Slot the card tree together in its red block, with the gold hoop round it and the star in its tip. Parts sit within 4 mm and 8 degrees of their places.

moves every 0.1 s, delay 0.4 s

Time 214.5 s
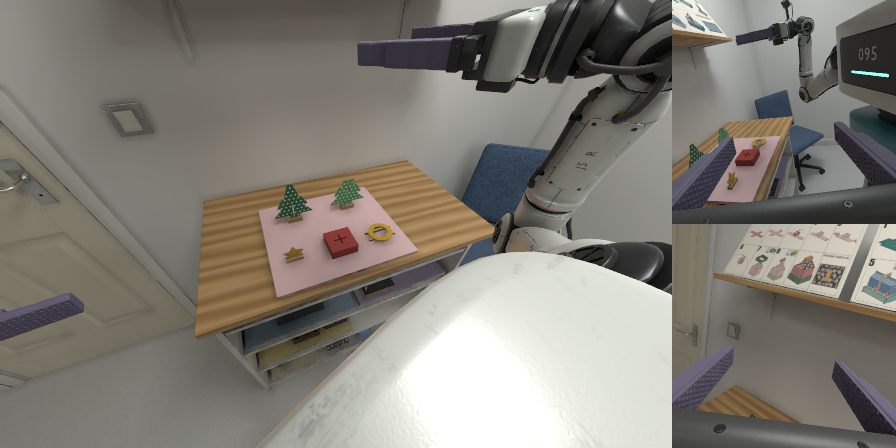C543 R518509353426507567566493574128e585577320 L443554263583511555555502416128e408599177 E459543

hold
B500500498
B501500491
B501500482
B502500473
R501500500 B502500464
R501500500 B503500456
L501500501 B503500449
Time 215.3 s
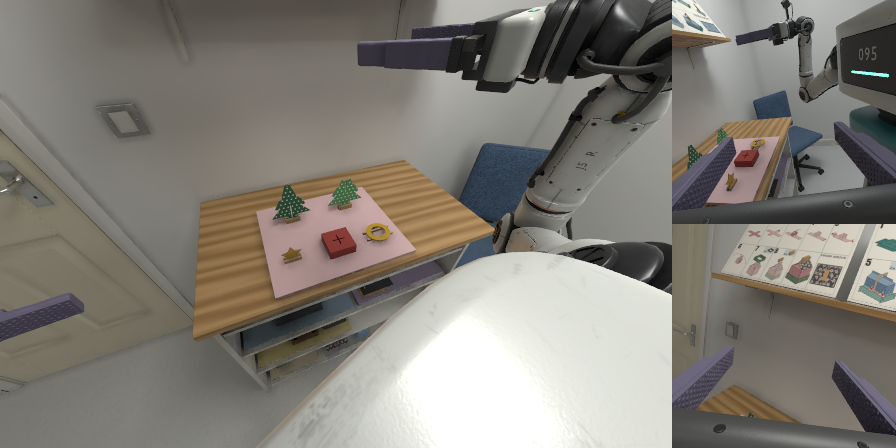C543 R518509353426507567566493574128e585577321 L443554263583511555555502416128e408599176 E459543

R501500500 B504500442
B504500436
B504499431
B505499427
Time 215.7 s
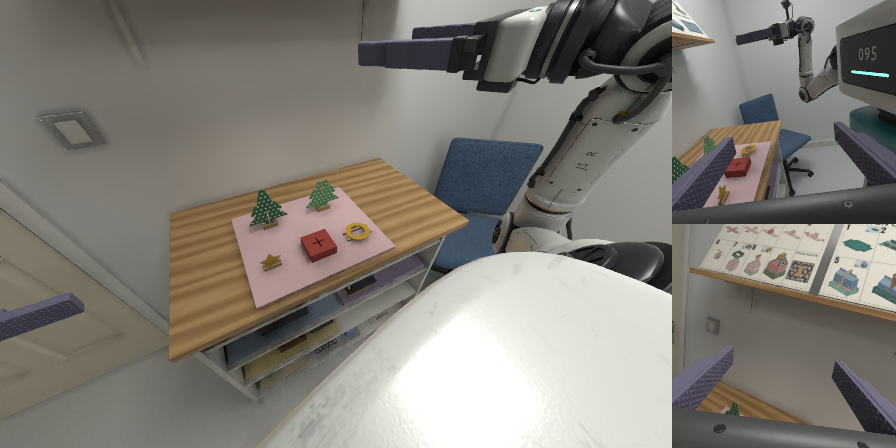C543 R518509353426507567567493574128e583577322 L443554263583511555555502416128e409599175 E459543

B505500424
B505500421
R500500500 B505500420
B505500420
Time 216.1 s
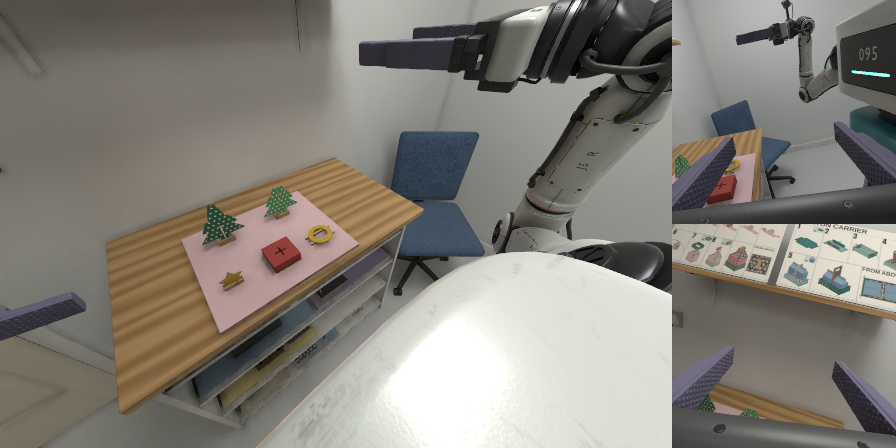C543 R518509353426507567566493574128e582577322 L443554263583511555555502416128e409599174 E459543

L500500500500500500500 B505499420
B505499422
B505500425
B505500429
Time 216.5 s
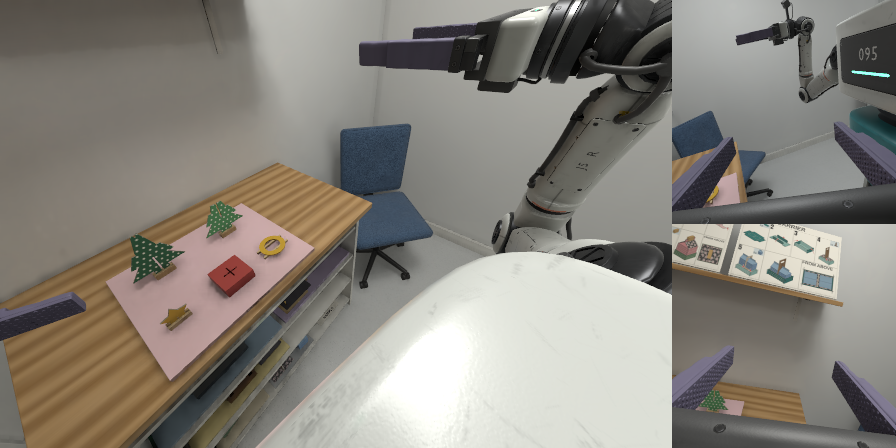C543 R518509353426507567566493574128e582577322 L443554263583511554555502416128e409599174 E459543

B504500433
R500500500 B504500439
B504500445
B503500452
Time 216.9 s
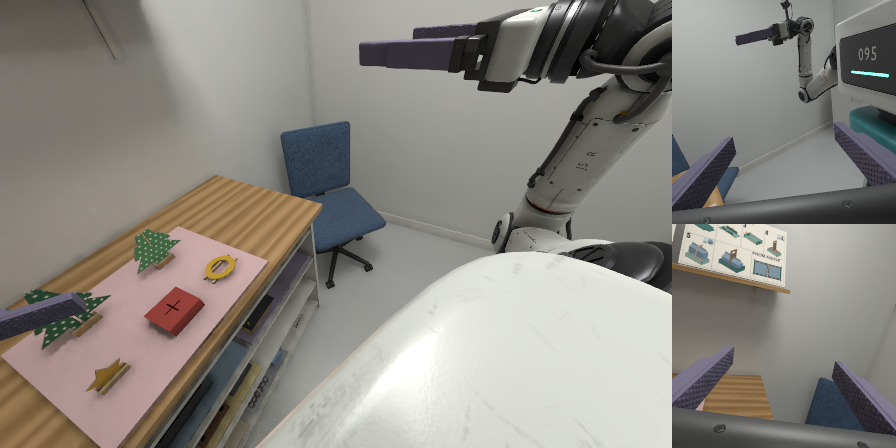C543 R518509353426507567566493574128e582577322 L443554263583511554554502416128e409599174 E459543

R499500500 L499500500 B502500460
B502500469
R499500500 B502500477
B501500485
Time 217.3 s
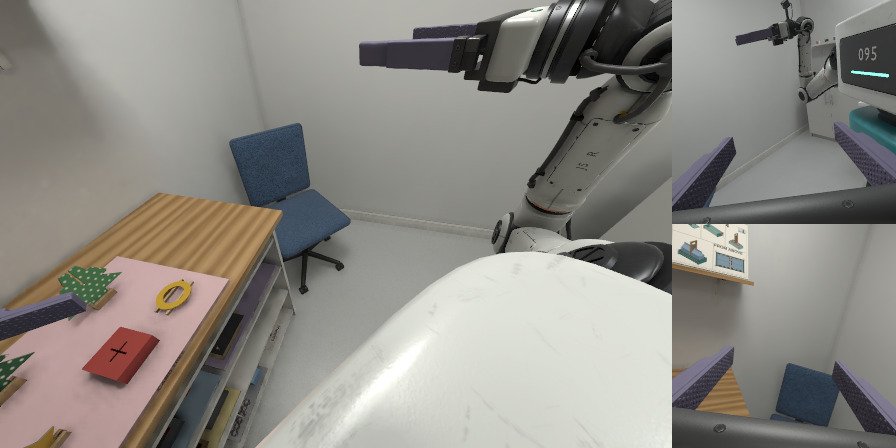C543 R518509353426507567566493574128e583577322 L443554263583511554554502416128e408599175 E459543

R498500500 L499500499
L500500499
hold
hold
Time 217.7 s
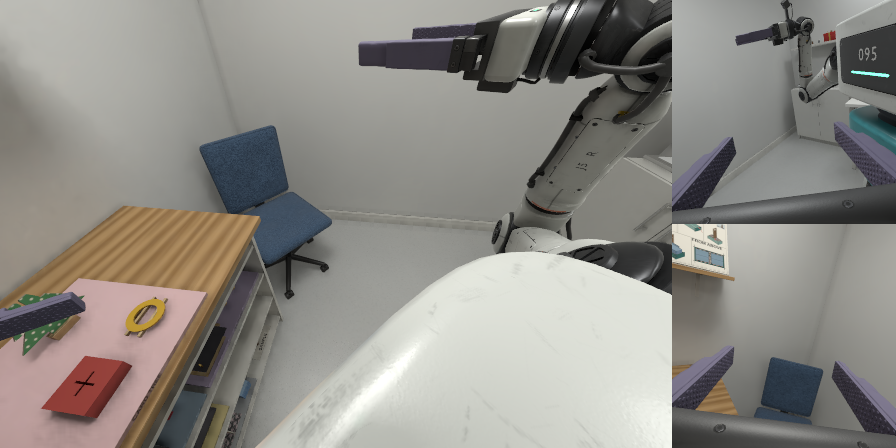C543 R518510353426507567566493574128e585577321 L443554263583511554554502416128e408599176 E459543

R501500500
hold
hold
hold
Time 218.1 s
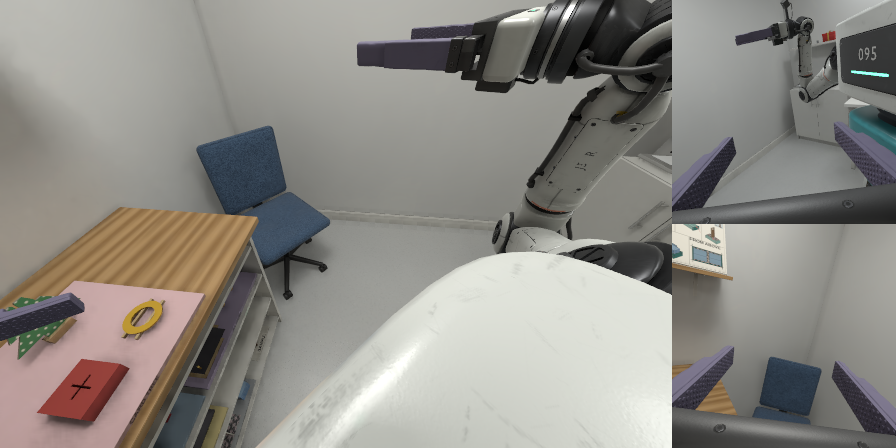C543 R518510353426507567567493574128e585577320 L443554263583511554555502416128e408599177 E459543

E507499
E526498
E555495
E587492
E616489
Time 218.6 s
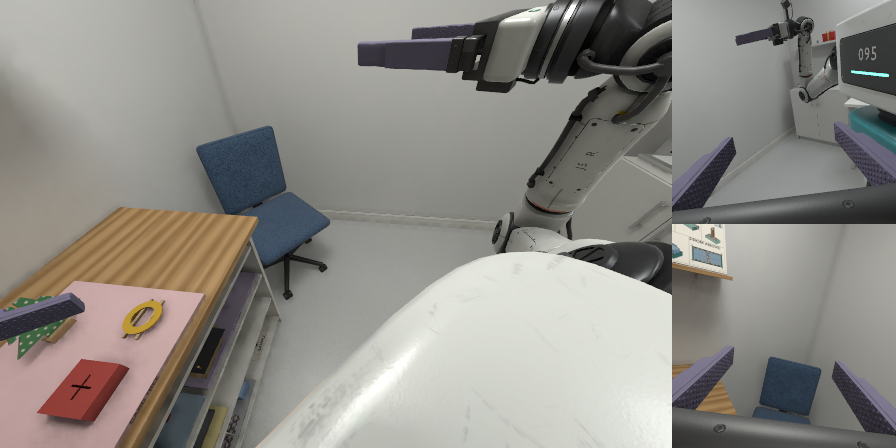C543 R518509353426507567567493574128e585577320 L443554263583511554554502416128e408599177 E459543

E638487
E651486
E654486
E646487
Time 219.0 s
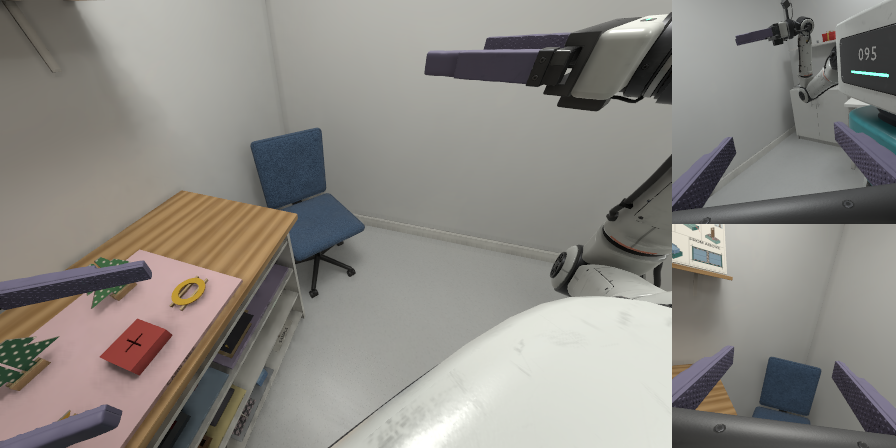C542 R549510344445507583583493555128e606577295 L453555276594511532532502405128e397600201 E474542

E629488
E603491
E570494
hold
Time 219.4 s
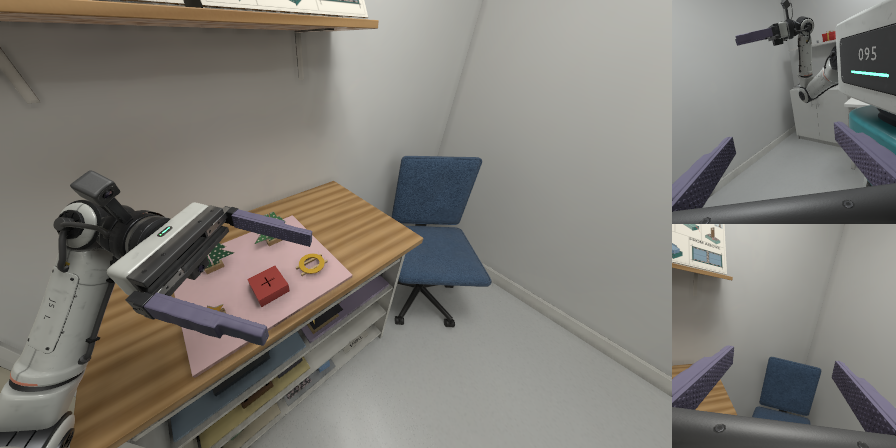C538 R608511290507507600600493494128e624579216 L491556293594511468468502405128e401601267 E511538

hold
hold
hold
hold
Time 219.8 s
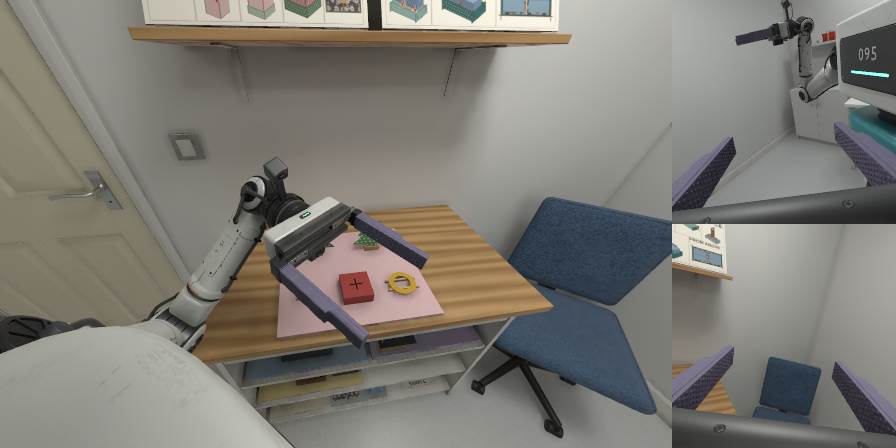C536 R623512238548507587588493452128e607579164 L518557290572511432431502428128e426602304 E536536

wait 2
L501503509501498502460
L502506519502495505460
L503510531503492508460
L505514541503490511500
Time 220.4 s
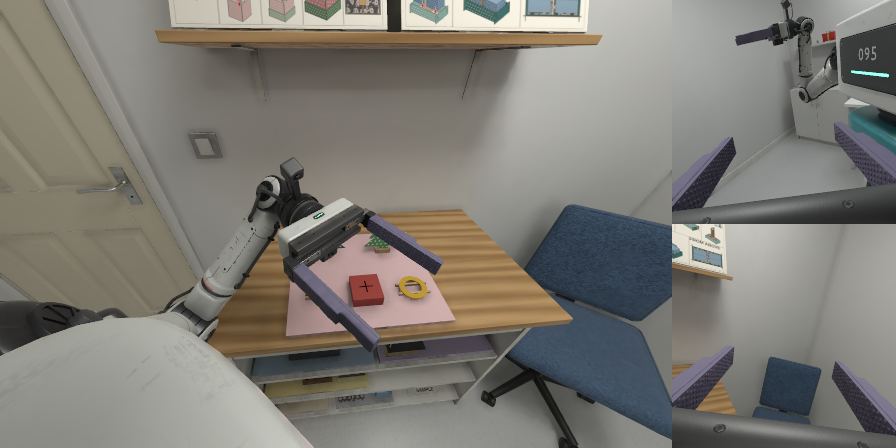C536 R623512233551507586586493450128e605579161 L520557289570511429429502430128e429602306 E538536

L505516547504489513460
L505516550505488513460
L505516550505487513466
L504517551505487514500
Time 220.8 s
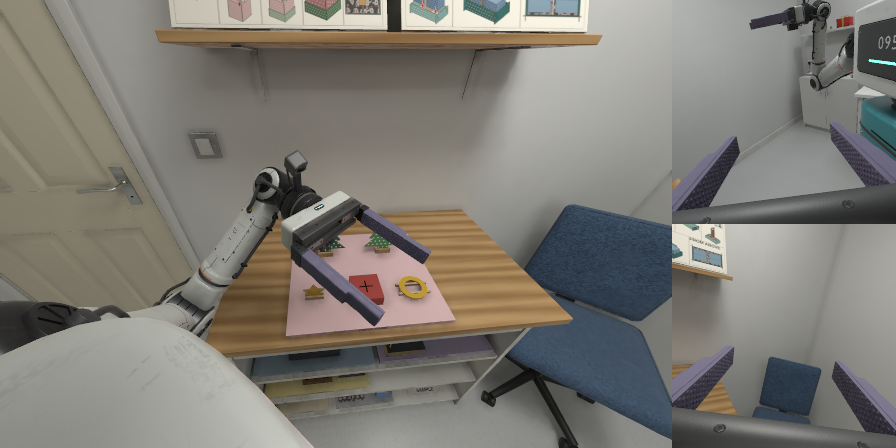C536 R623512233551507586586493450128e605579161 L522560299574520436435498424107e427599309 E538536

L504517551505487514500
L504516551505488513500e507483515
L503516550505488513500
L503516550504487513500
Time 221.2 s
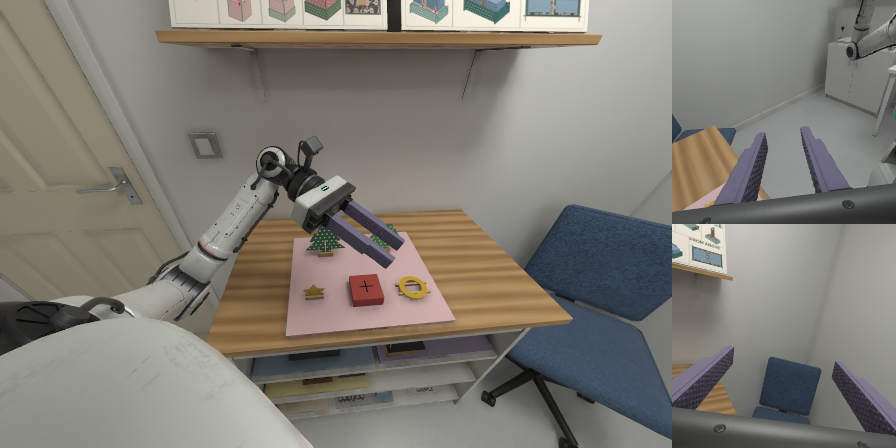C536 R623512233551507586586493450128e605579161 L524568321578539452451492413044e424590317 E538536

L503516551505487513500
L502516551505487514500
L502516551505487514500
L502516550505487513500
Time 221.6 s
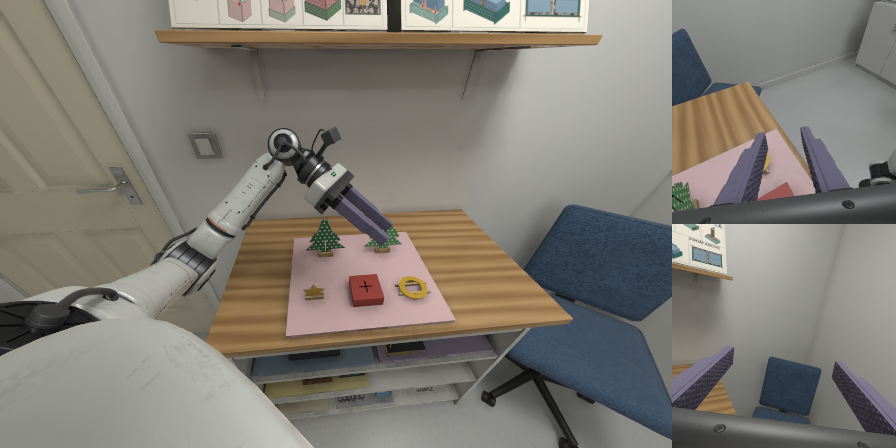C536 R623512233551507586586493450128e605579161 L525575343576558469469490405044e427581325 E538536

L503517550505488513500
L505519548505488513500
L509524540505490511500
L512528531504492508500
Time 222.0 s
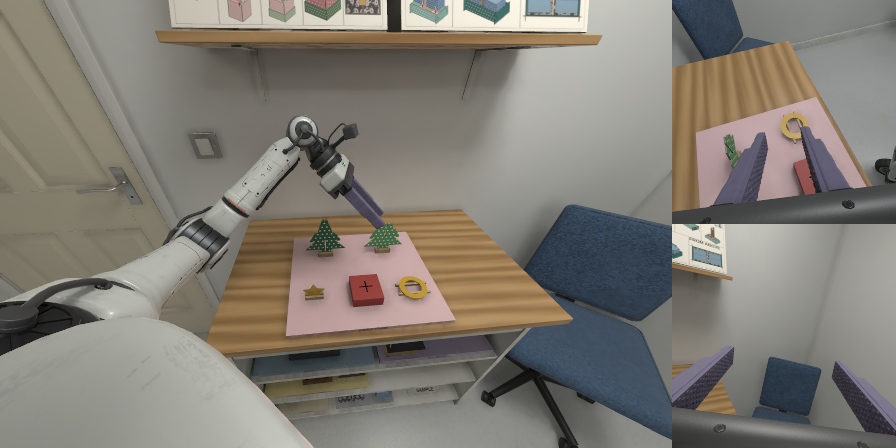C536 R623512233551507586586493450128e605579161 L526582366566574487489492401044e433573331 E538536

L513526519503495504500
L512520509502498502500
L507511502
L503503500
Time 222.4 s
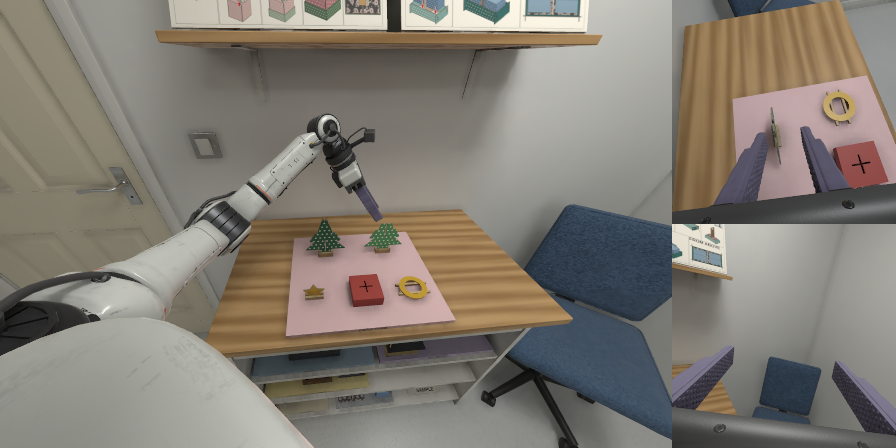C536 R623512233551507586586493450128e605579161 L529591385553585501506498400044e444566335 E538536

hold
hold
L504505500
L507511500
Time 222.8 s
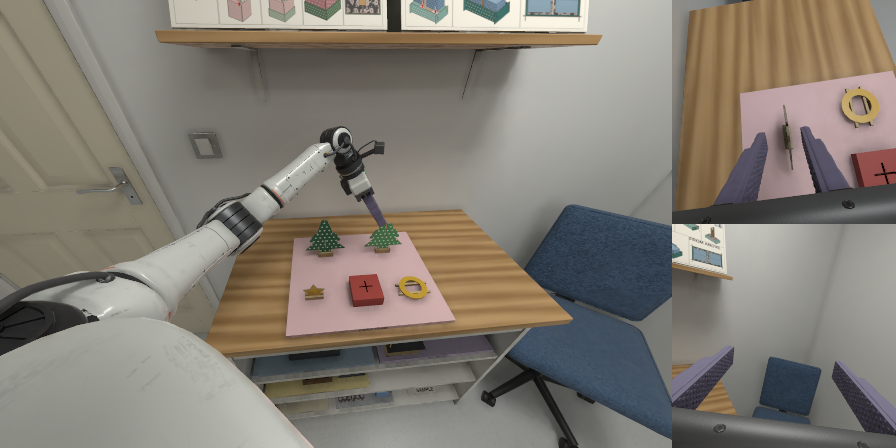C536 R623512233551507586586493450128e605579161 L532598389550587505509500400044e450566335 E538536

L509516500
L510518501e510509496
L512519501e511508496
L512519500
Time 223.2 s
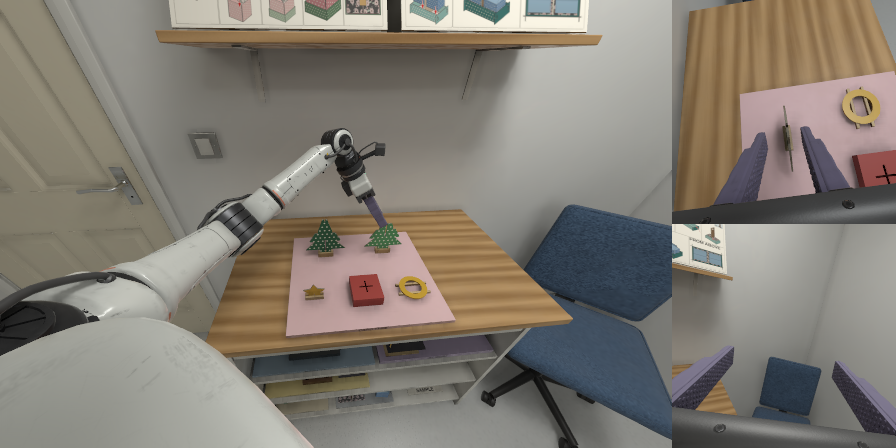C536 R623512233551507586586493450128e605579161 L534600389550586505509500400044e450566335 E538536

L510516501
L507513501
L504507500
hold
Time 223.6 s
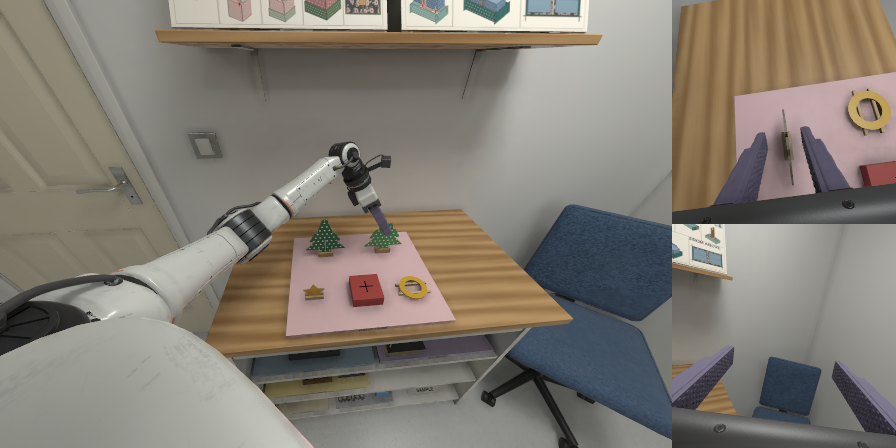C536 R623512233551507586586493450128e605579161 L538607389550586505509500400044e454569333 E538536

hold
L500499500500500500460
L500500500500500500460
L500500500500500500460
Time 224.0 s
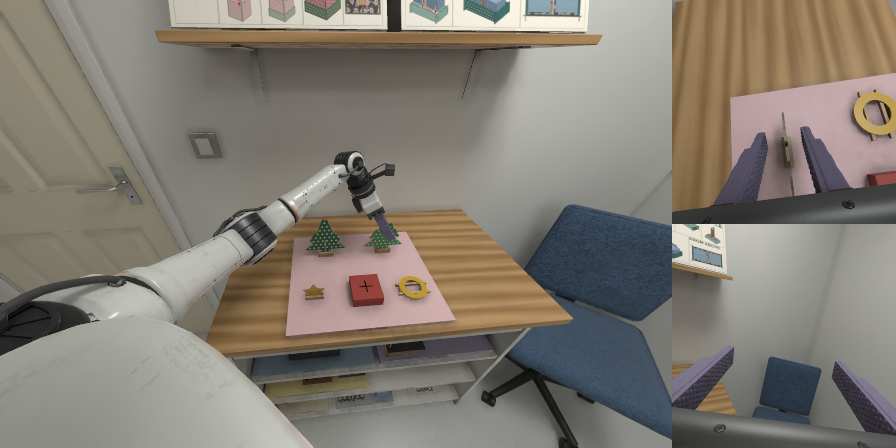C536 R623512233551507586586493450128e605579161 L541612389550586505509500400044e457570333 E538536

hold
L500500500500500500460
hold
hold
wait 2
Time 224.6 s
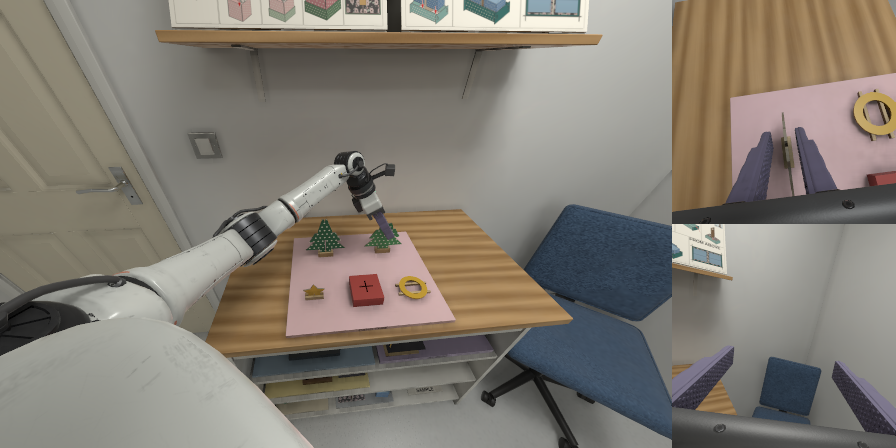C536 R623512233551507586586493450128e605579161 L541612389550586505509500400019e457570333 E538536

hold
L500498500
L500491500
L500482500
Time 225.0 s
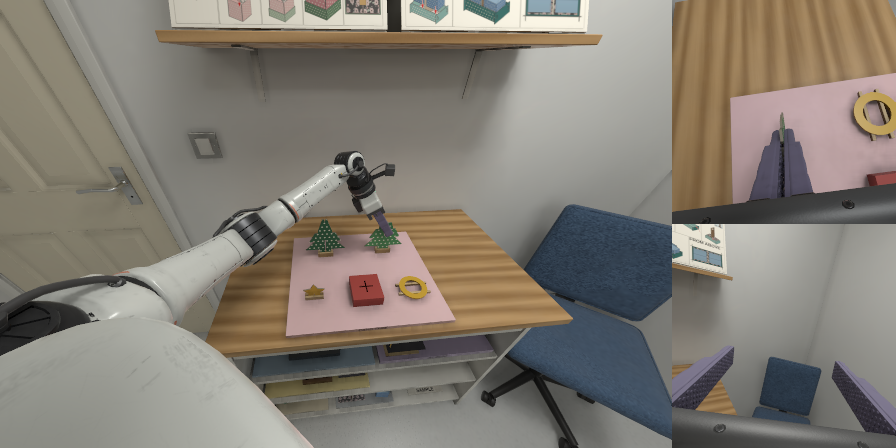C536 R623512233551507586586493450128e605579161 L541612389550586505509500400003e457570333 E538536

L500472500
L498466496
L492471483
L486482469
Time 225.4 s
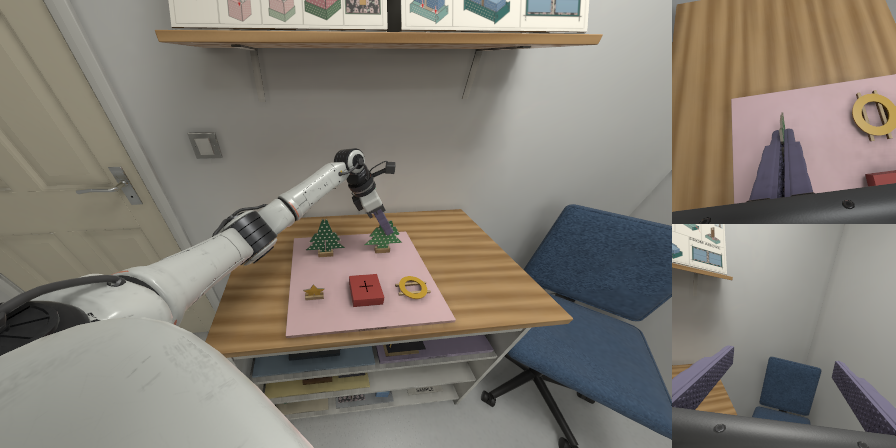C536 R623512233551507586586493450128e605579161 L541610389550586505509500400003e457570333 E538536

L481494459e468519494
L480500454e467521491
L480503453
L479503453
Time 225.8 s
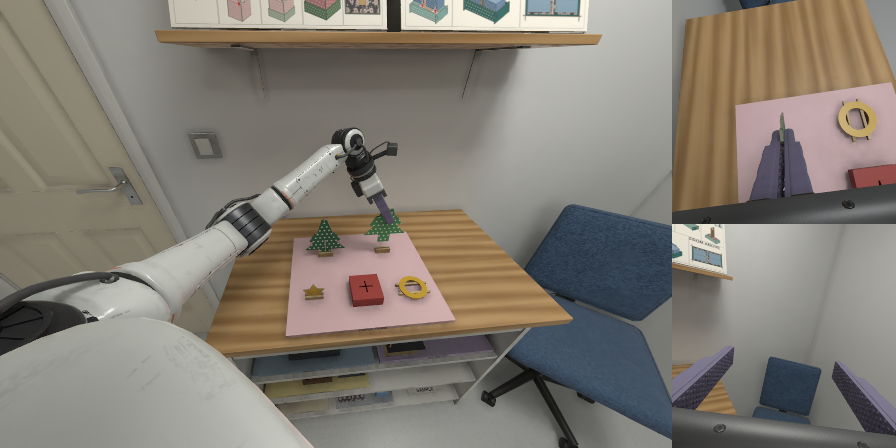C536 R623512233551507586586493450128e605579161 L538597384550586506510501400003e454566335 E538536

L480503455
L482503459
L486502468
L491502478
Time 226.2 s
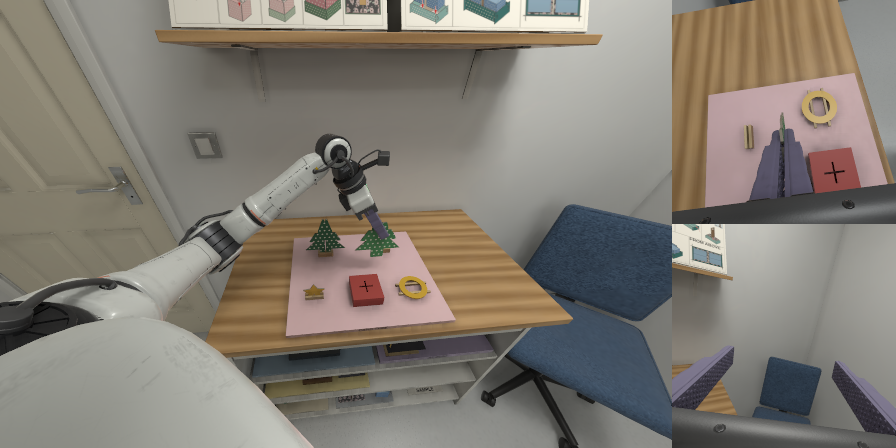C536 R623512233551507586586493450128e605579161 L530596365550586506510501400003e439574331 E538536

L496502489
L499501497
L500500500499500500500
hold
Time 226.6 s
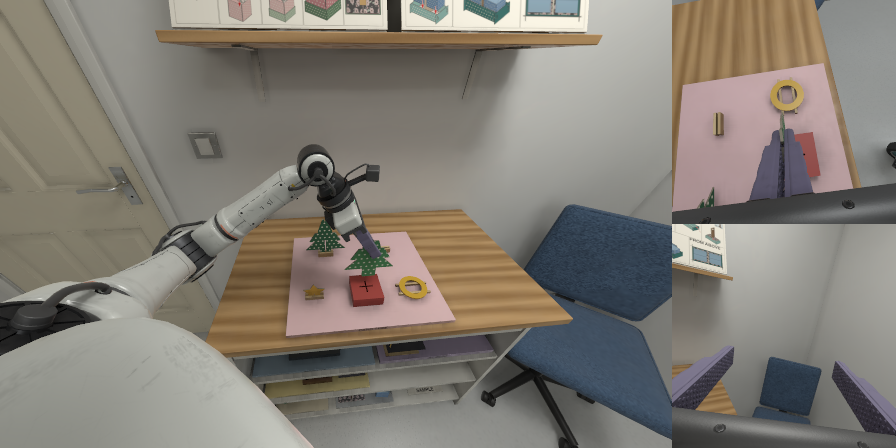C536 R624512233551507586586493450128e605579161 L523597350550586506509501400003e427577327 E538536

L500501500
L500507500
L500513500
L500514500
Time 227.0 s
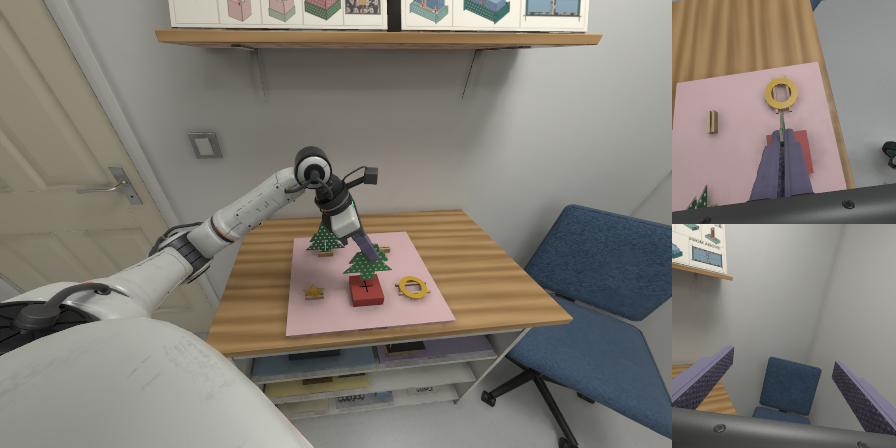C536 R623512233551507586586493450128e605579161 L522597347550586505509500400003e426577327 E538536

L500511501
L500508501
L500506500
L500505500
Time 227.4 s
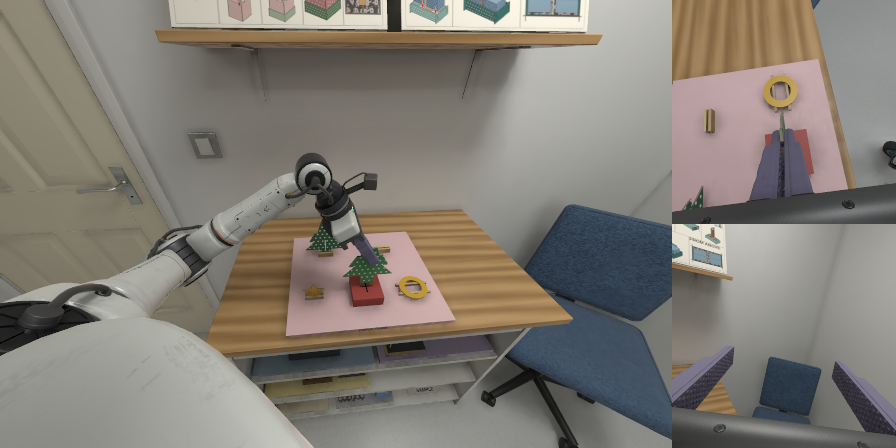C536 R623512233551507586586493450128e605579161 L522601347550586504509500400003e425578326 E538536

L500506500
L500507500
L500508500
L500508500
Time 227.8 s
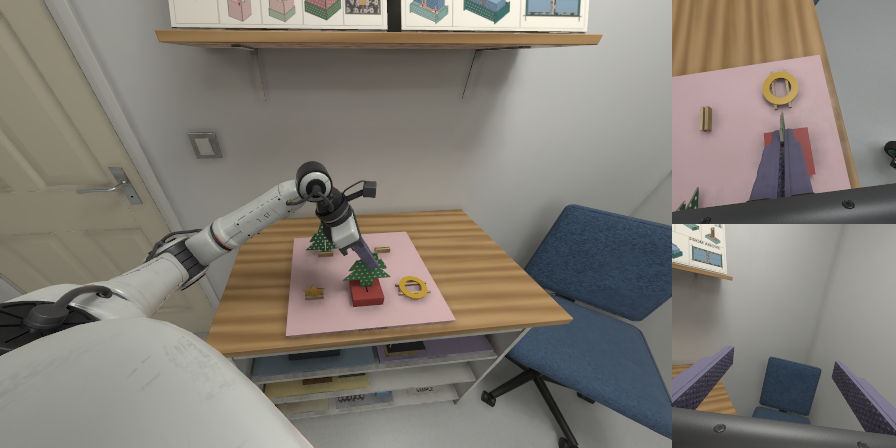C536 R623512233551507586586493450128e605579161 L522605348550586505509500400003e424579325 E538536

L500507500
Le500504497
hold
hold
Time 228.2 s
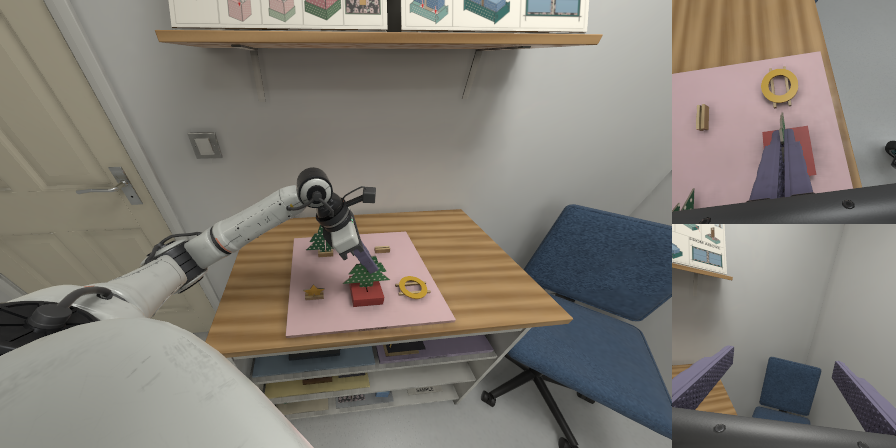C536 R623512233551507586586493450128e605579161 L522608348550586504509500400003e423580324 E538536

hold
L500500500500500500540
L500500500500500500540
L500500500500500500540
L500500500500500500529
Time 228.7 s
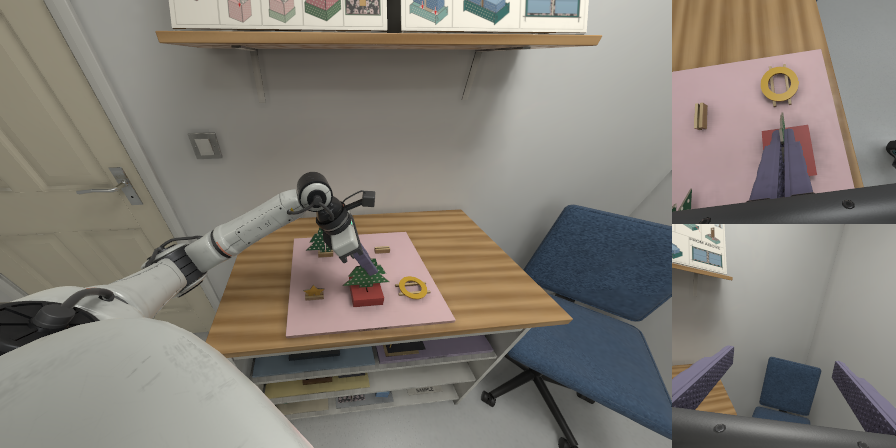C536 R624512233551507586586493450128e605580161 L522609348550586505509500400003e423581323 E538536

hold
hold
L497496499
L493488499
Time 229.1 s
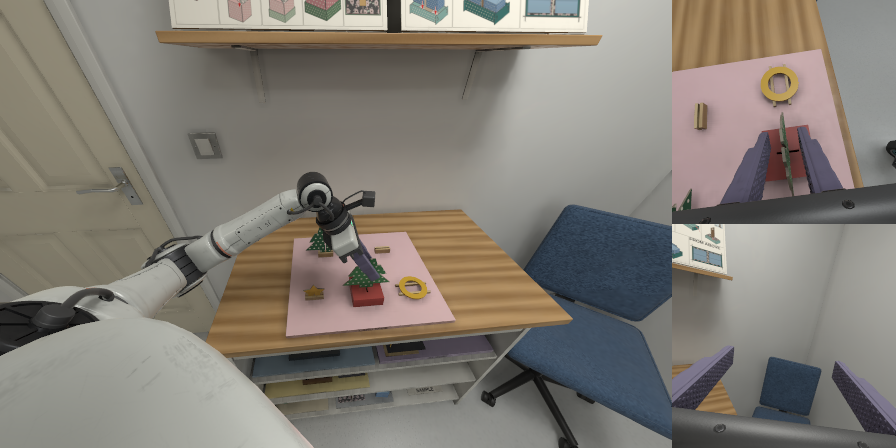C536 R623512233551507586586493450128e605580161 L522609348550586505509500400043e423581323 E538536

L488478499
L482470499
L476466503
L471469512
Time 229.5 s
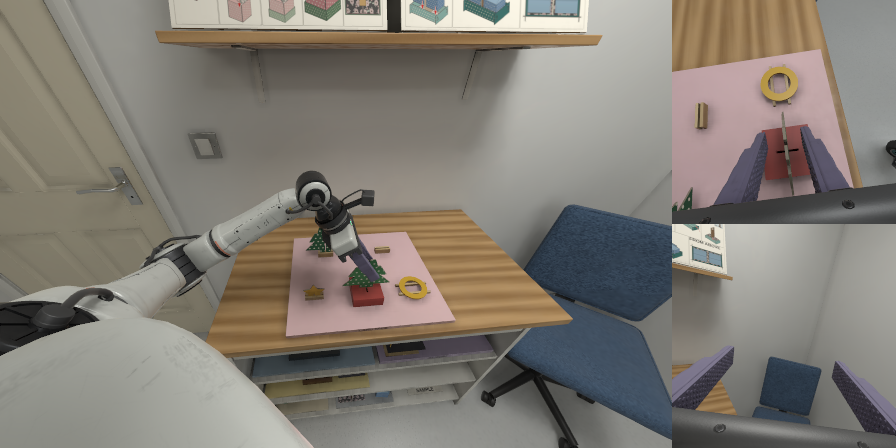C536 R623512233551507586586493450128e605580161 L521608347550586505509500400043e422581323 E538536

L468476523
L465485532
L463493537e483490495
L463498539
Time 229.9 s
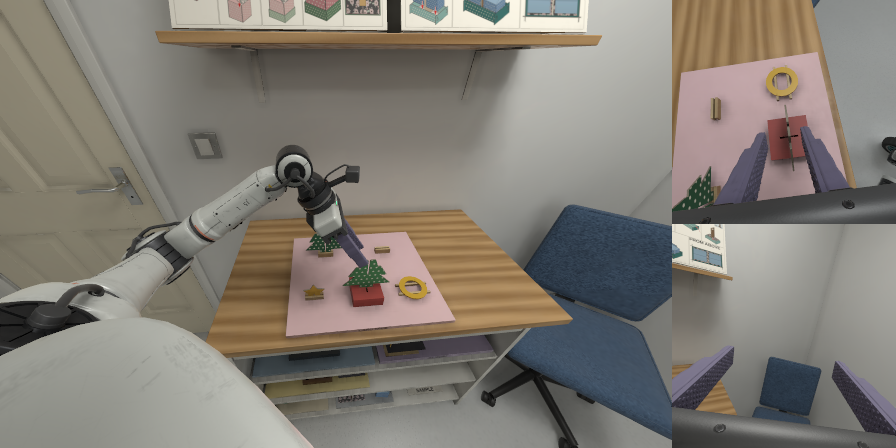C536 R623512233551507586586493450128e605580161 L512595348550586505509500400043e417575325 E538536

L463504539
L464509538
L468516536
L475524531
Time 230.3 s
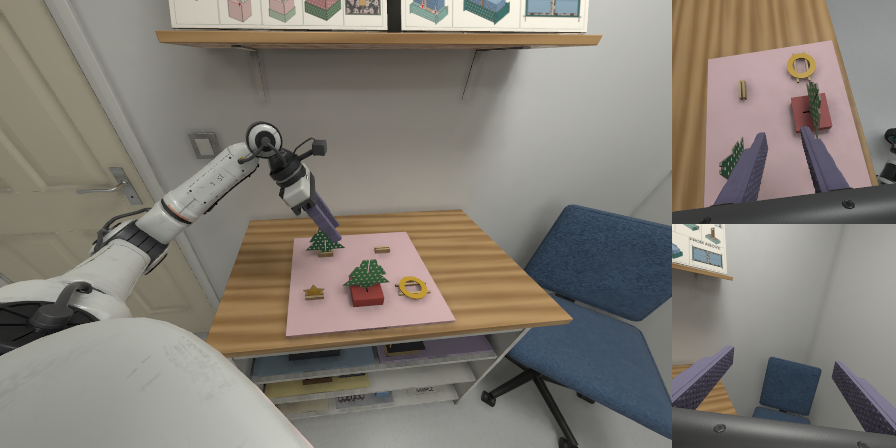C536 R623512233551507586586493450128e605580161 L497589363550586504509500400043e409568323 E538536

L485528523
L497525512
L502517505
L502508501
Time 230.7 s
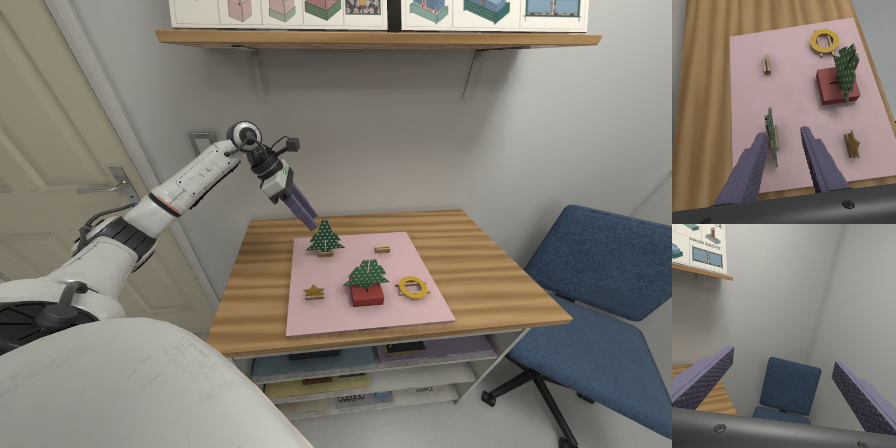C536 R623512233551507586586493450128e605580161 L482594379551586504509499400043e405565322 E538536

hold
hold
hold
L503504500
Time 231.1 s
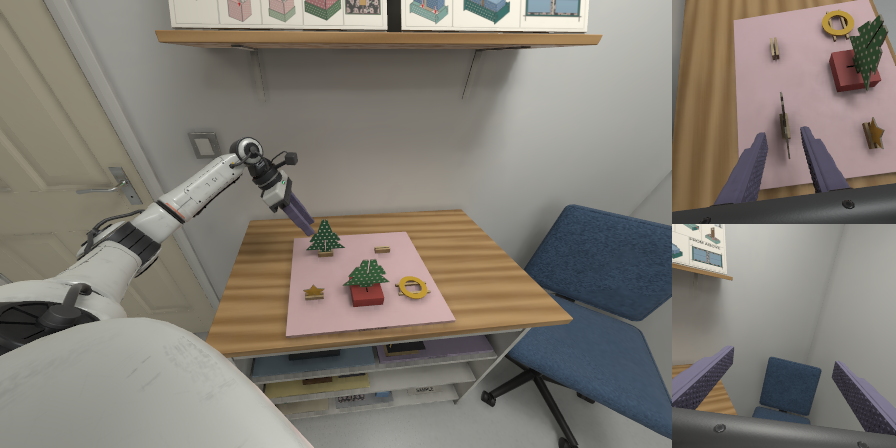C536 R623512233551507586586493450128e605579161 L480603384550586504509500400043e406568322 E538536

L506510501
L509515501
L510516501
L509515501
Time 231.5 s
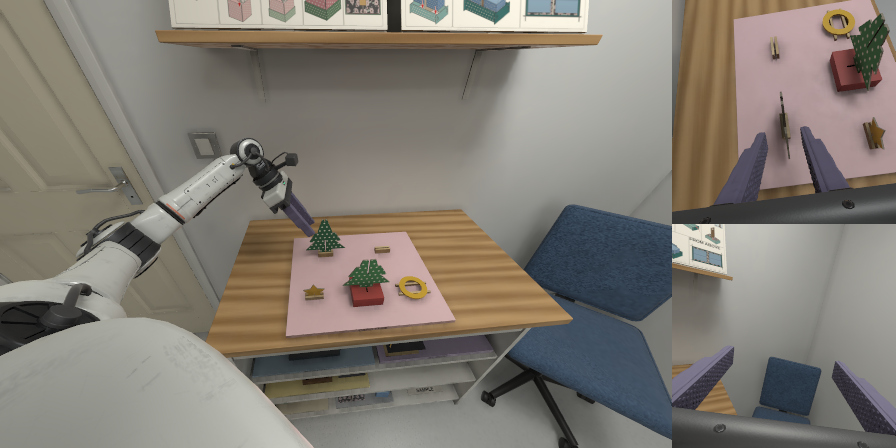C536 R623512233551507586586493450128e605579161 L480603384550586505509500400043e406568321 E538536

L507512501
L504506500
L501502500
L500500500
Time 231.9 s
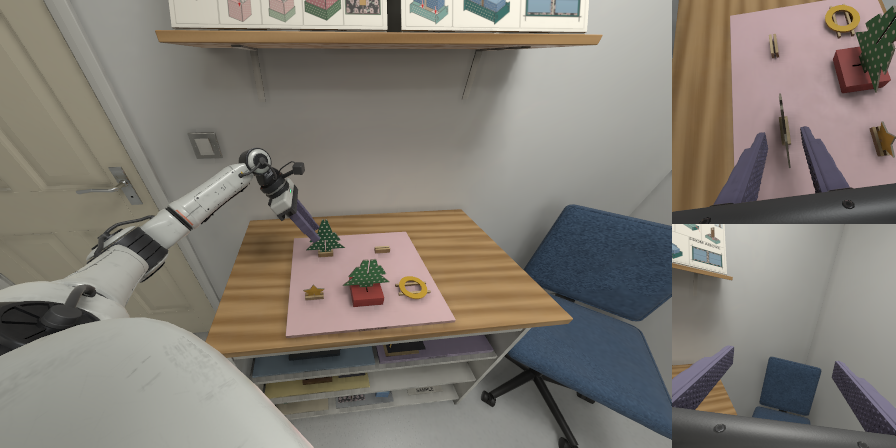C536 R623512233551507586586493450128e605579161 L484610384550586504509500400043e408571322 E538536

hold
L500500500500500500460
L500500500500500500460
L500500500500500500460
hold
L500500500500500500466
hold
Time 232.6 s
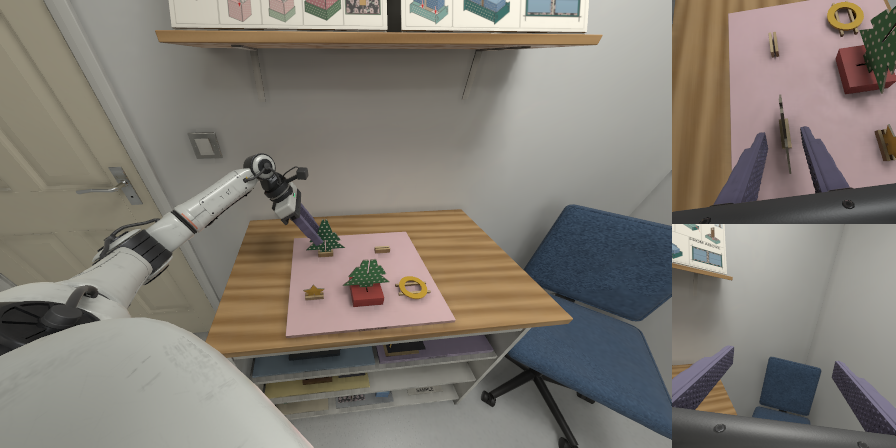C536 R623512233551507586586493450128e605579161 L486612384550586505509500400043e410572322 E538536

L500498500
L500491500e502501501
L500481500
L501470500
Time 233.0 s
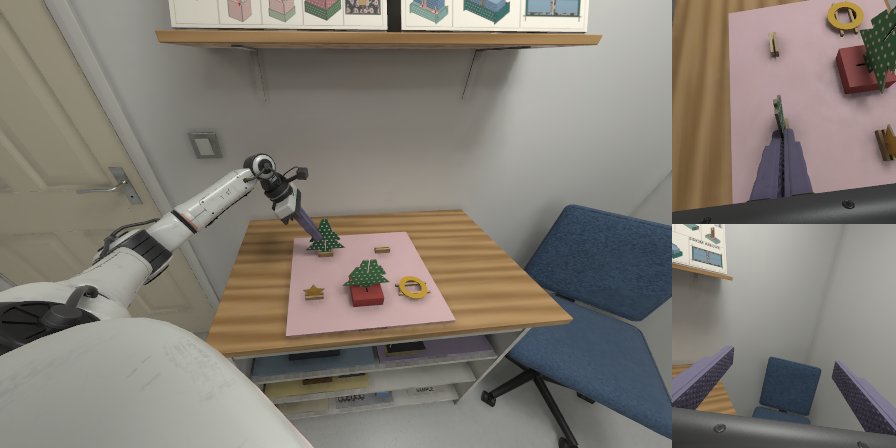C536 R623512233551507586586493450128e605579161 L486612384550586505509500400002e410572322 E538536

L501463498500498500500
L506465493500492500500
L511470488500486500500
L514477485500483499500
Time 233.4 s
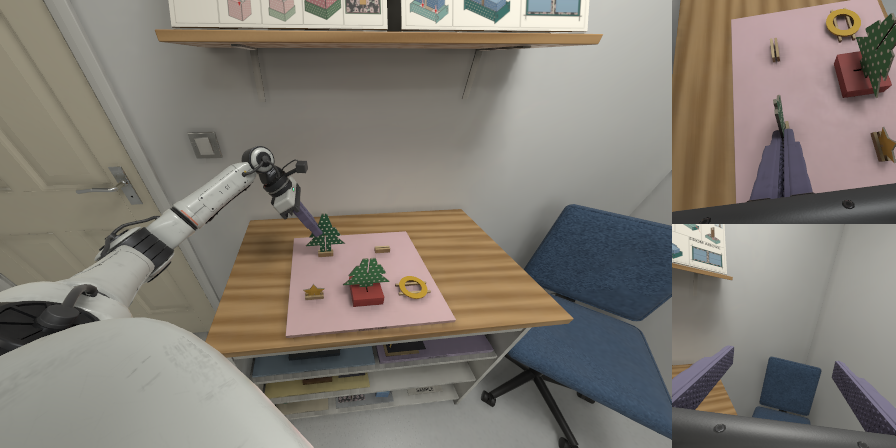C536 R623512233551507586586493450128e605579161 L486606384550586505509500400002e410571322 E538536

L515482485499482499500
L515484484499482499500
L515484484500482500500
L514484484500482500500
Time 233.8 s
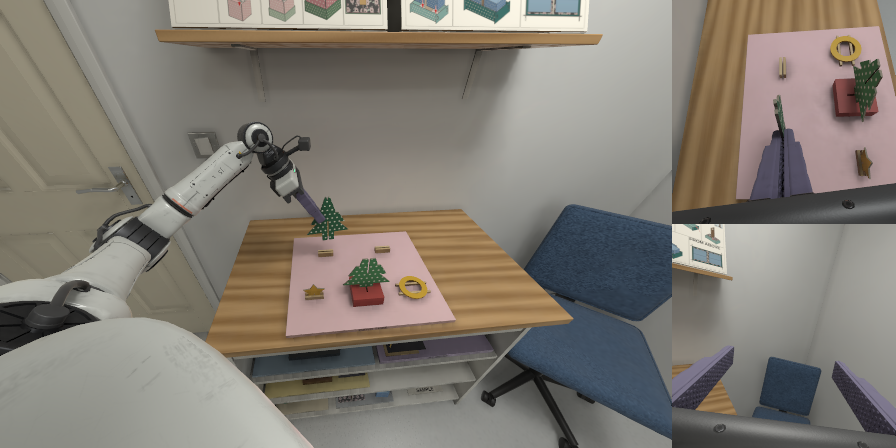C536 R623512233551507586586493450128e605579161 L489592381549586513524501403002e410567324 E538536

L514485484499482500500
L514486484499482500500
L514487484499482500500
L514488484499482499500e521493511
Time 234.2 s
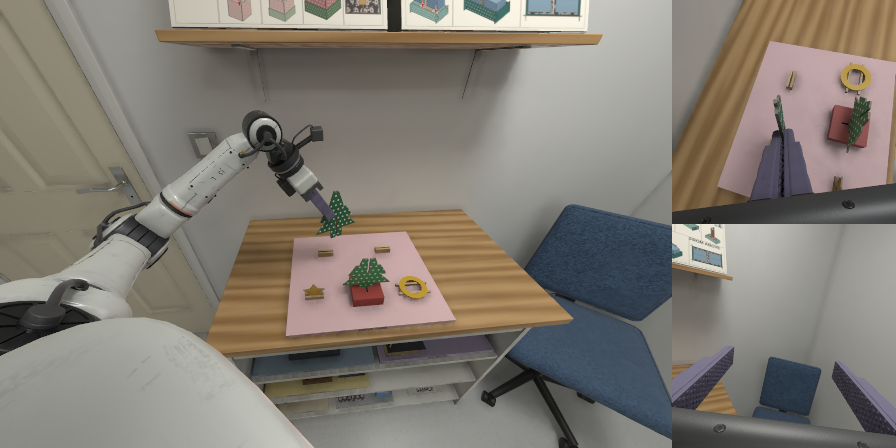C536 R623512233551507586586493450128e605579161 L496584374544586526550501413002e410566325 E538536

L514489484500482499500e522487512
L513490484500482500500e523488512
L513492483499482500500e528488512
L513492483499482500500e529486511
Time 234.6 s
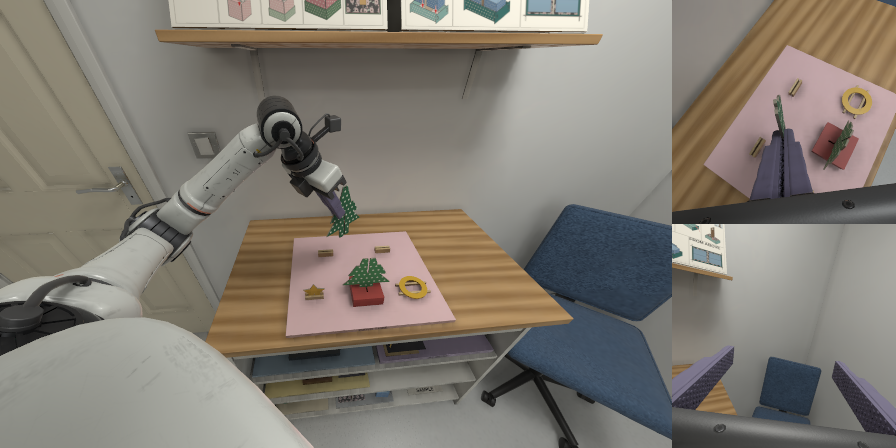C536 R623512233551507586586493450128e605579161 L502578366535587536572500430002e418566329 E538536

L513493483500482500500e528478510
L514494483500482500500e522467510
L513496482499482499500e519461508
L512497482499482499500e521459505
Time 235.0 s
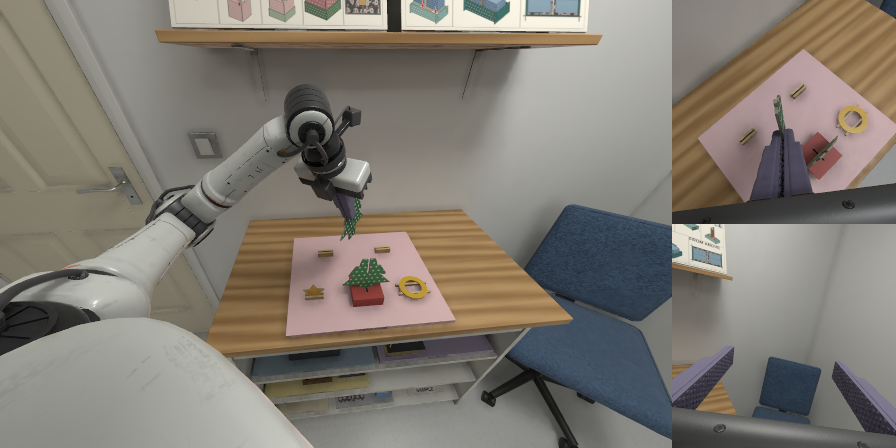C536 R623512233551507586586493450128e605579161 L507574359524587544588500453002e429561334 E538536

L513497482499482500500e524459502
L512498483499483500500e525465500
L511500484500484500500e524472498
L508500488500488500500e520480497
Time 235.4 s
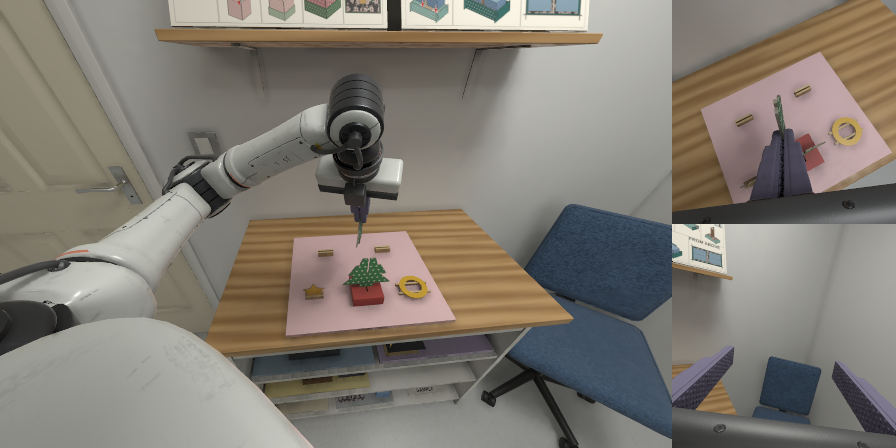C536 R623512233551507586586493450128e605579160 L513571351511586549598500478002e439547338 E538536

L506500492500492500500e514486497
L503500496500496499500
hold
hold
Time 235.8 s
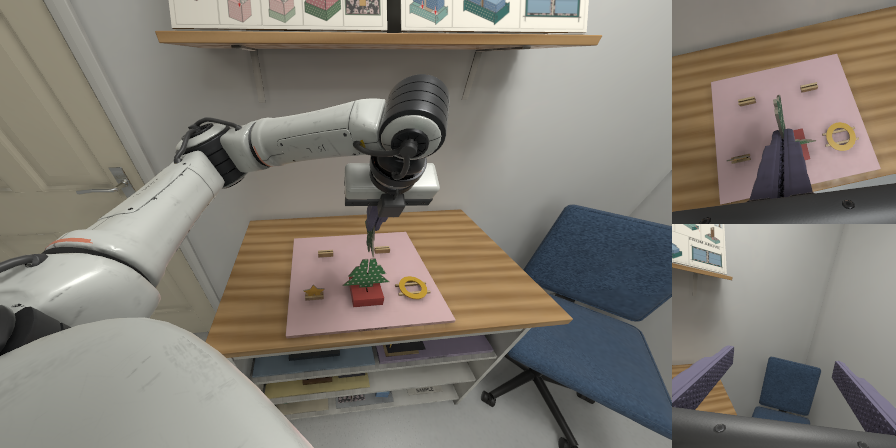C536 R623512233551507586586493450128e605579161 L518571344498586550600500503002e451532338 E538536

L500507499e498498500
L500514499e497494499
L500514500e497495499
L500511500e497499500
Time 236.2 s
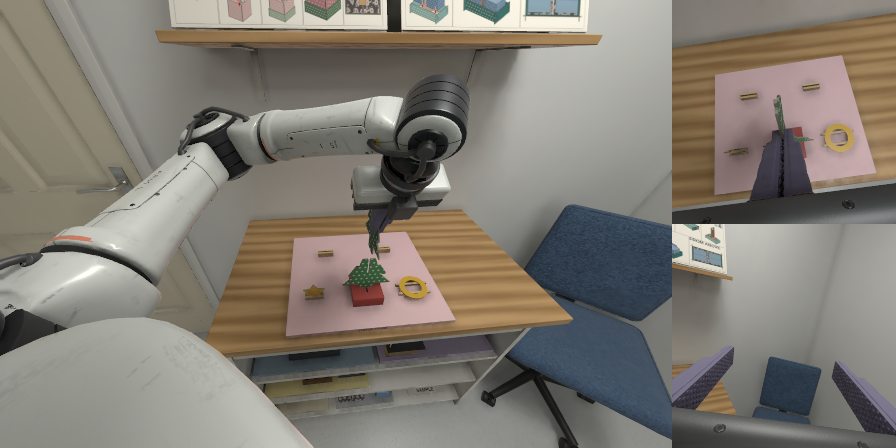C536 R623512233551507586586493450128e605579161 L519571343496586550600499509002e454529337 E538536

L500509500e496497500
L500508500e499495499
L500507500e499495499
L500510500e497497500
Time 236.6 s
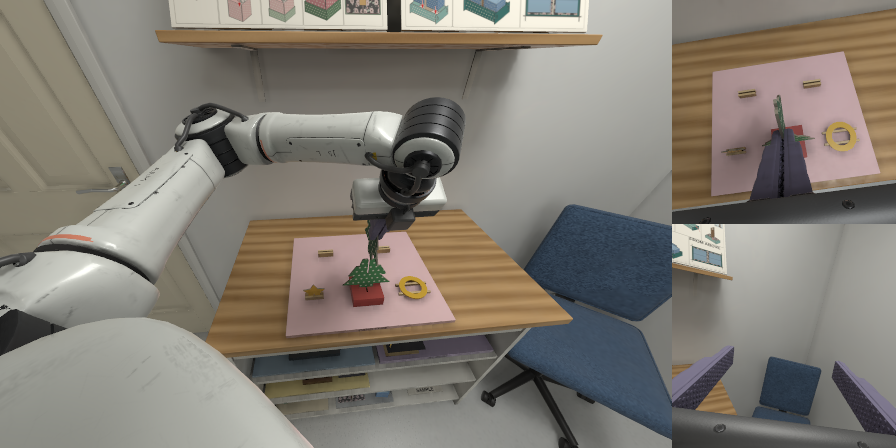C536 R623512233551507586586493450128e605579161 L519576343496586550600500509002e453527337 E538536

L500515500e498498500
L500520500e500496499
L500524500e501497499
L500526500e501504501
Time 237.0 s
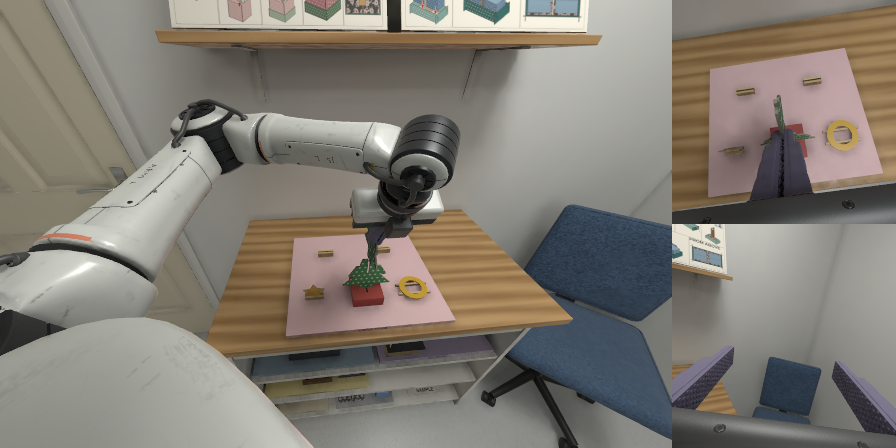C536 R623512233551507586586493450128e605580161 L519580343496586550600500508002e452525337 E538536

L500522500
L500518500
L500514500
L500512499
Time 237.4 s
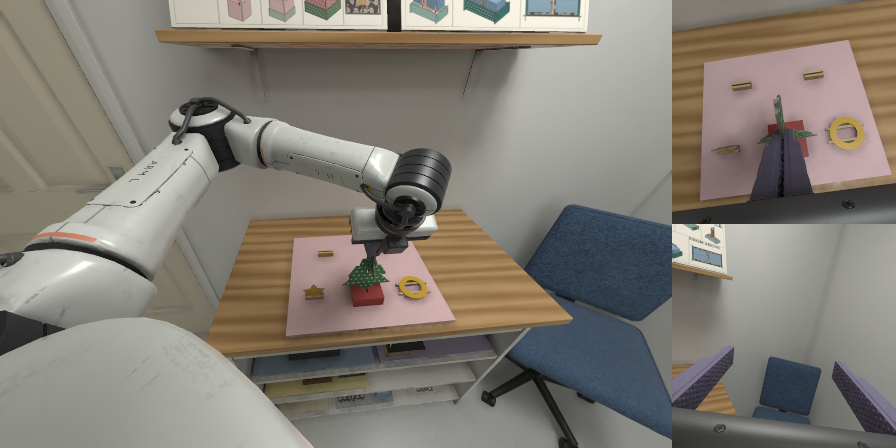C536 R623512233551507586586493450128e605579161 L519589343496586551600500509002e452524337 E538536

L500515499
L500518500
L500517500
L500514500
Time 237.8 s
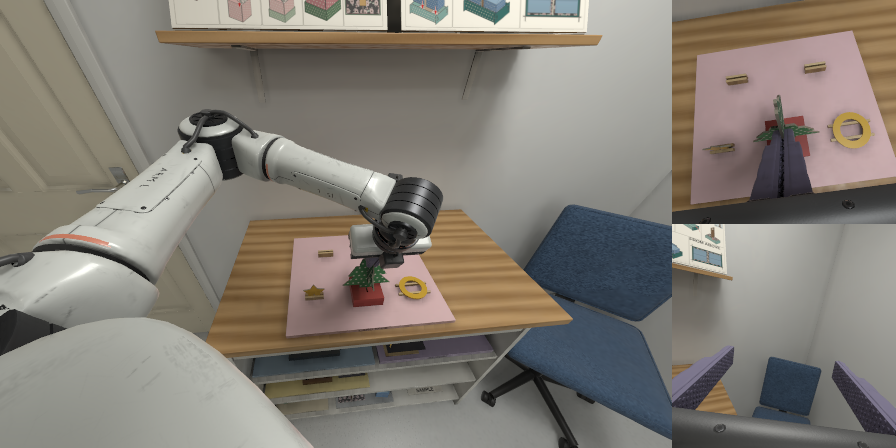C536 R623512233551507586586493450128e605580161 L519597343496586550600499508002e453528337 E538536

L500511500
L500511500
L500509500
L500507500
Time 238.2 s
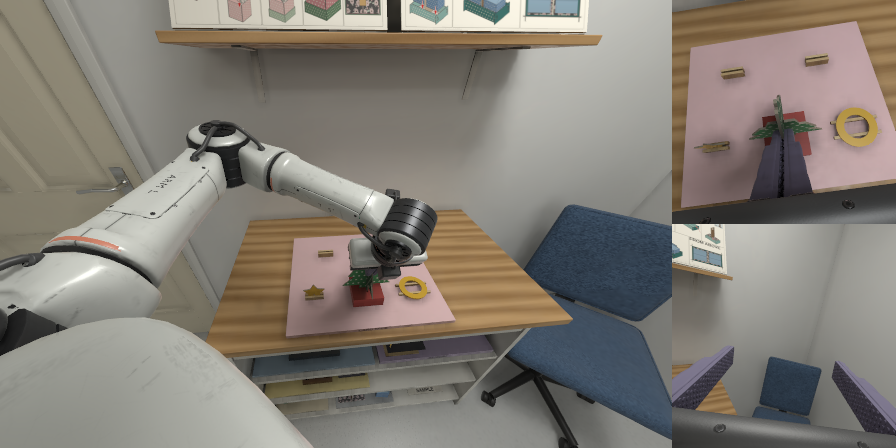C536 R623512233551507586586493450128e605580161 L519604343496586550600499508002e454532338 E538536

hold
hold
hold
L500500500500500500540
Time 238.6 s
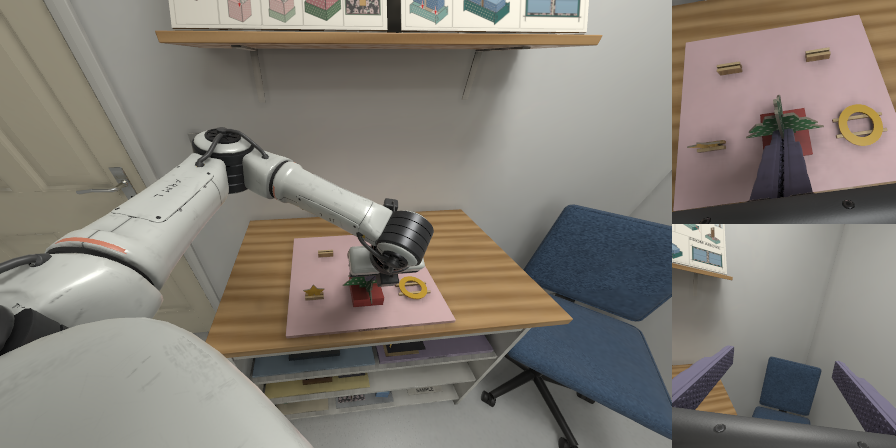C536 R623512233551507586586493450128e605580161 L519609343496586550600499508002e454534338 E538536

L500500500500500500540
L500500500500500500540
L500500500500500500540
L500500500500500500540
L500500500500500500540
L500500500500500500540
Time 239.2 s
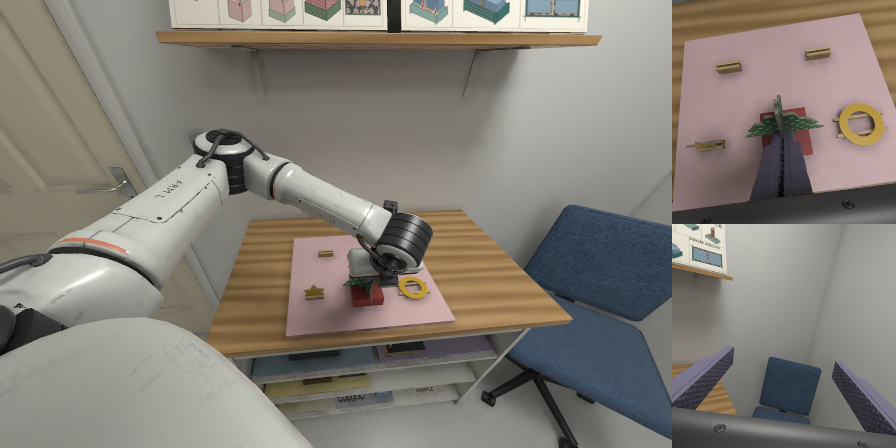C536 R623512233551507586586493450128e605580161 L519609343496586550600499508007e455535338 E538536

L500500500500500500523
hold
hold
L501496498
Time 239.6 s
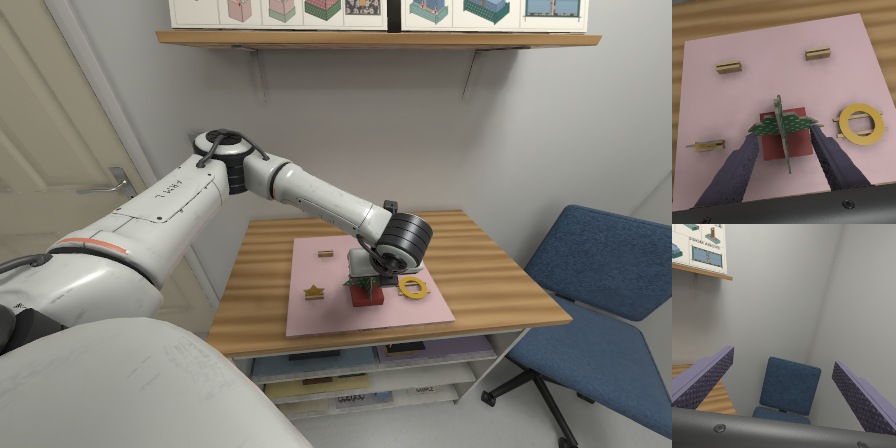C536 R623512233551507586586493450128e605580161 L519609343496586550600499508078e455535338 E538536

L501489494
L502480488e505488498
L504472483e508483497
L514477483499499500500e517487496
L531492489e532496494
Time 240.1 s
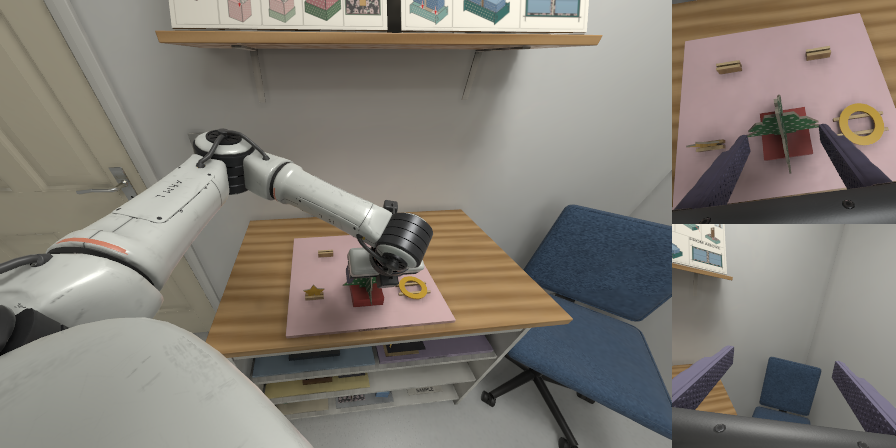C536 R623512233551507586586493450128e605580161 L519609342496586550600499508090e455534338 E538536

L542508497499500500500e540505492
L544519505499500500500e536511492
L541525512499500500500
L538528518499500500500
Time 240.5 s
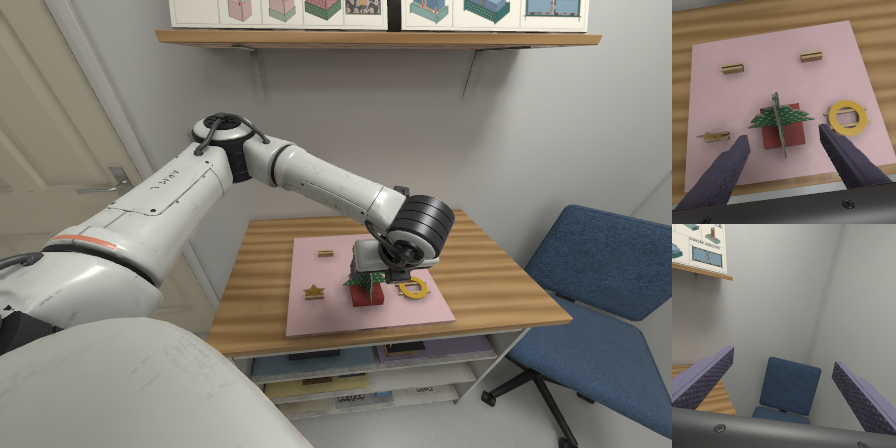C536 R624512233551507586586493450128e605579161 L522599336496587550600499509090e459529337 E538536

L533530522
L526532522499501499500
L517529519
L507523514
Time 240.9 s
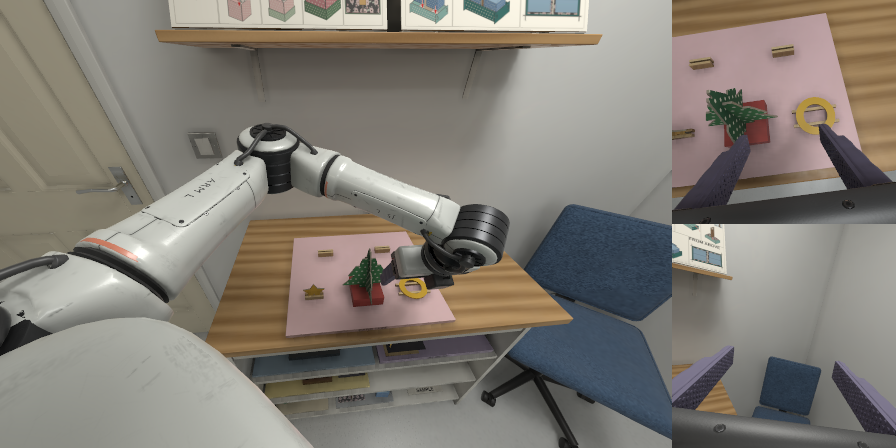C536 R623512233551507586586493450128e605579161 L540605337495587548600500510090e475532333 E538536

L502515509
hold
L500501501
hold
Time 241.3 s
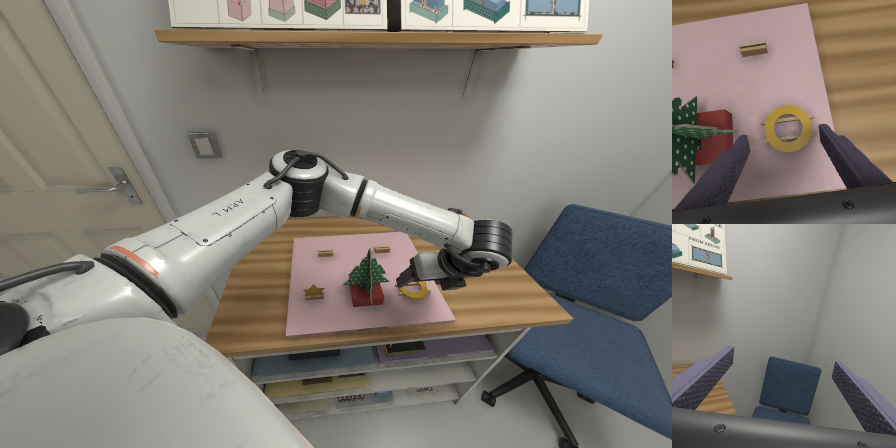C536 R623512233551507586586493450128e605579161 L552618346495588547600501510090e484541330 E538536

hold
L500508504
L499515508
L499518510
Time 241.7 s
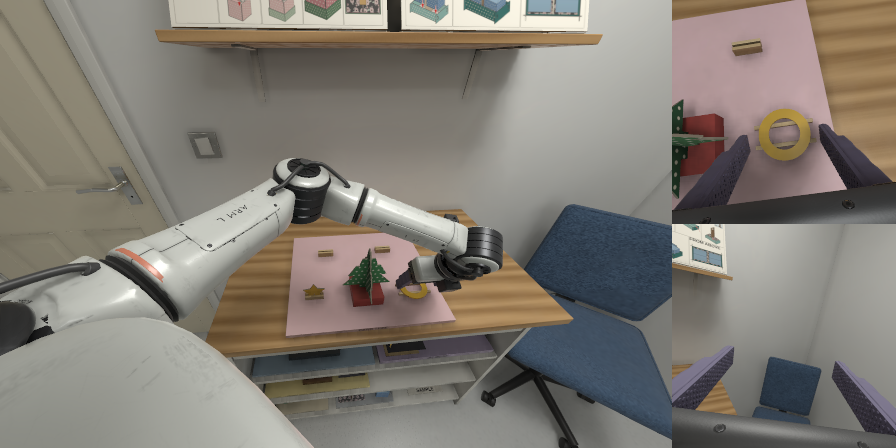C536 R623512233551507586586493450128e605579161 L553622348496588547600500509090e484543330 E538536

L499516509
L499510505
hold
L500500500
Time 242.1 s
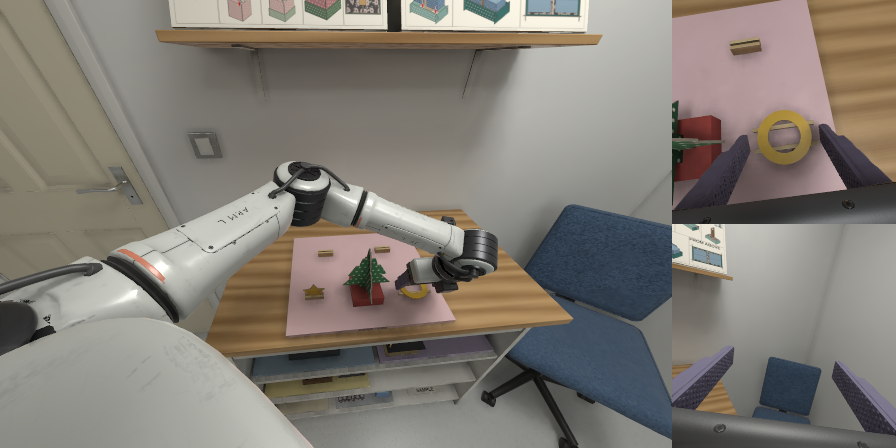C536 R623512233551507586586493450128e605579161 L552625350496588547600500509090e484545330 E538536

hold
L500500500500500500482
hold
hold
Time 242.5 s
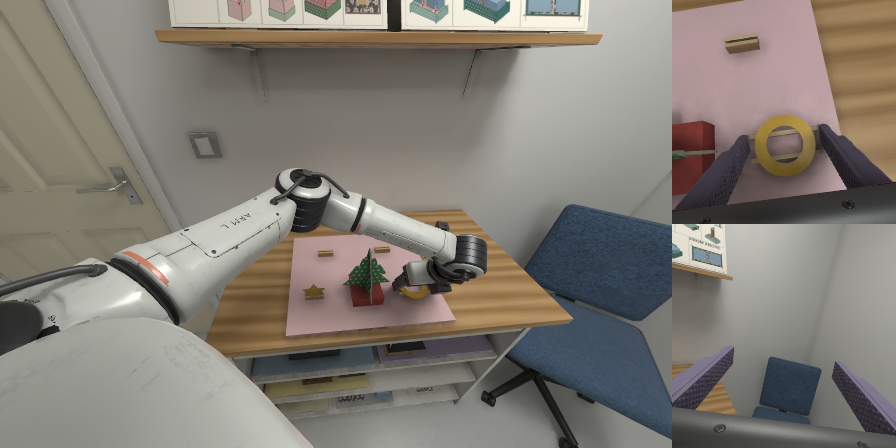C536 R623512233551507586586493450128e605579161 L552630352496588547600500509090e484547329 E538536

hold
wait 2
L500498500
L500490500
L500480500
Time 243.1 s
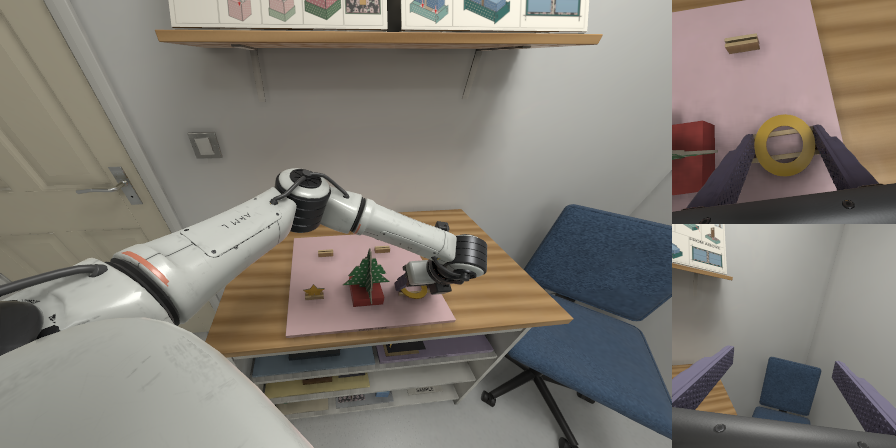C536 R623512233551507586586493450128e605579161 L552630352496588547600500509075e484547329 E538536

L495468500500503500500
L489459499500507500500
L484453498500511500500e472469511
L480452498500514501500
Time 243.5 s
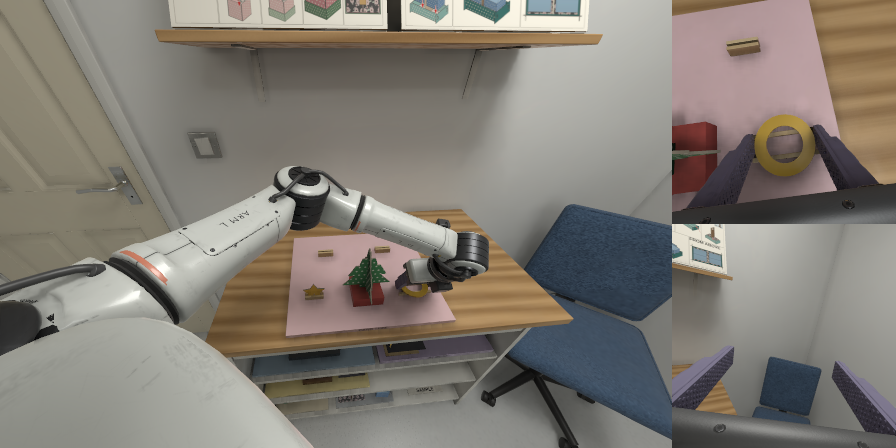C536 R623512233551507586586493450128e605579161 L552627352496588547600500509075e484546330 E538536

L477453498500516501500
L476454498499516501500
L474459498499517501500
L473467497500518501500
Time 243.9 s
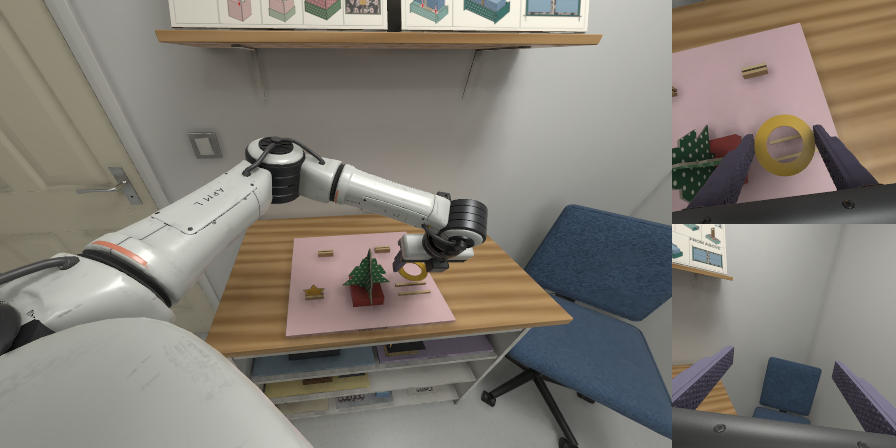C536 R623512233551507586586493450128e605580161 L547608352503588548600499496075e475536334 E538536

L473477497500518500500
L474485497499518500500
L475495497499518501500
L477502497500517501500
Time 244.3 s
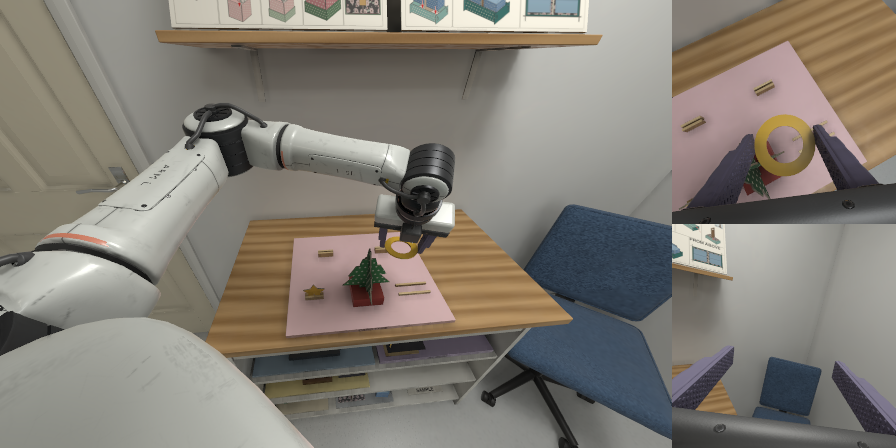C536 R623512233551507586586493450128e605580161 L536589351514588545595500470075e456526337 E538536

L481506498500513500500
L487507498500508500500
L494505499500504501500
hold
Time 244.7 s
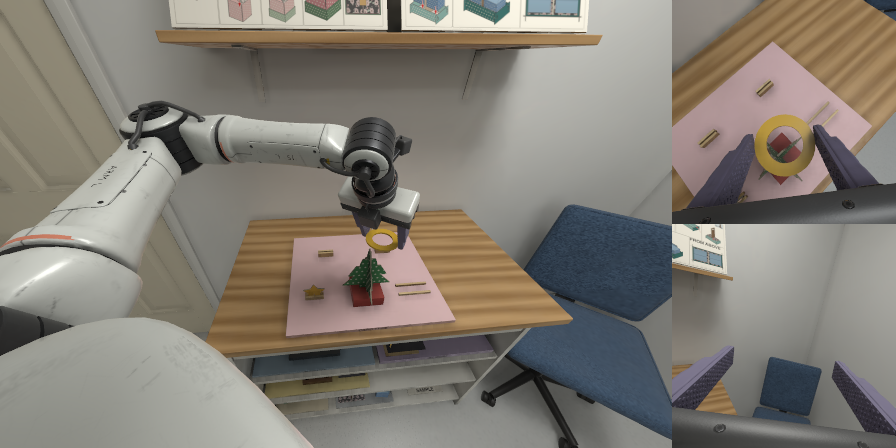C536 R623512233551507586586493450128e605580161 L525584349526588540584500445075e435526336 E538536

hold
hold
L500505500
L500510500499500499500e498500499
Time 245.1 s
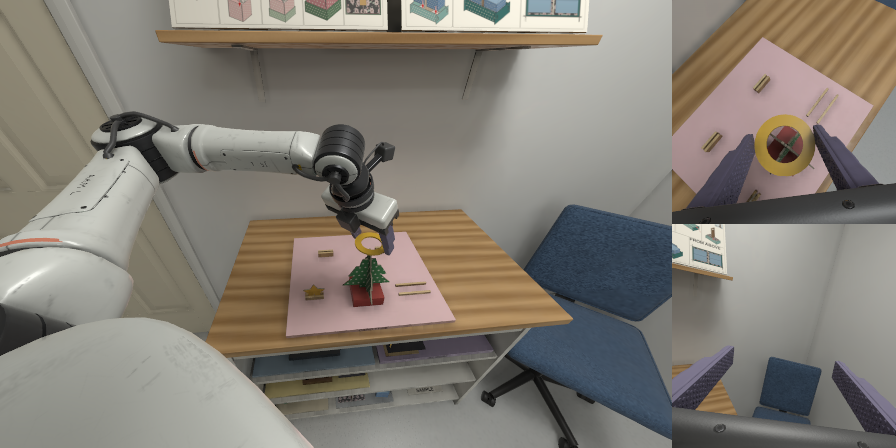C536 R623512233551507586586493450128e605580161 L520586349530588537577501436075e425529335 E538536

L500513500e498501499
L500514500e499506501
L500518500e501509502
L500521500e501506501
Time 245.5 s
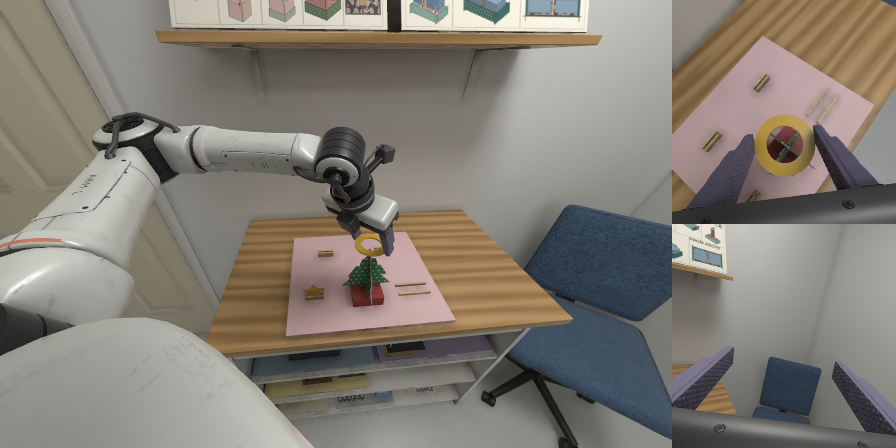C536 R623512233551507586586493450128e605579161 L520588348530588536577500436075e426529335 E538536

L500522500e501508501
L500519500e502508501
L500514500
L500511500
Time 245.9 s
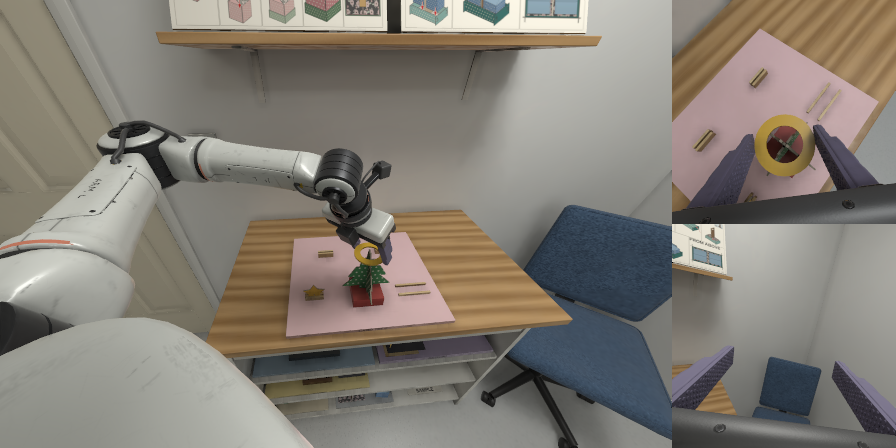C536 R623513233551507586586493450128e605580161 L520596349530588536577499436075e425532335 E538536

L500507499
L500504500
L500502500
hold
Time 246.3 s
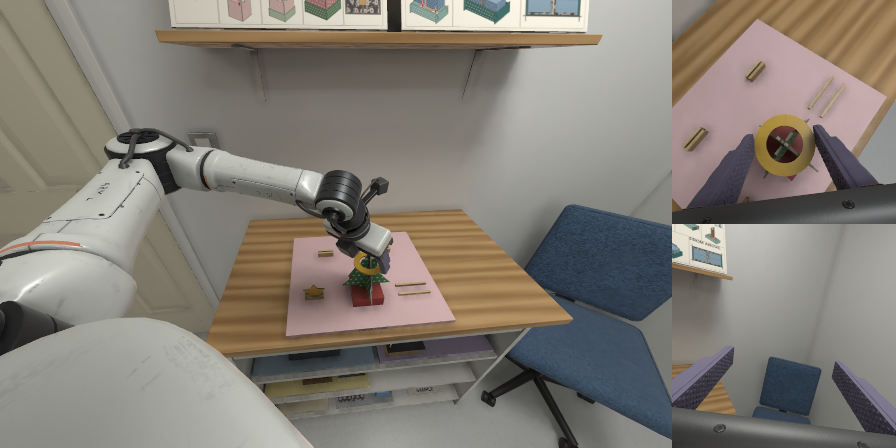C536 R623512233551507586586493450128e605579161 L520603349530588536577499436075e426534335 E538536

hold
L500501500500500500515
hold
hold
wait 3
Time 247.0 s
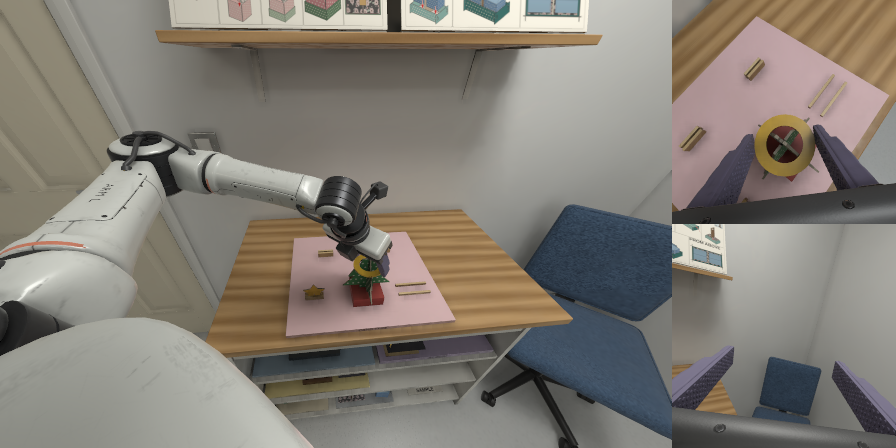C536 R623512233551507586586493450128e605579161 L520604349530588536577500436075e426535336 E538536

L500495500
L500487500
L500476500
L500466500
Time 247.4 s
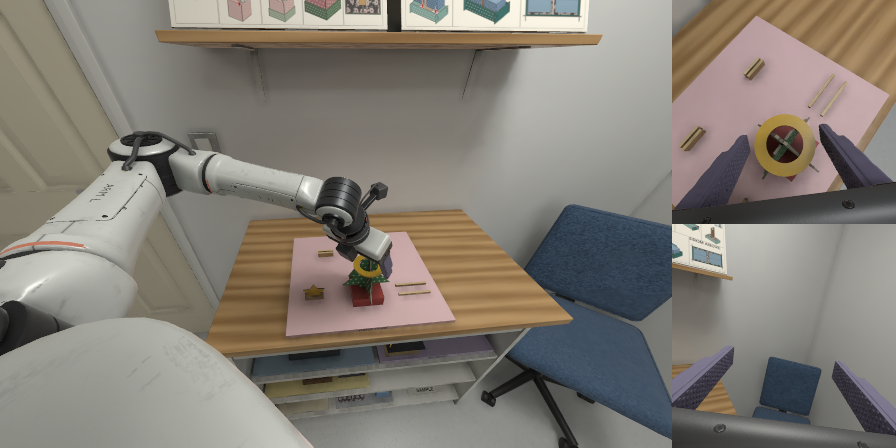C536 R623512233551507586586493450128e605579161 L520605349530588536577500436090e426535336 E538536

L495466499500503500500
L485475498500508500500
L476491498500512500500
L471508497500515500500
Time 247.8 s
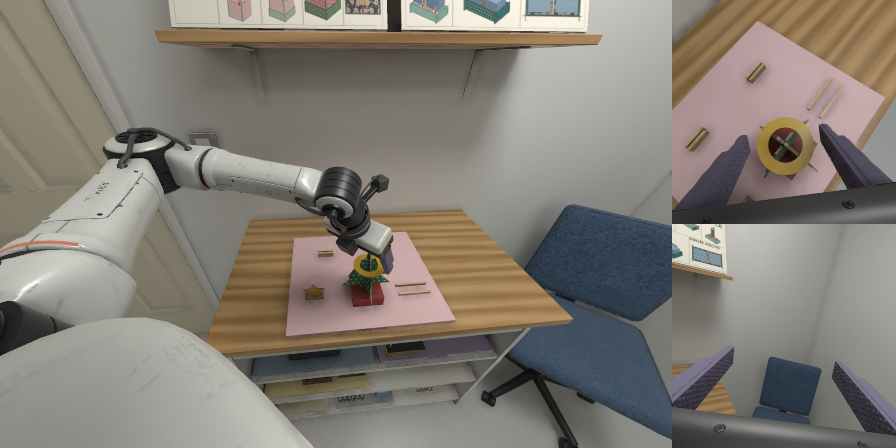C536 R623512233551507586586493450128e605579161 L520599349530588536577499436090e425533335 E538536

L469519496500517500500
L468522496500518500500
L467521496500518500500
L467521496500518500500
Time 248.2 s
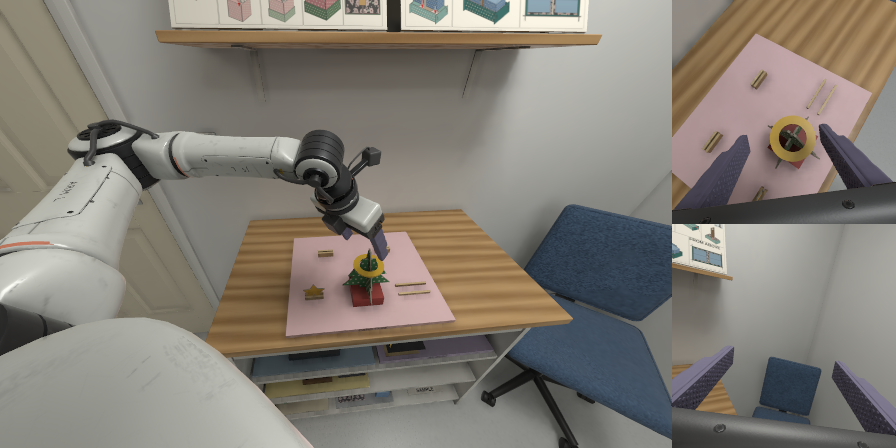C536 R623512233551507586586493450128e605579161 L514588348534588533570499428090e416532332 E538536

L467522496500518500500
L467522496501518500500
L469523496501517501500
L473526496500517501500
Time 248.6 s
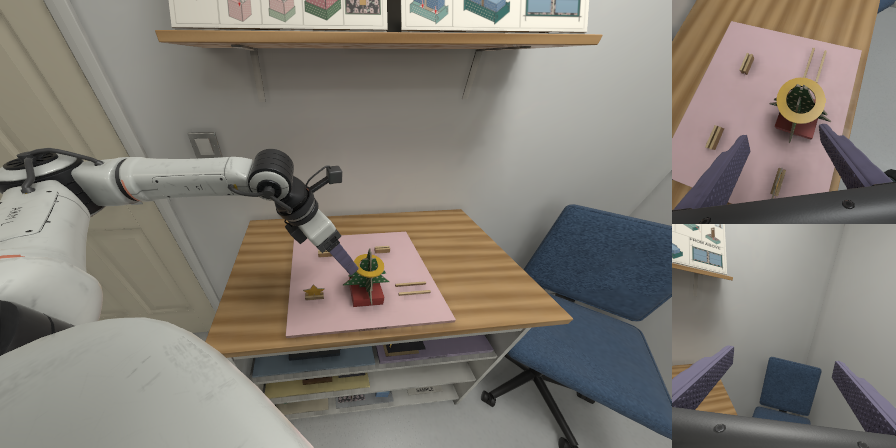C536 R623512233551507586586493450128e605579161 L500597346542588523548499413090e397539321 E538536

L481526497500514500500
L492523499500508500500
L499515500500504501500
hold
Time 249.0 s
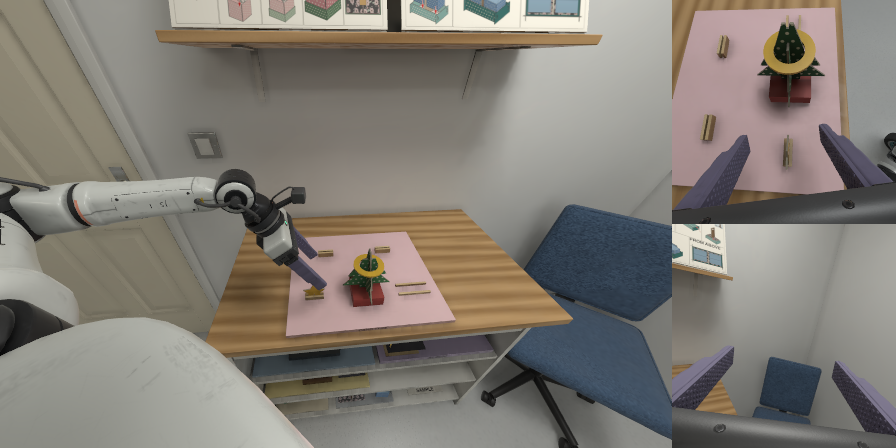C536 R623512233551507586586493450128e605579161 L486607344547588511524500403090e385543308 E538536

L500501500
hold
hold
L504507501500500500460
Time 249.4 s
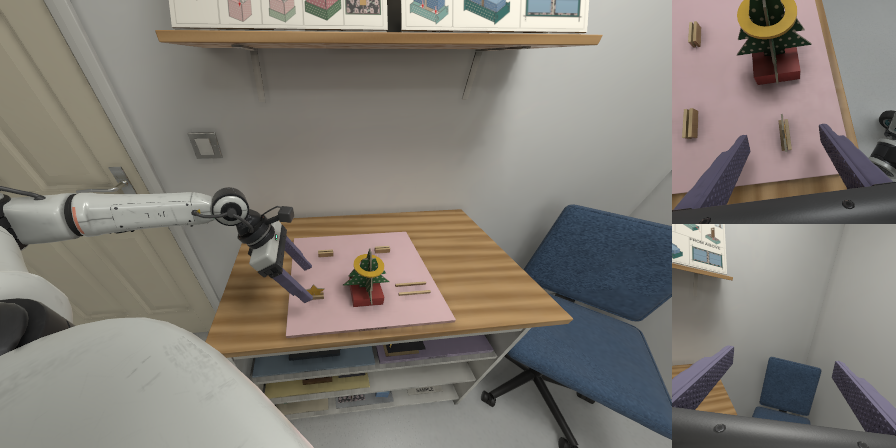C536 R623512233551507586586493450128e605579161 L481616344548588504509500400090e384543306 E538536

L508514501500500500460
L509517501500500500460
L508515501
L505509500
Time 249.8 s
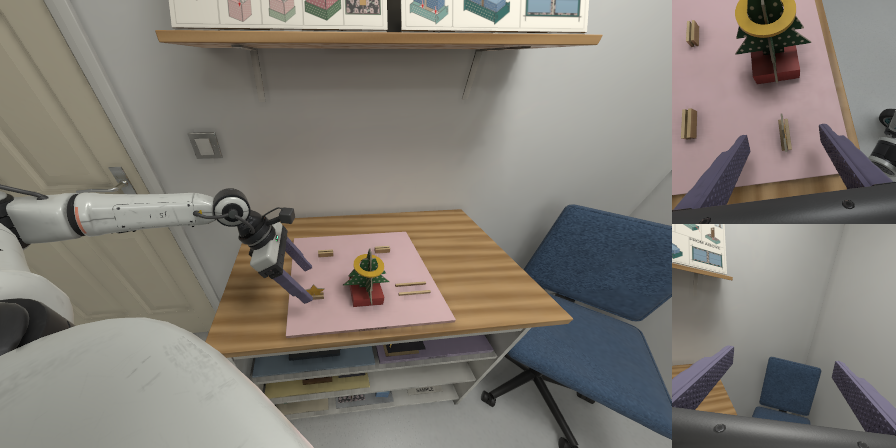C536 R623512233551507586586493450128e605579161 L481617344547588504509500400090e384543306 E538536

L502503500501500499474
hold
L499500500500500500500
hold
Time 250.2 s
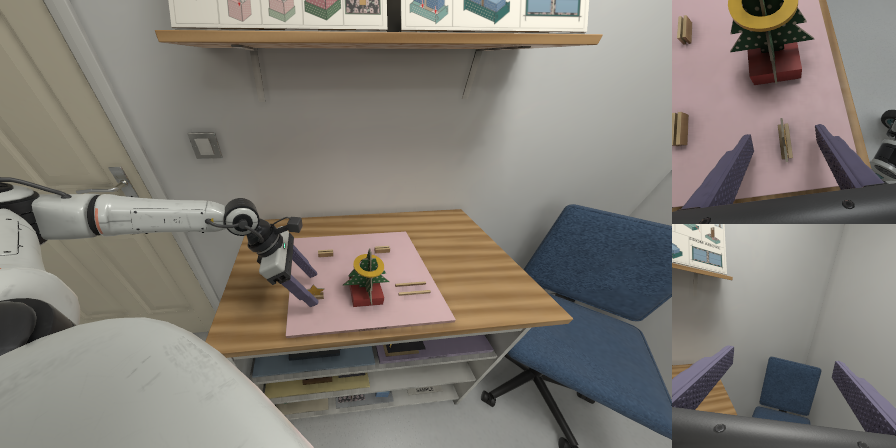C536 R623512233551507586586493450128e605579161 L484623344547588504509500400070e387543310 E538536

hold
hold
L500500500500500500460
L500500500500500500460
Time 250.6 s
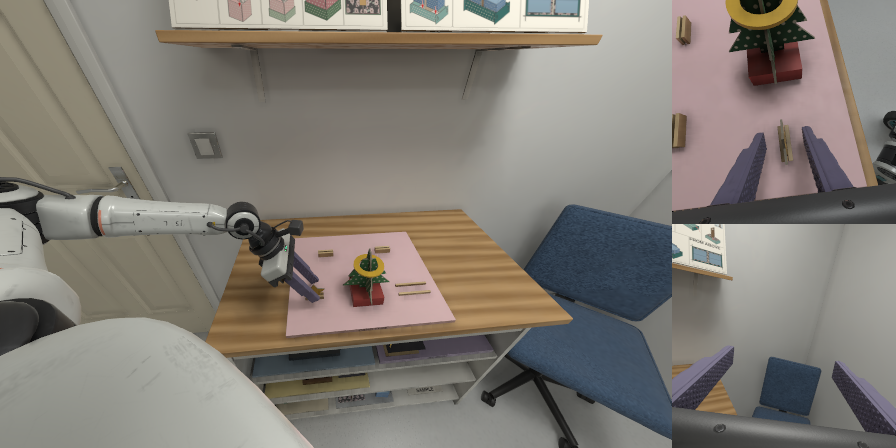C536 R623512233551507586586493450128e605579161 L485624344548588505509500400044e387543311 E538536

L500500500500500500477
hold
L500495500
L500487500
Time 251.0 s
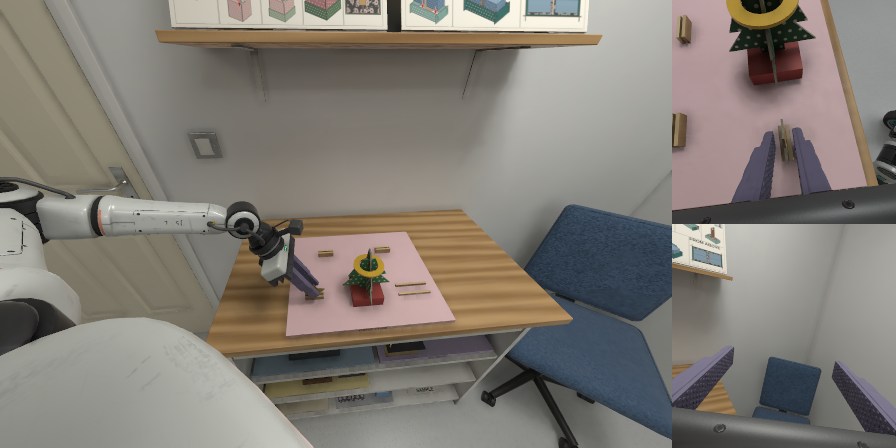C536 R623512233551507586586493450128e605579161 L485624344548588505509500400012e387543311 E538536

L501476500
L503465500
L509458501
L517456502
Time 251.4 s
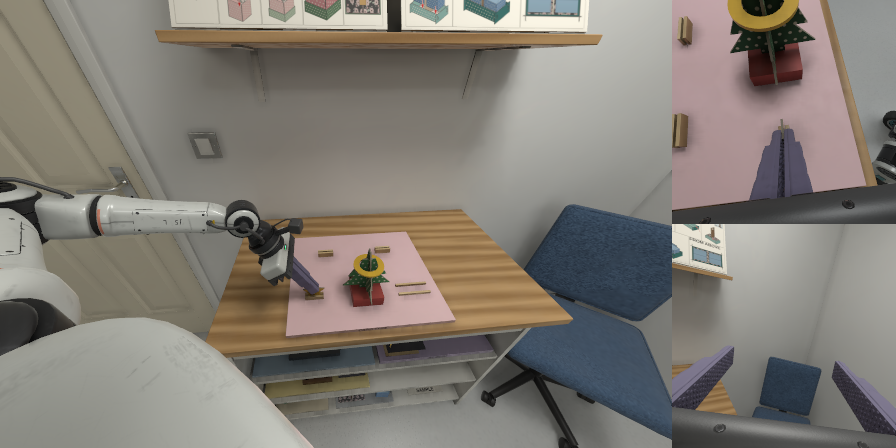C536 R623512233551507586586493450128e605579161 L485622344548588505509500400002e387543310 E538536

L525457502
L529457503
Re500499500 L532459504e526486525
L535461504e529482525
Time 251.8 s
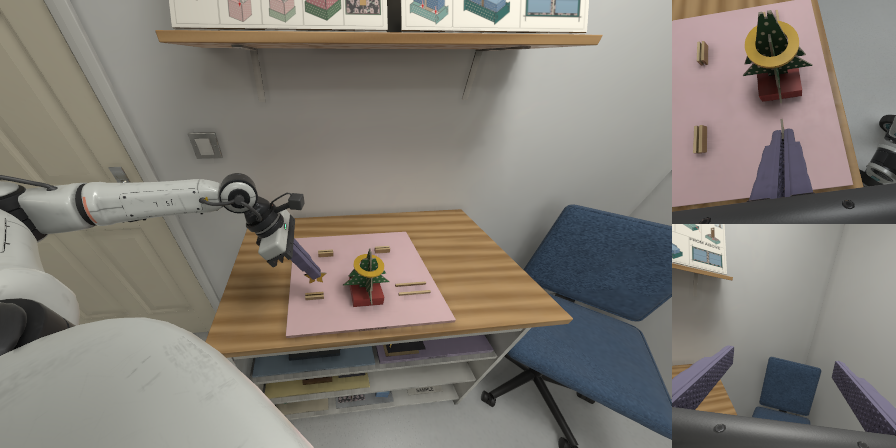C536 R624512233551507586586493450128e605579161 L488607344548588505509500400002e387542310 E538536

L537466504e532482524
L539474503e534483522
L536482503e532486518
L528491503e524490512
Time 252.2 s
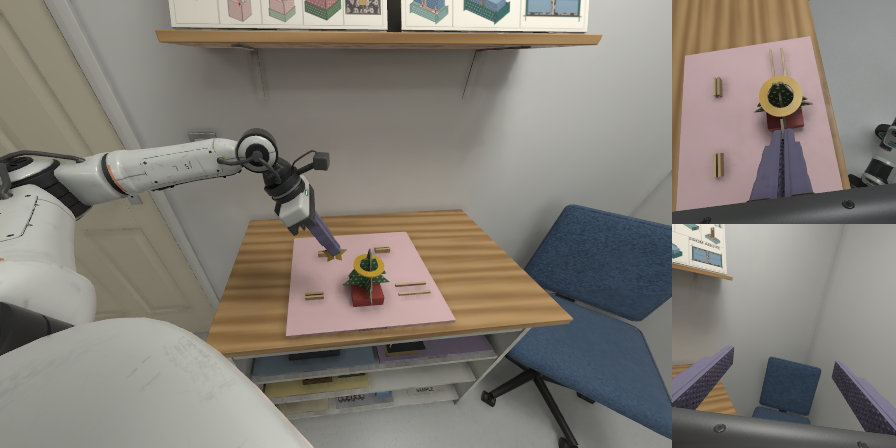C536 R623512233551507586586493450128e605579161 L501588346548588505509500400002e396538319 E538536

L517497502
L507499501
L501500500500500499500
hold
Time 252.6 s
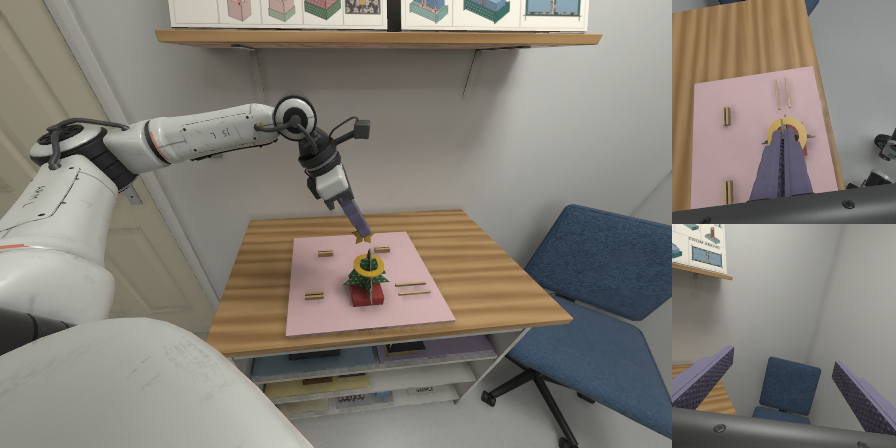C536 R623512233551507586586493450128e605579161 L516578347547588504509500400002e410531329 E538536

hold
L500508500
L500515500
L500517500
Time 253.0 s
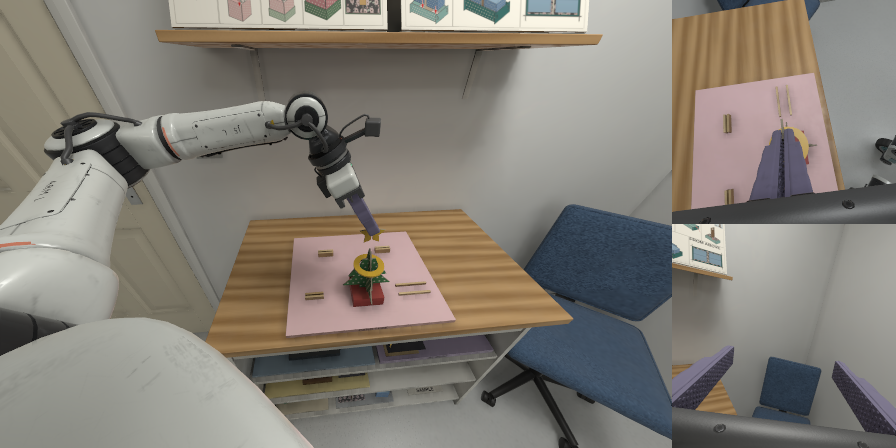C536 R623512233551507586586493450128e605579161 L519577347548588505509500400002e414529330 E538536

L500515500
L500513500
L500511500
L500509500
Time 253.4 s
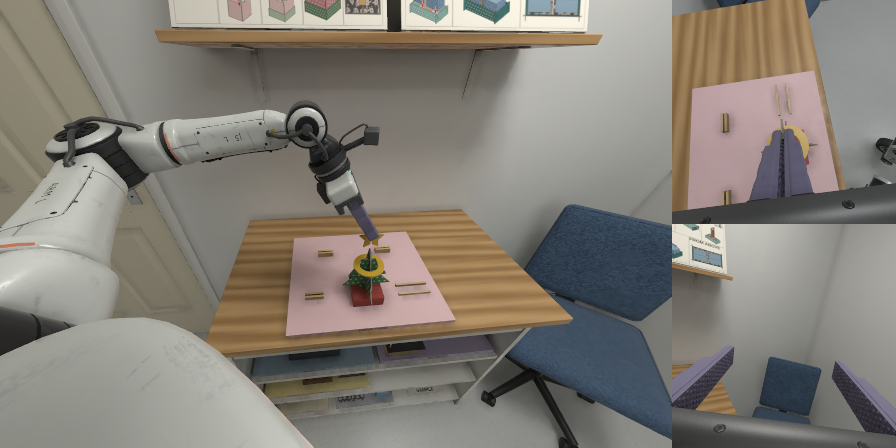C536 R623512233551507586586493450128e605579161 L519581347548588504509500400002e414530330 E538536

L500507500
L500505500
L500504500
L500504500
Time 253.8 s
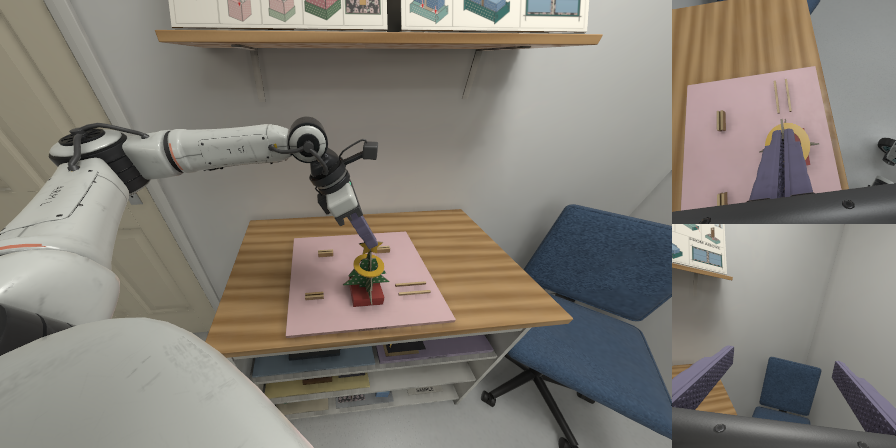C536 R623512233551507586586493450128e605579161 L519587347548588504509500400002e413532330 E538536

L500504500
hold
hold
hold
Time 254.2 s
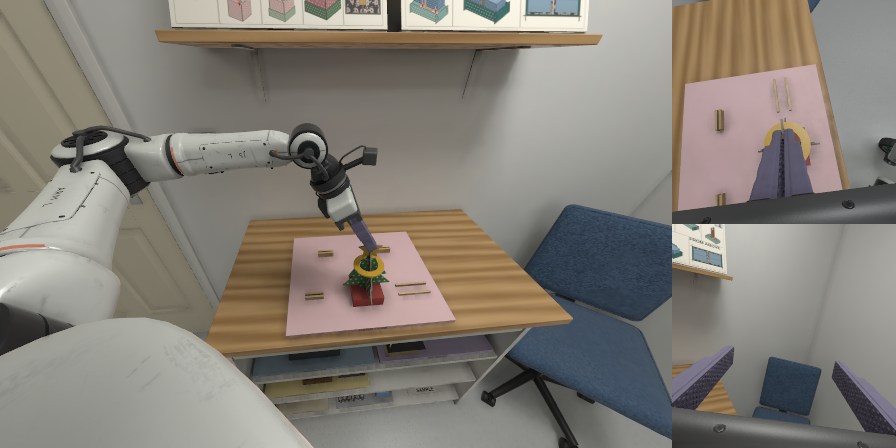C536 R623512233551507586586493450128e605579161 L520589347548587505509500400002e413533330 E538536

hold
L500501500500500500540
L500501500500500500540
L500501500500500500540
L500501500500500500540
L500500501500500500523
hold
L498496500
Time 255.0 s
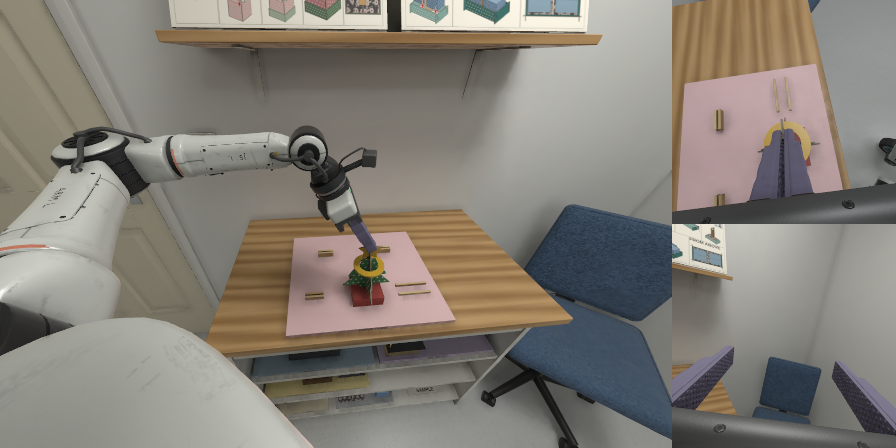C536 R623512233551507586586493450128e605579161 L520590347548587505509500400002e413533330 E538536

L495490499
L490482498
L484474497
L479469493
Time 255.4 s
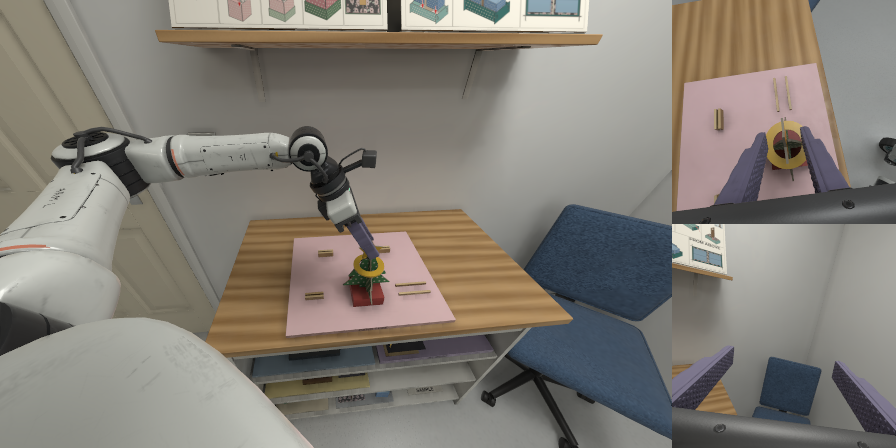C536 R623512233551507586586493450128e605579161 L519590347548587505509500400044e413534330 E538536

L475468489
L473469486
L474472485
L478477487
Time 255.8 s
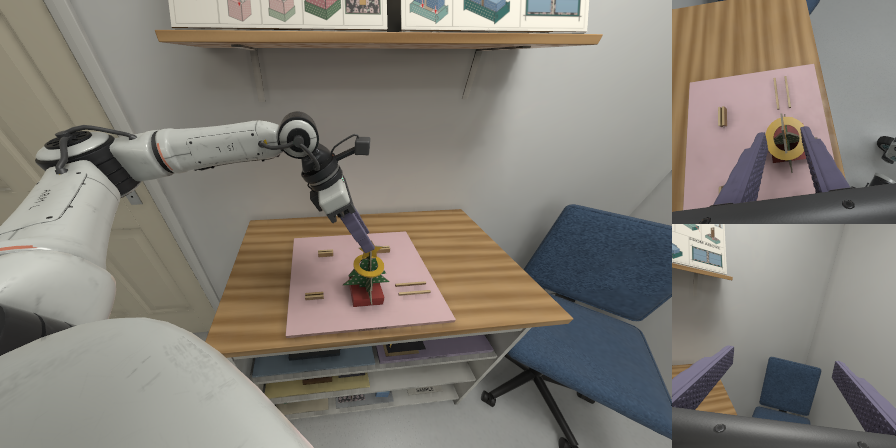C536 R623512233551507586586493450128e605579161 L515582347548587505509500400044e409533328 E538536

L484483490
L491491494
L497496498
hold
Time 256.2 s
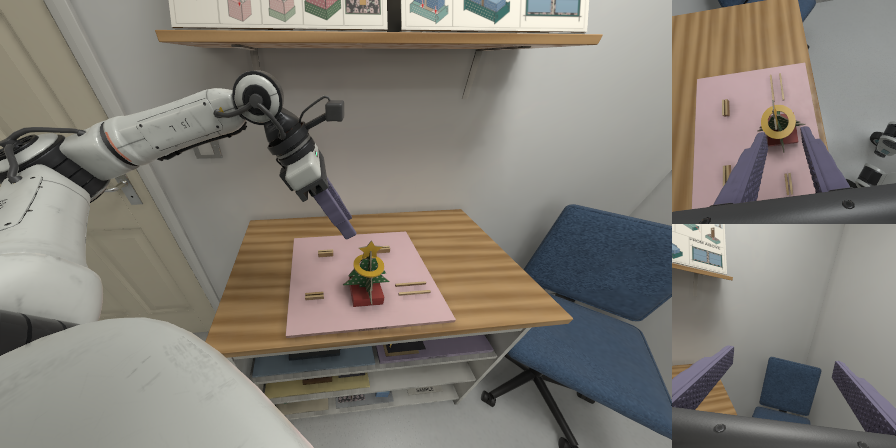C536 R623512233551507586586493450128e605579161 L504569341549587505509500400044e401533323 E538536

L500500500
hold
hold
hold
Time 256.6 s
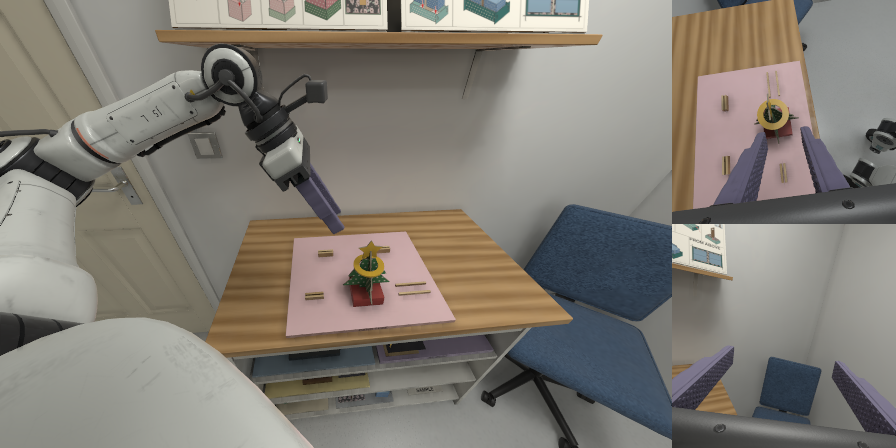C536 R623512233551507586586493450128e605579161 L499564338548587505509500400044e398533321 E538536

hold
hold
hold
hold
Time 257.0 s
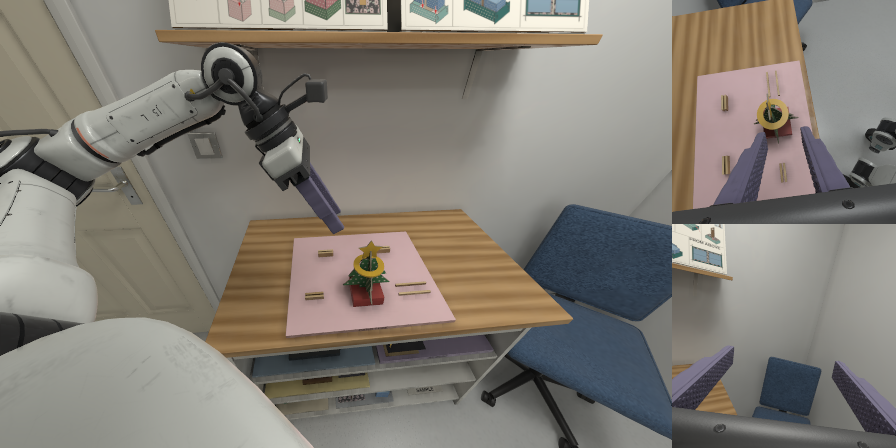C536 R623512233551507586586493450128e605579161 L499564338548587505509500400044e398533321 E538536

hold
hold
hold
hold
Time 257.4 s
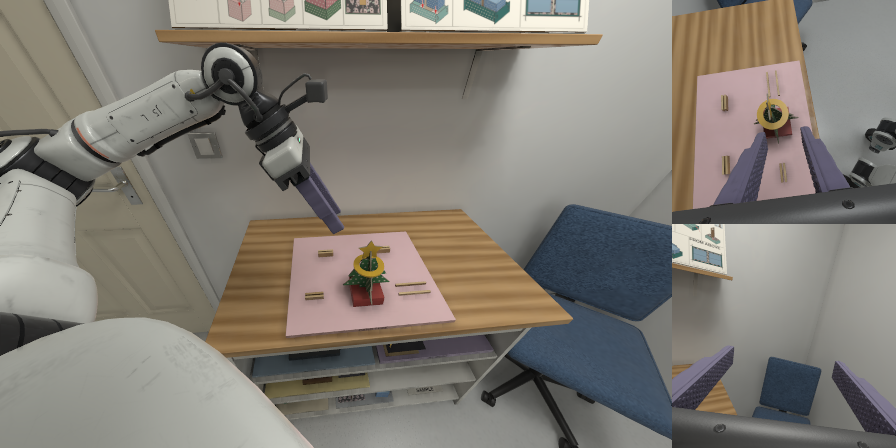C536 R623512233551507586586493450128e605579161 L499564338548587505509500400044e398533321 E538536

done
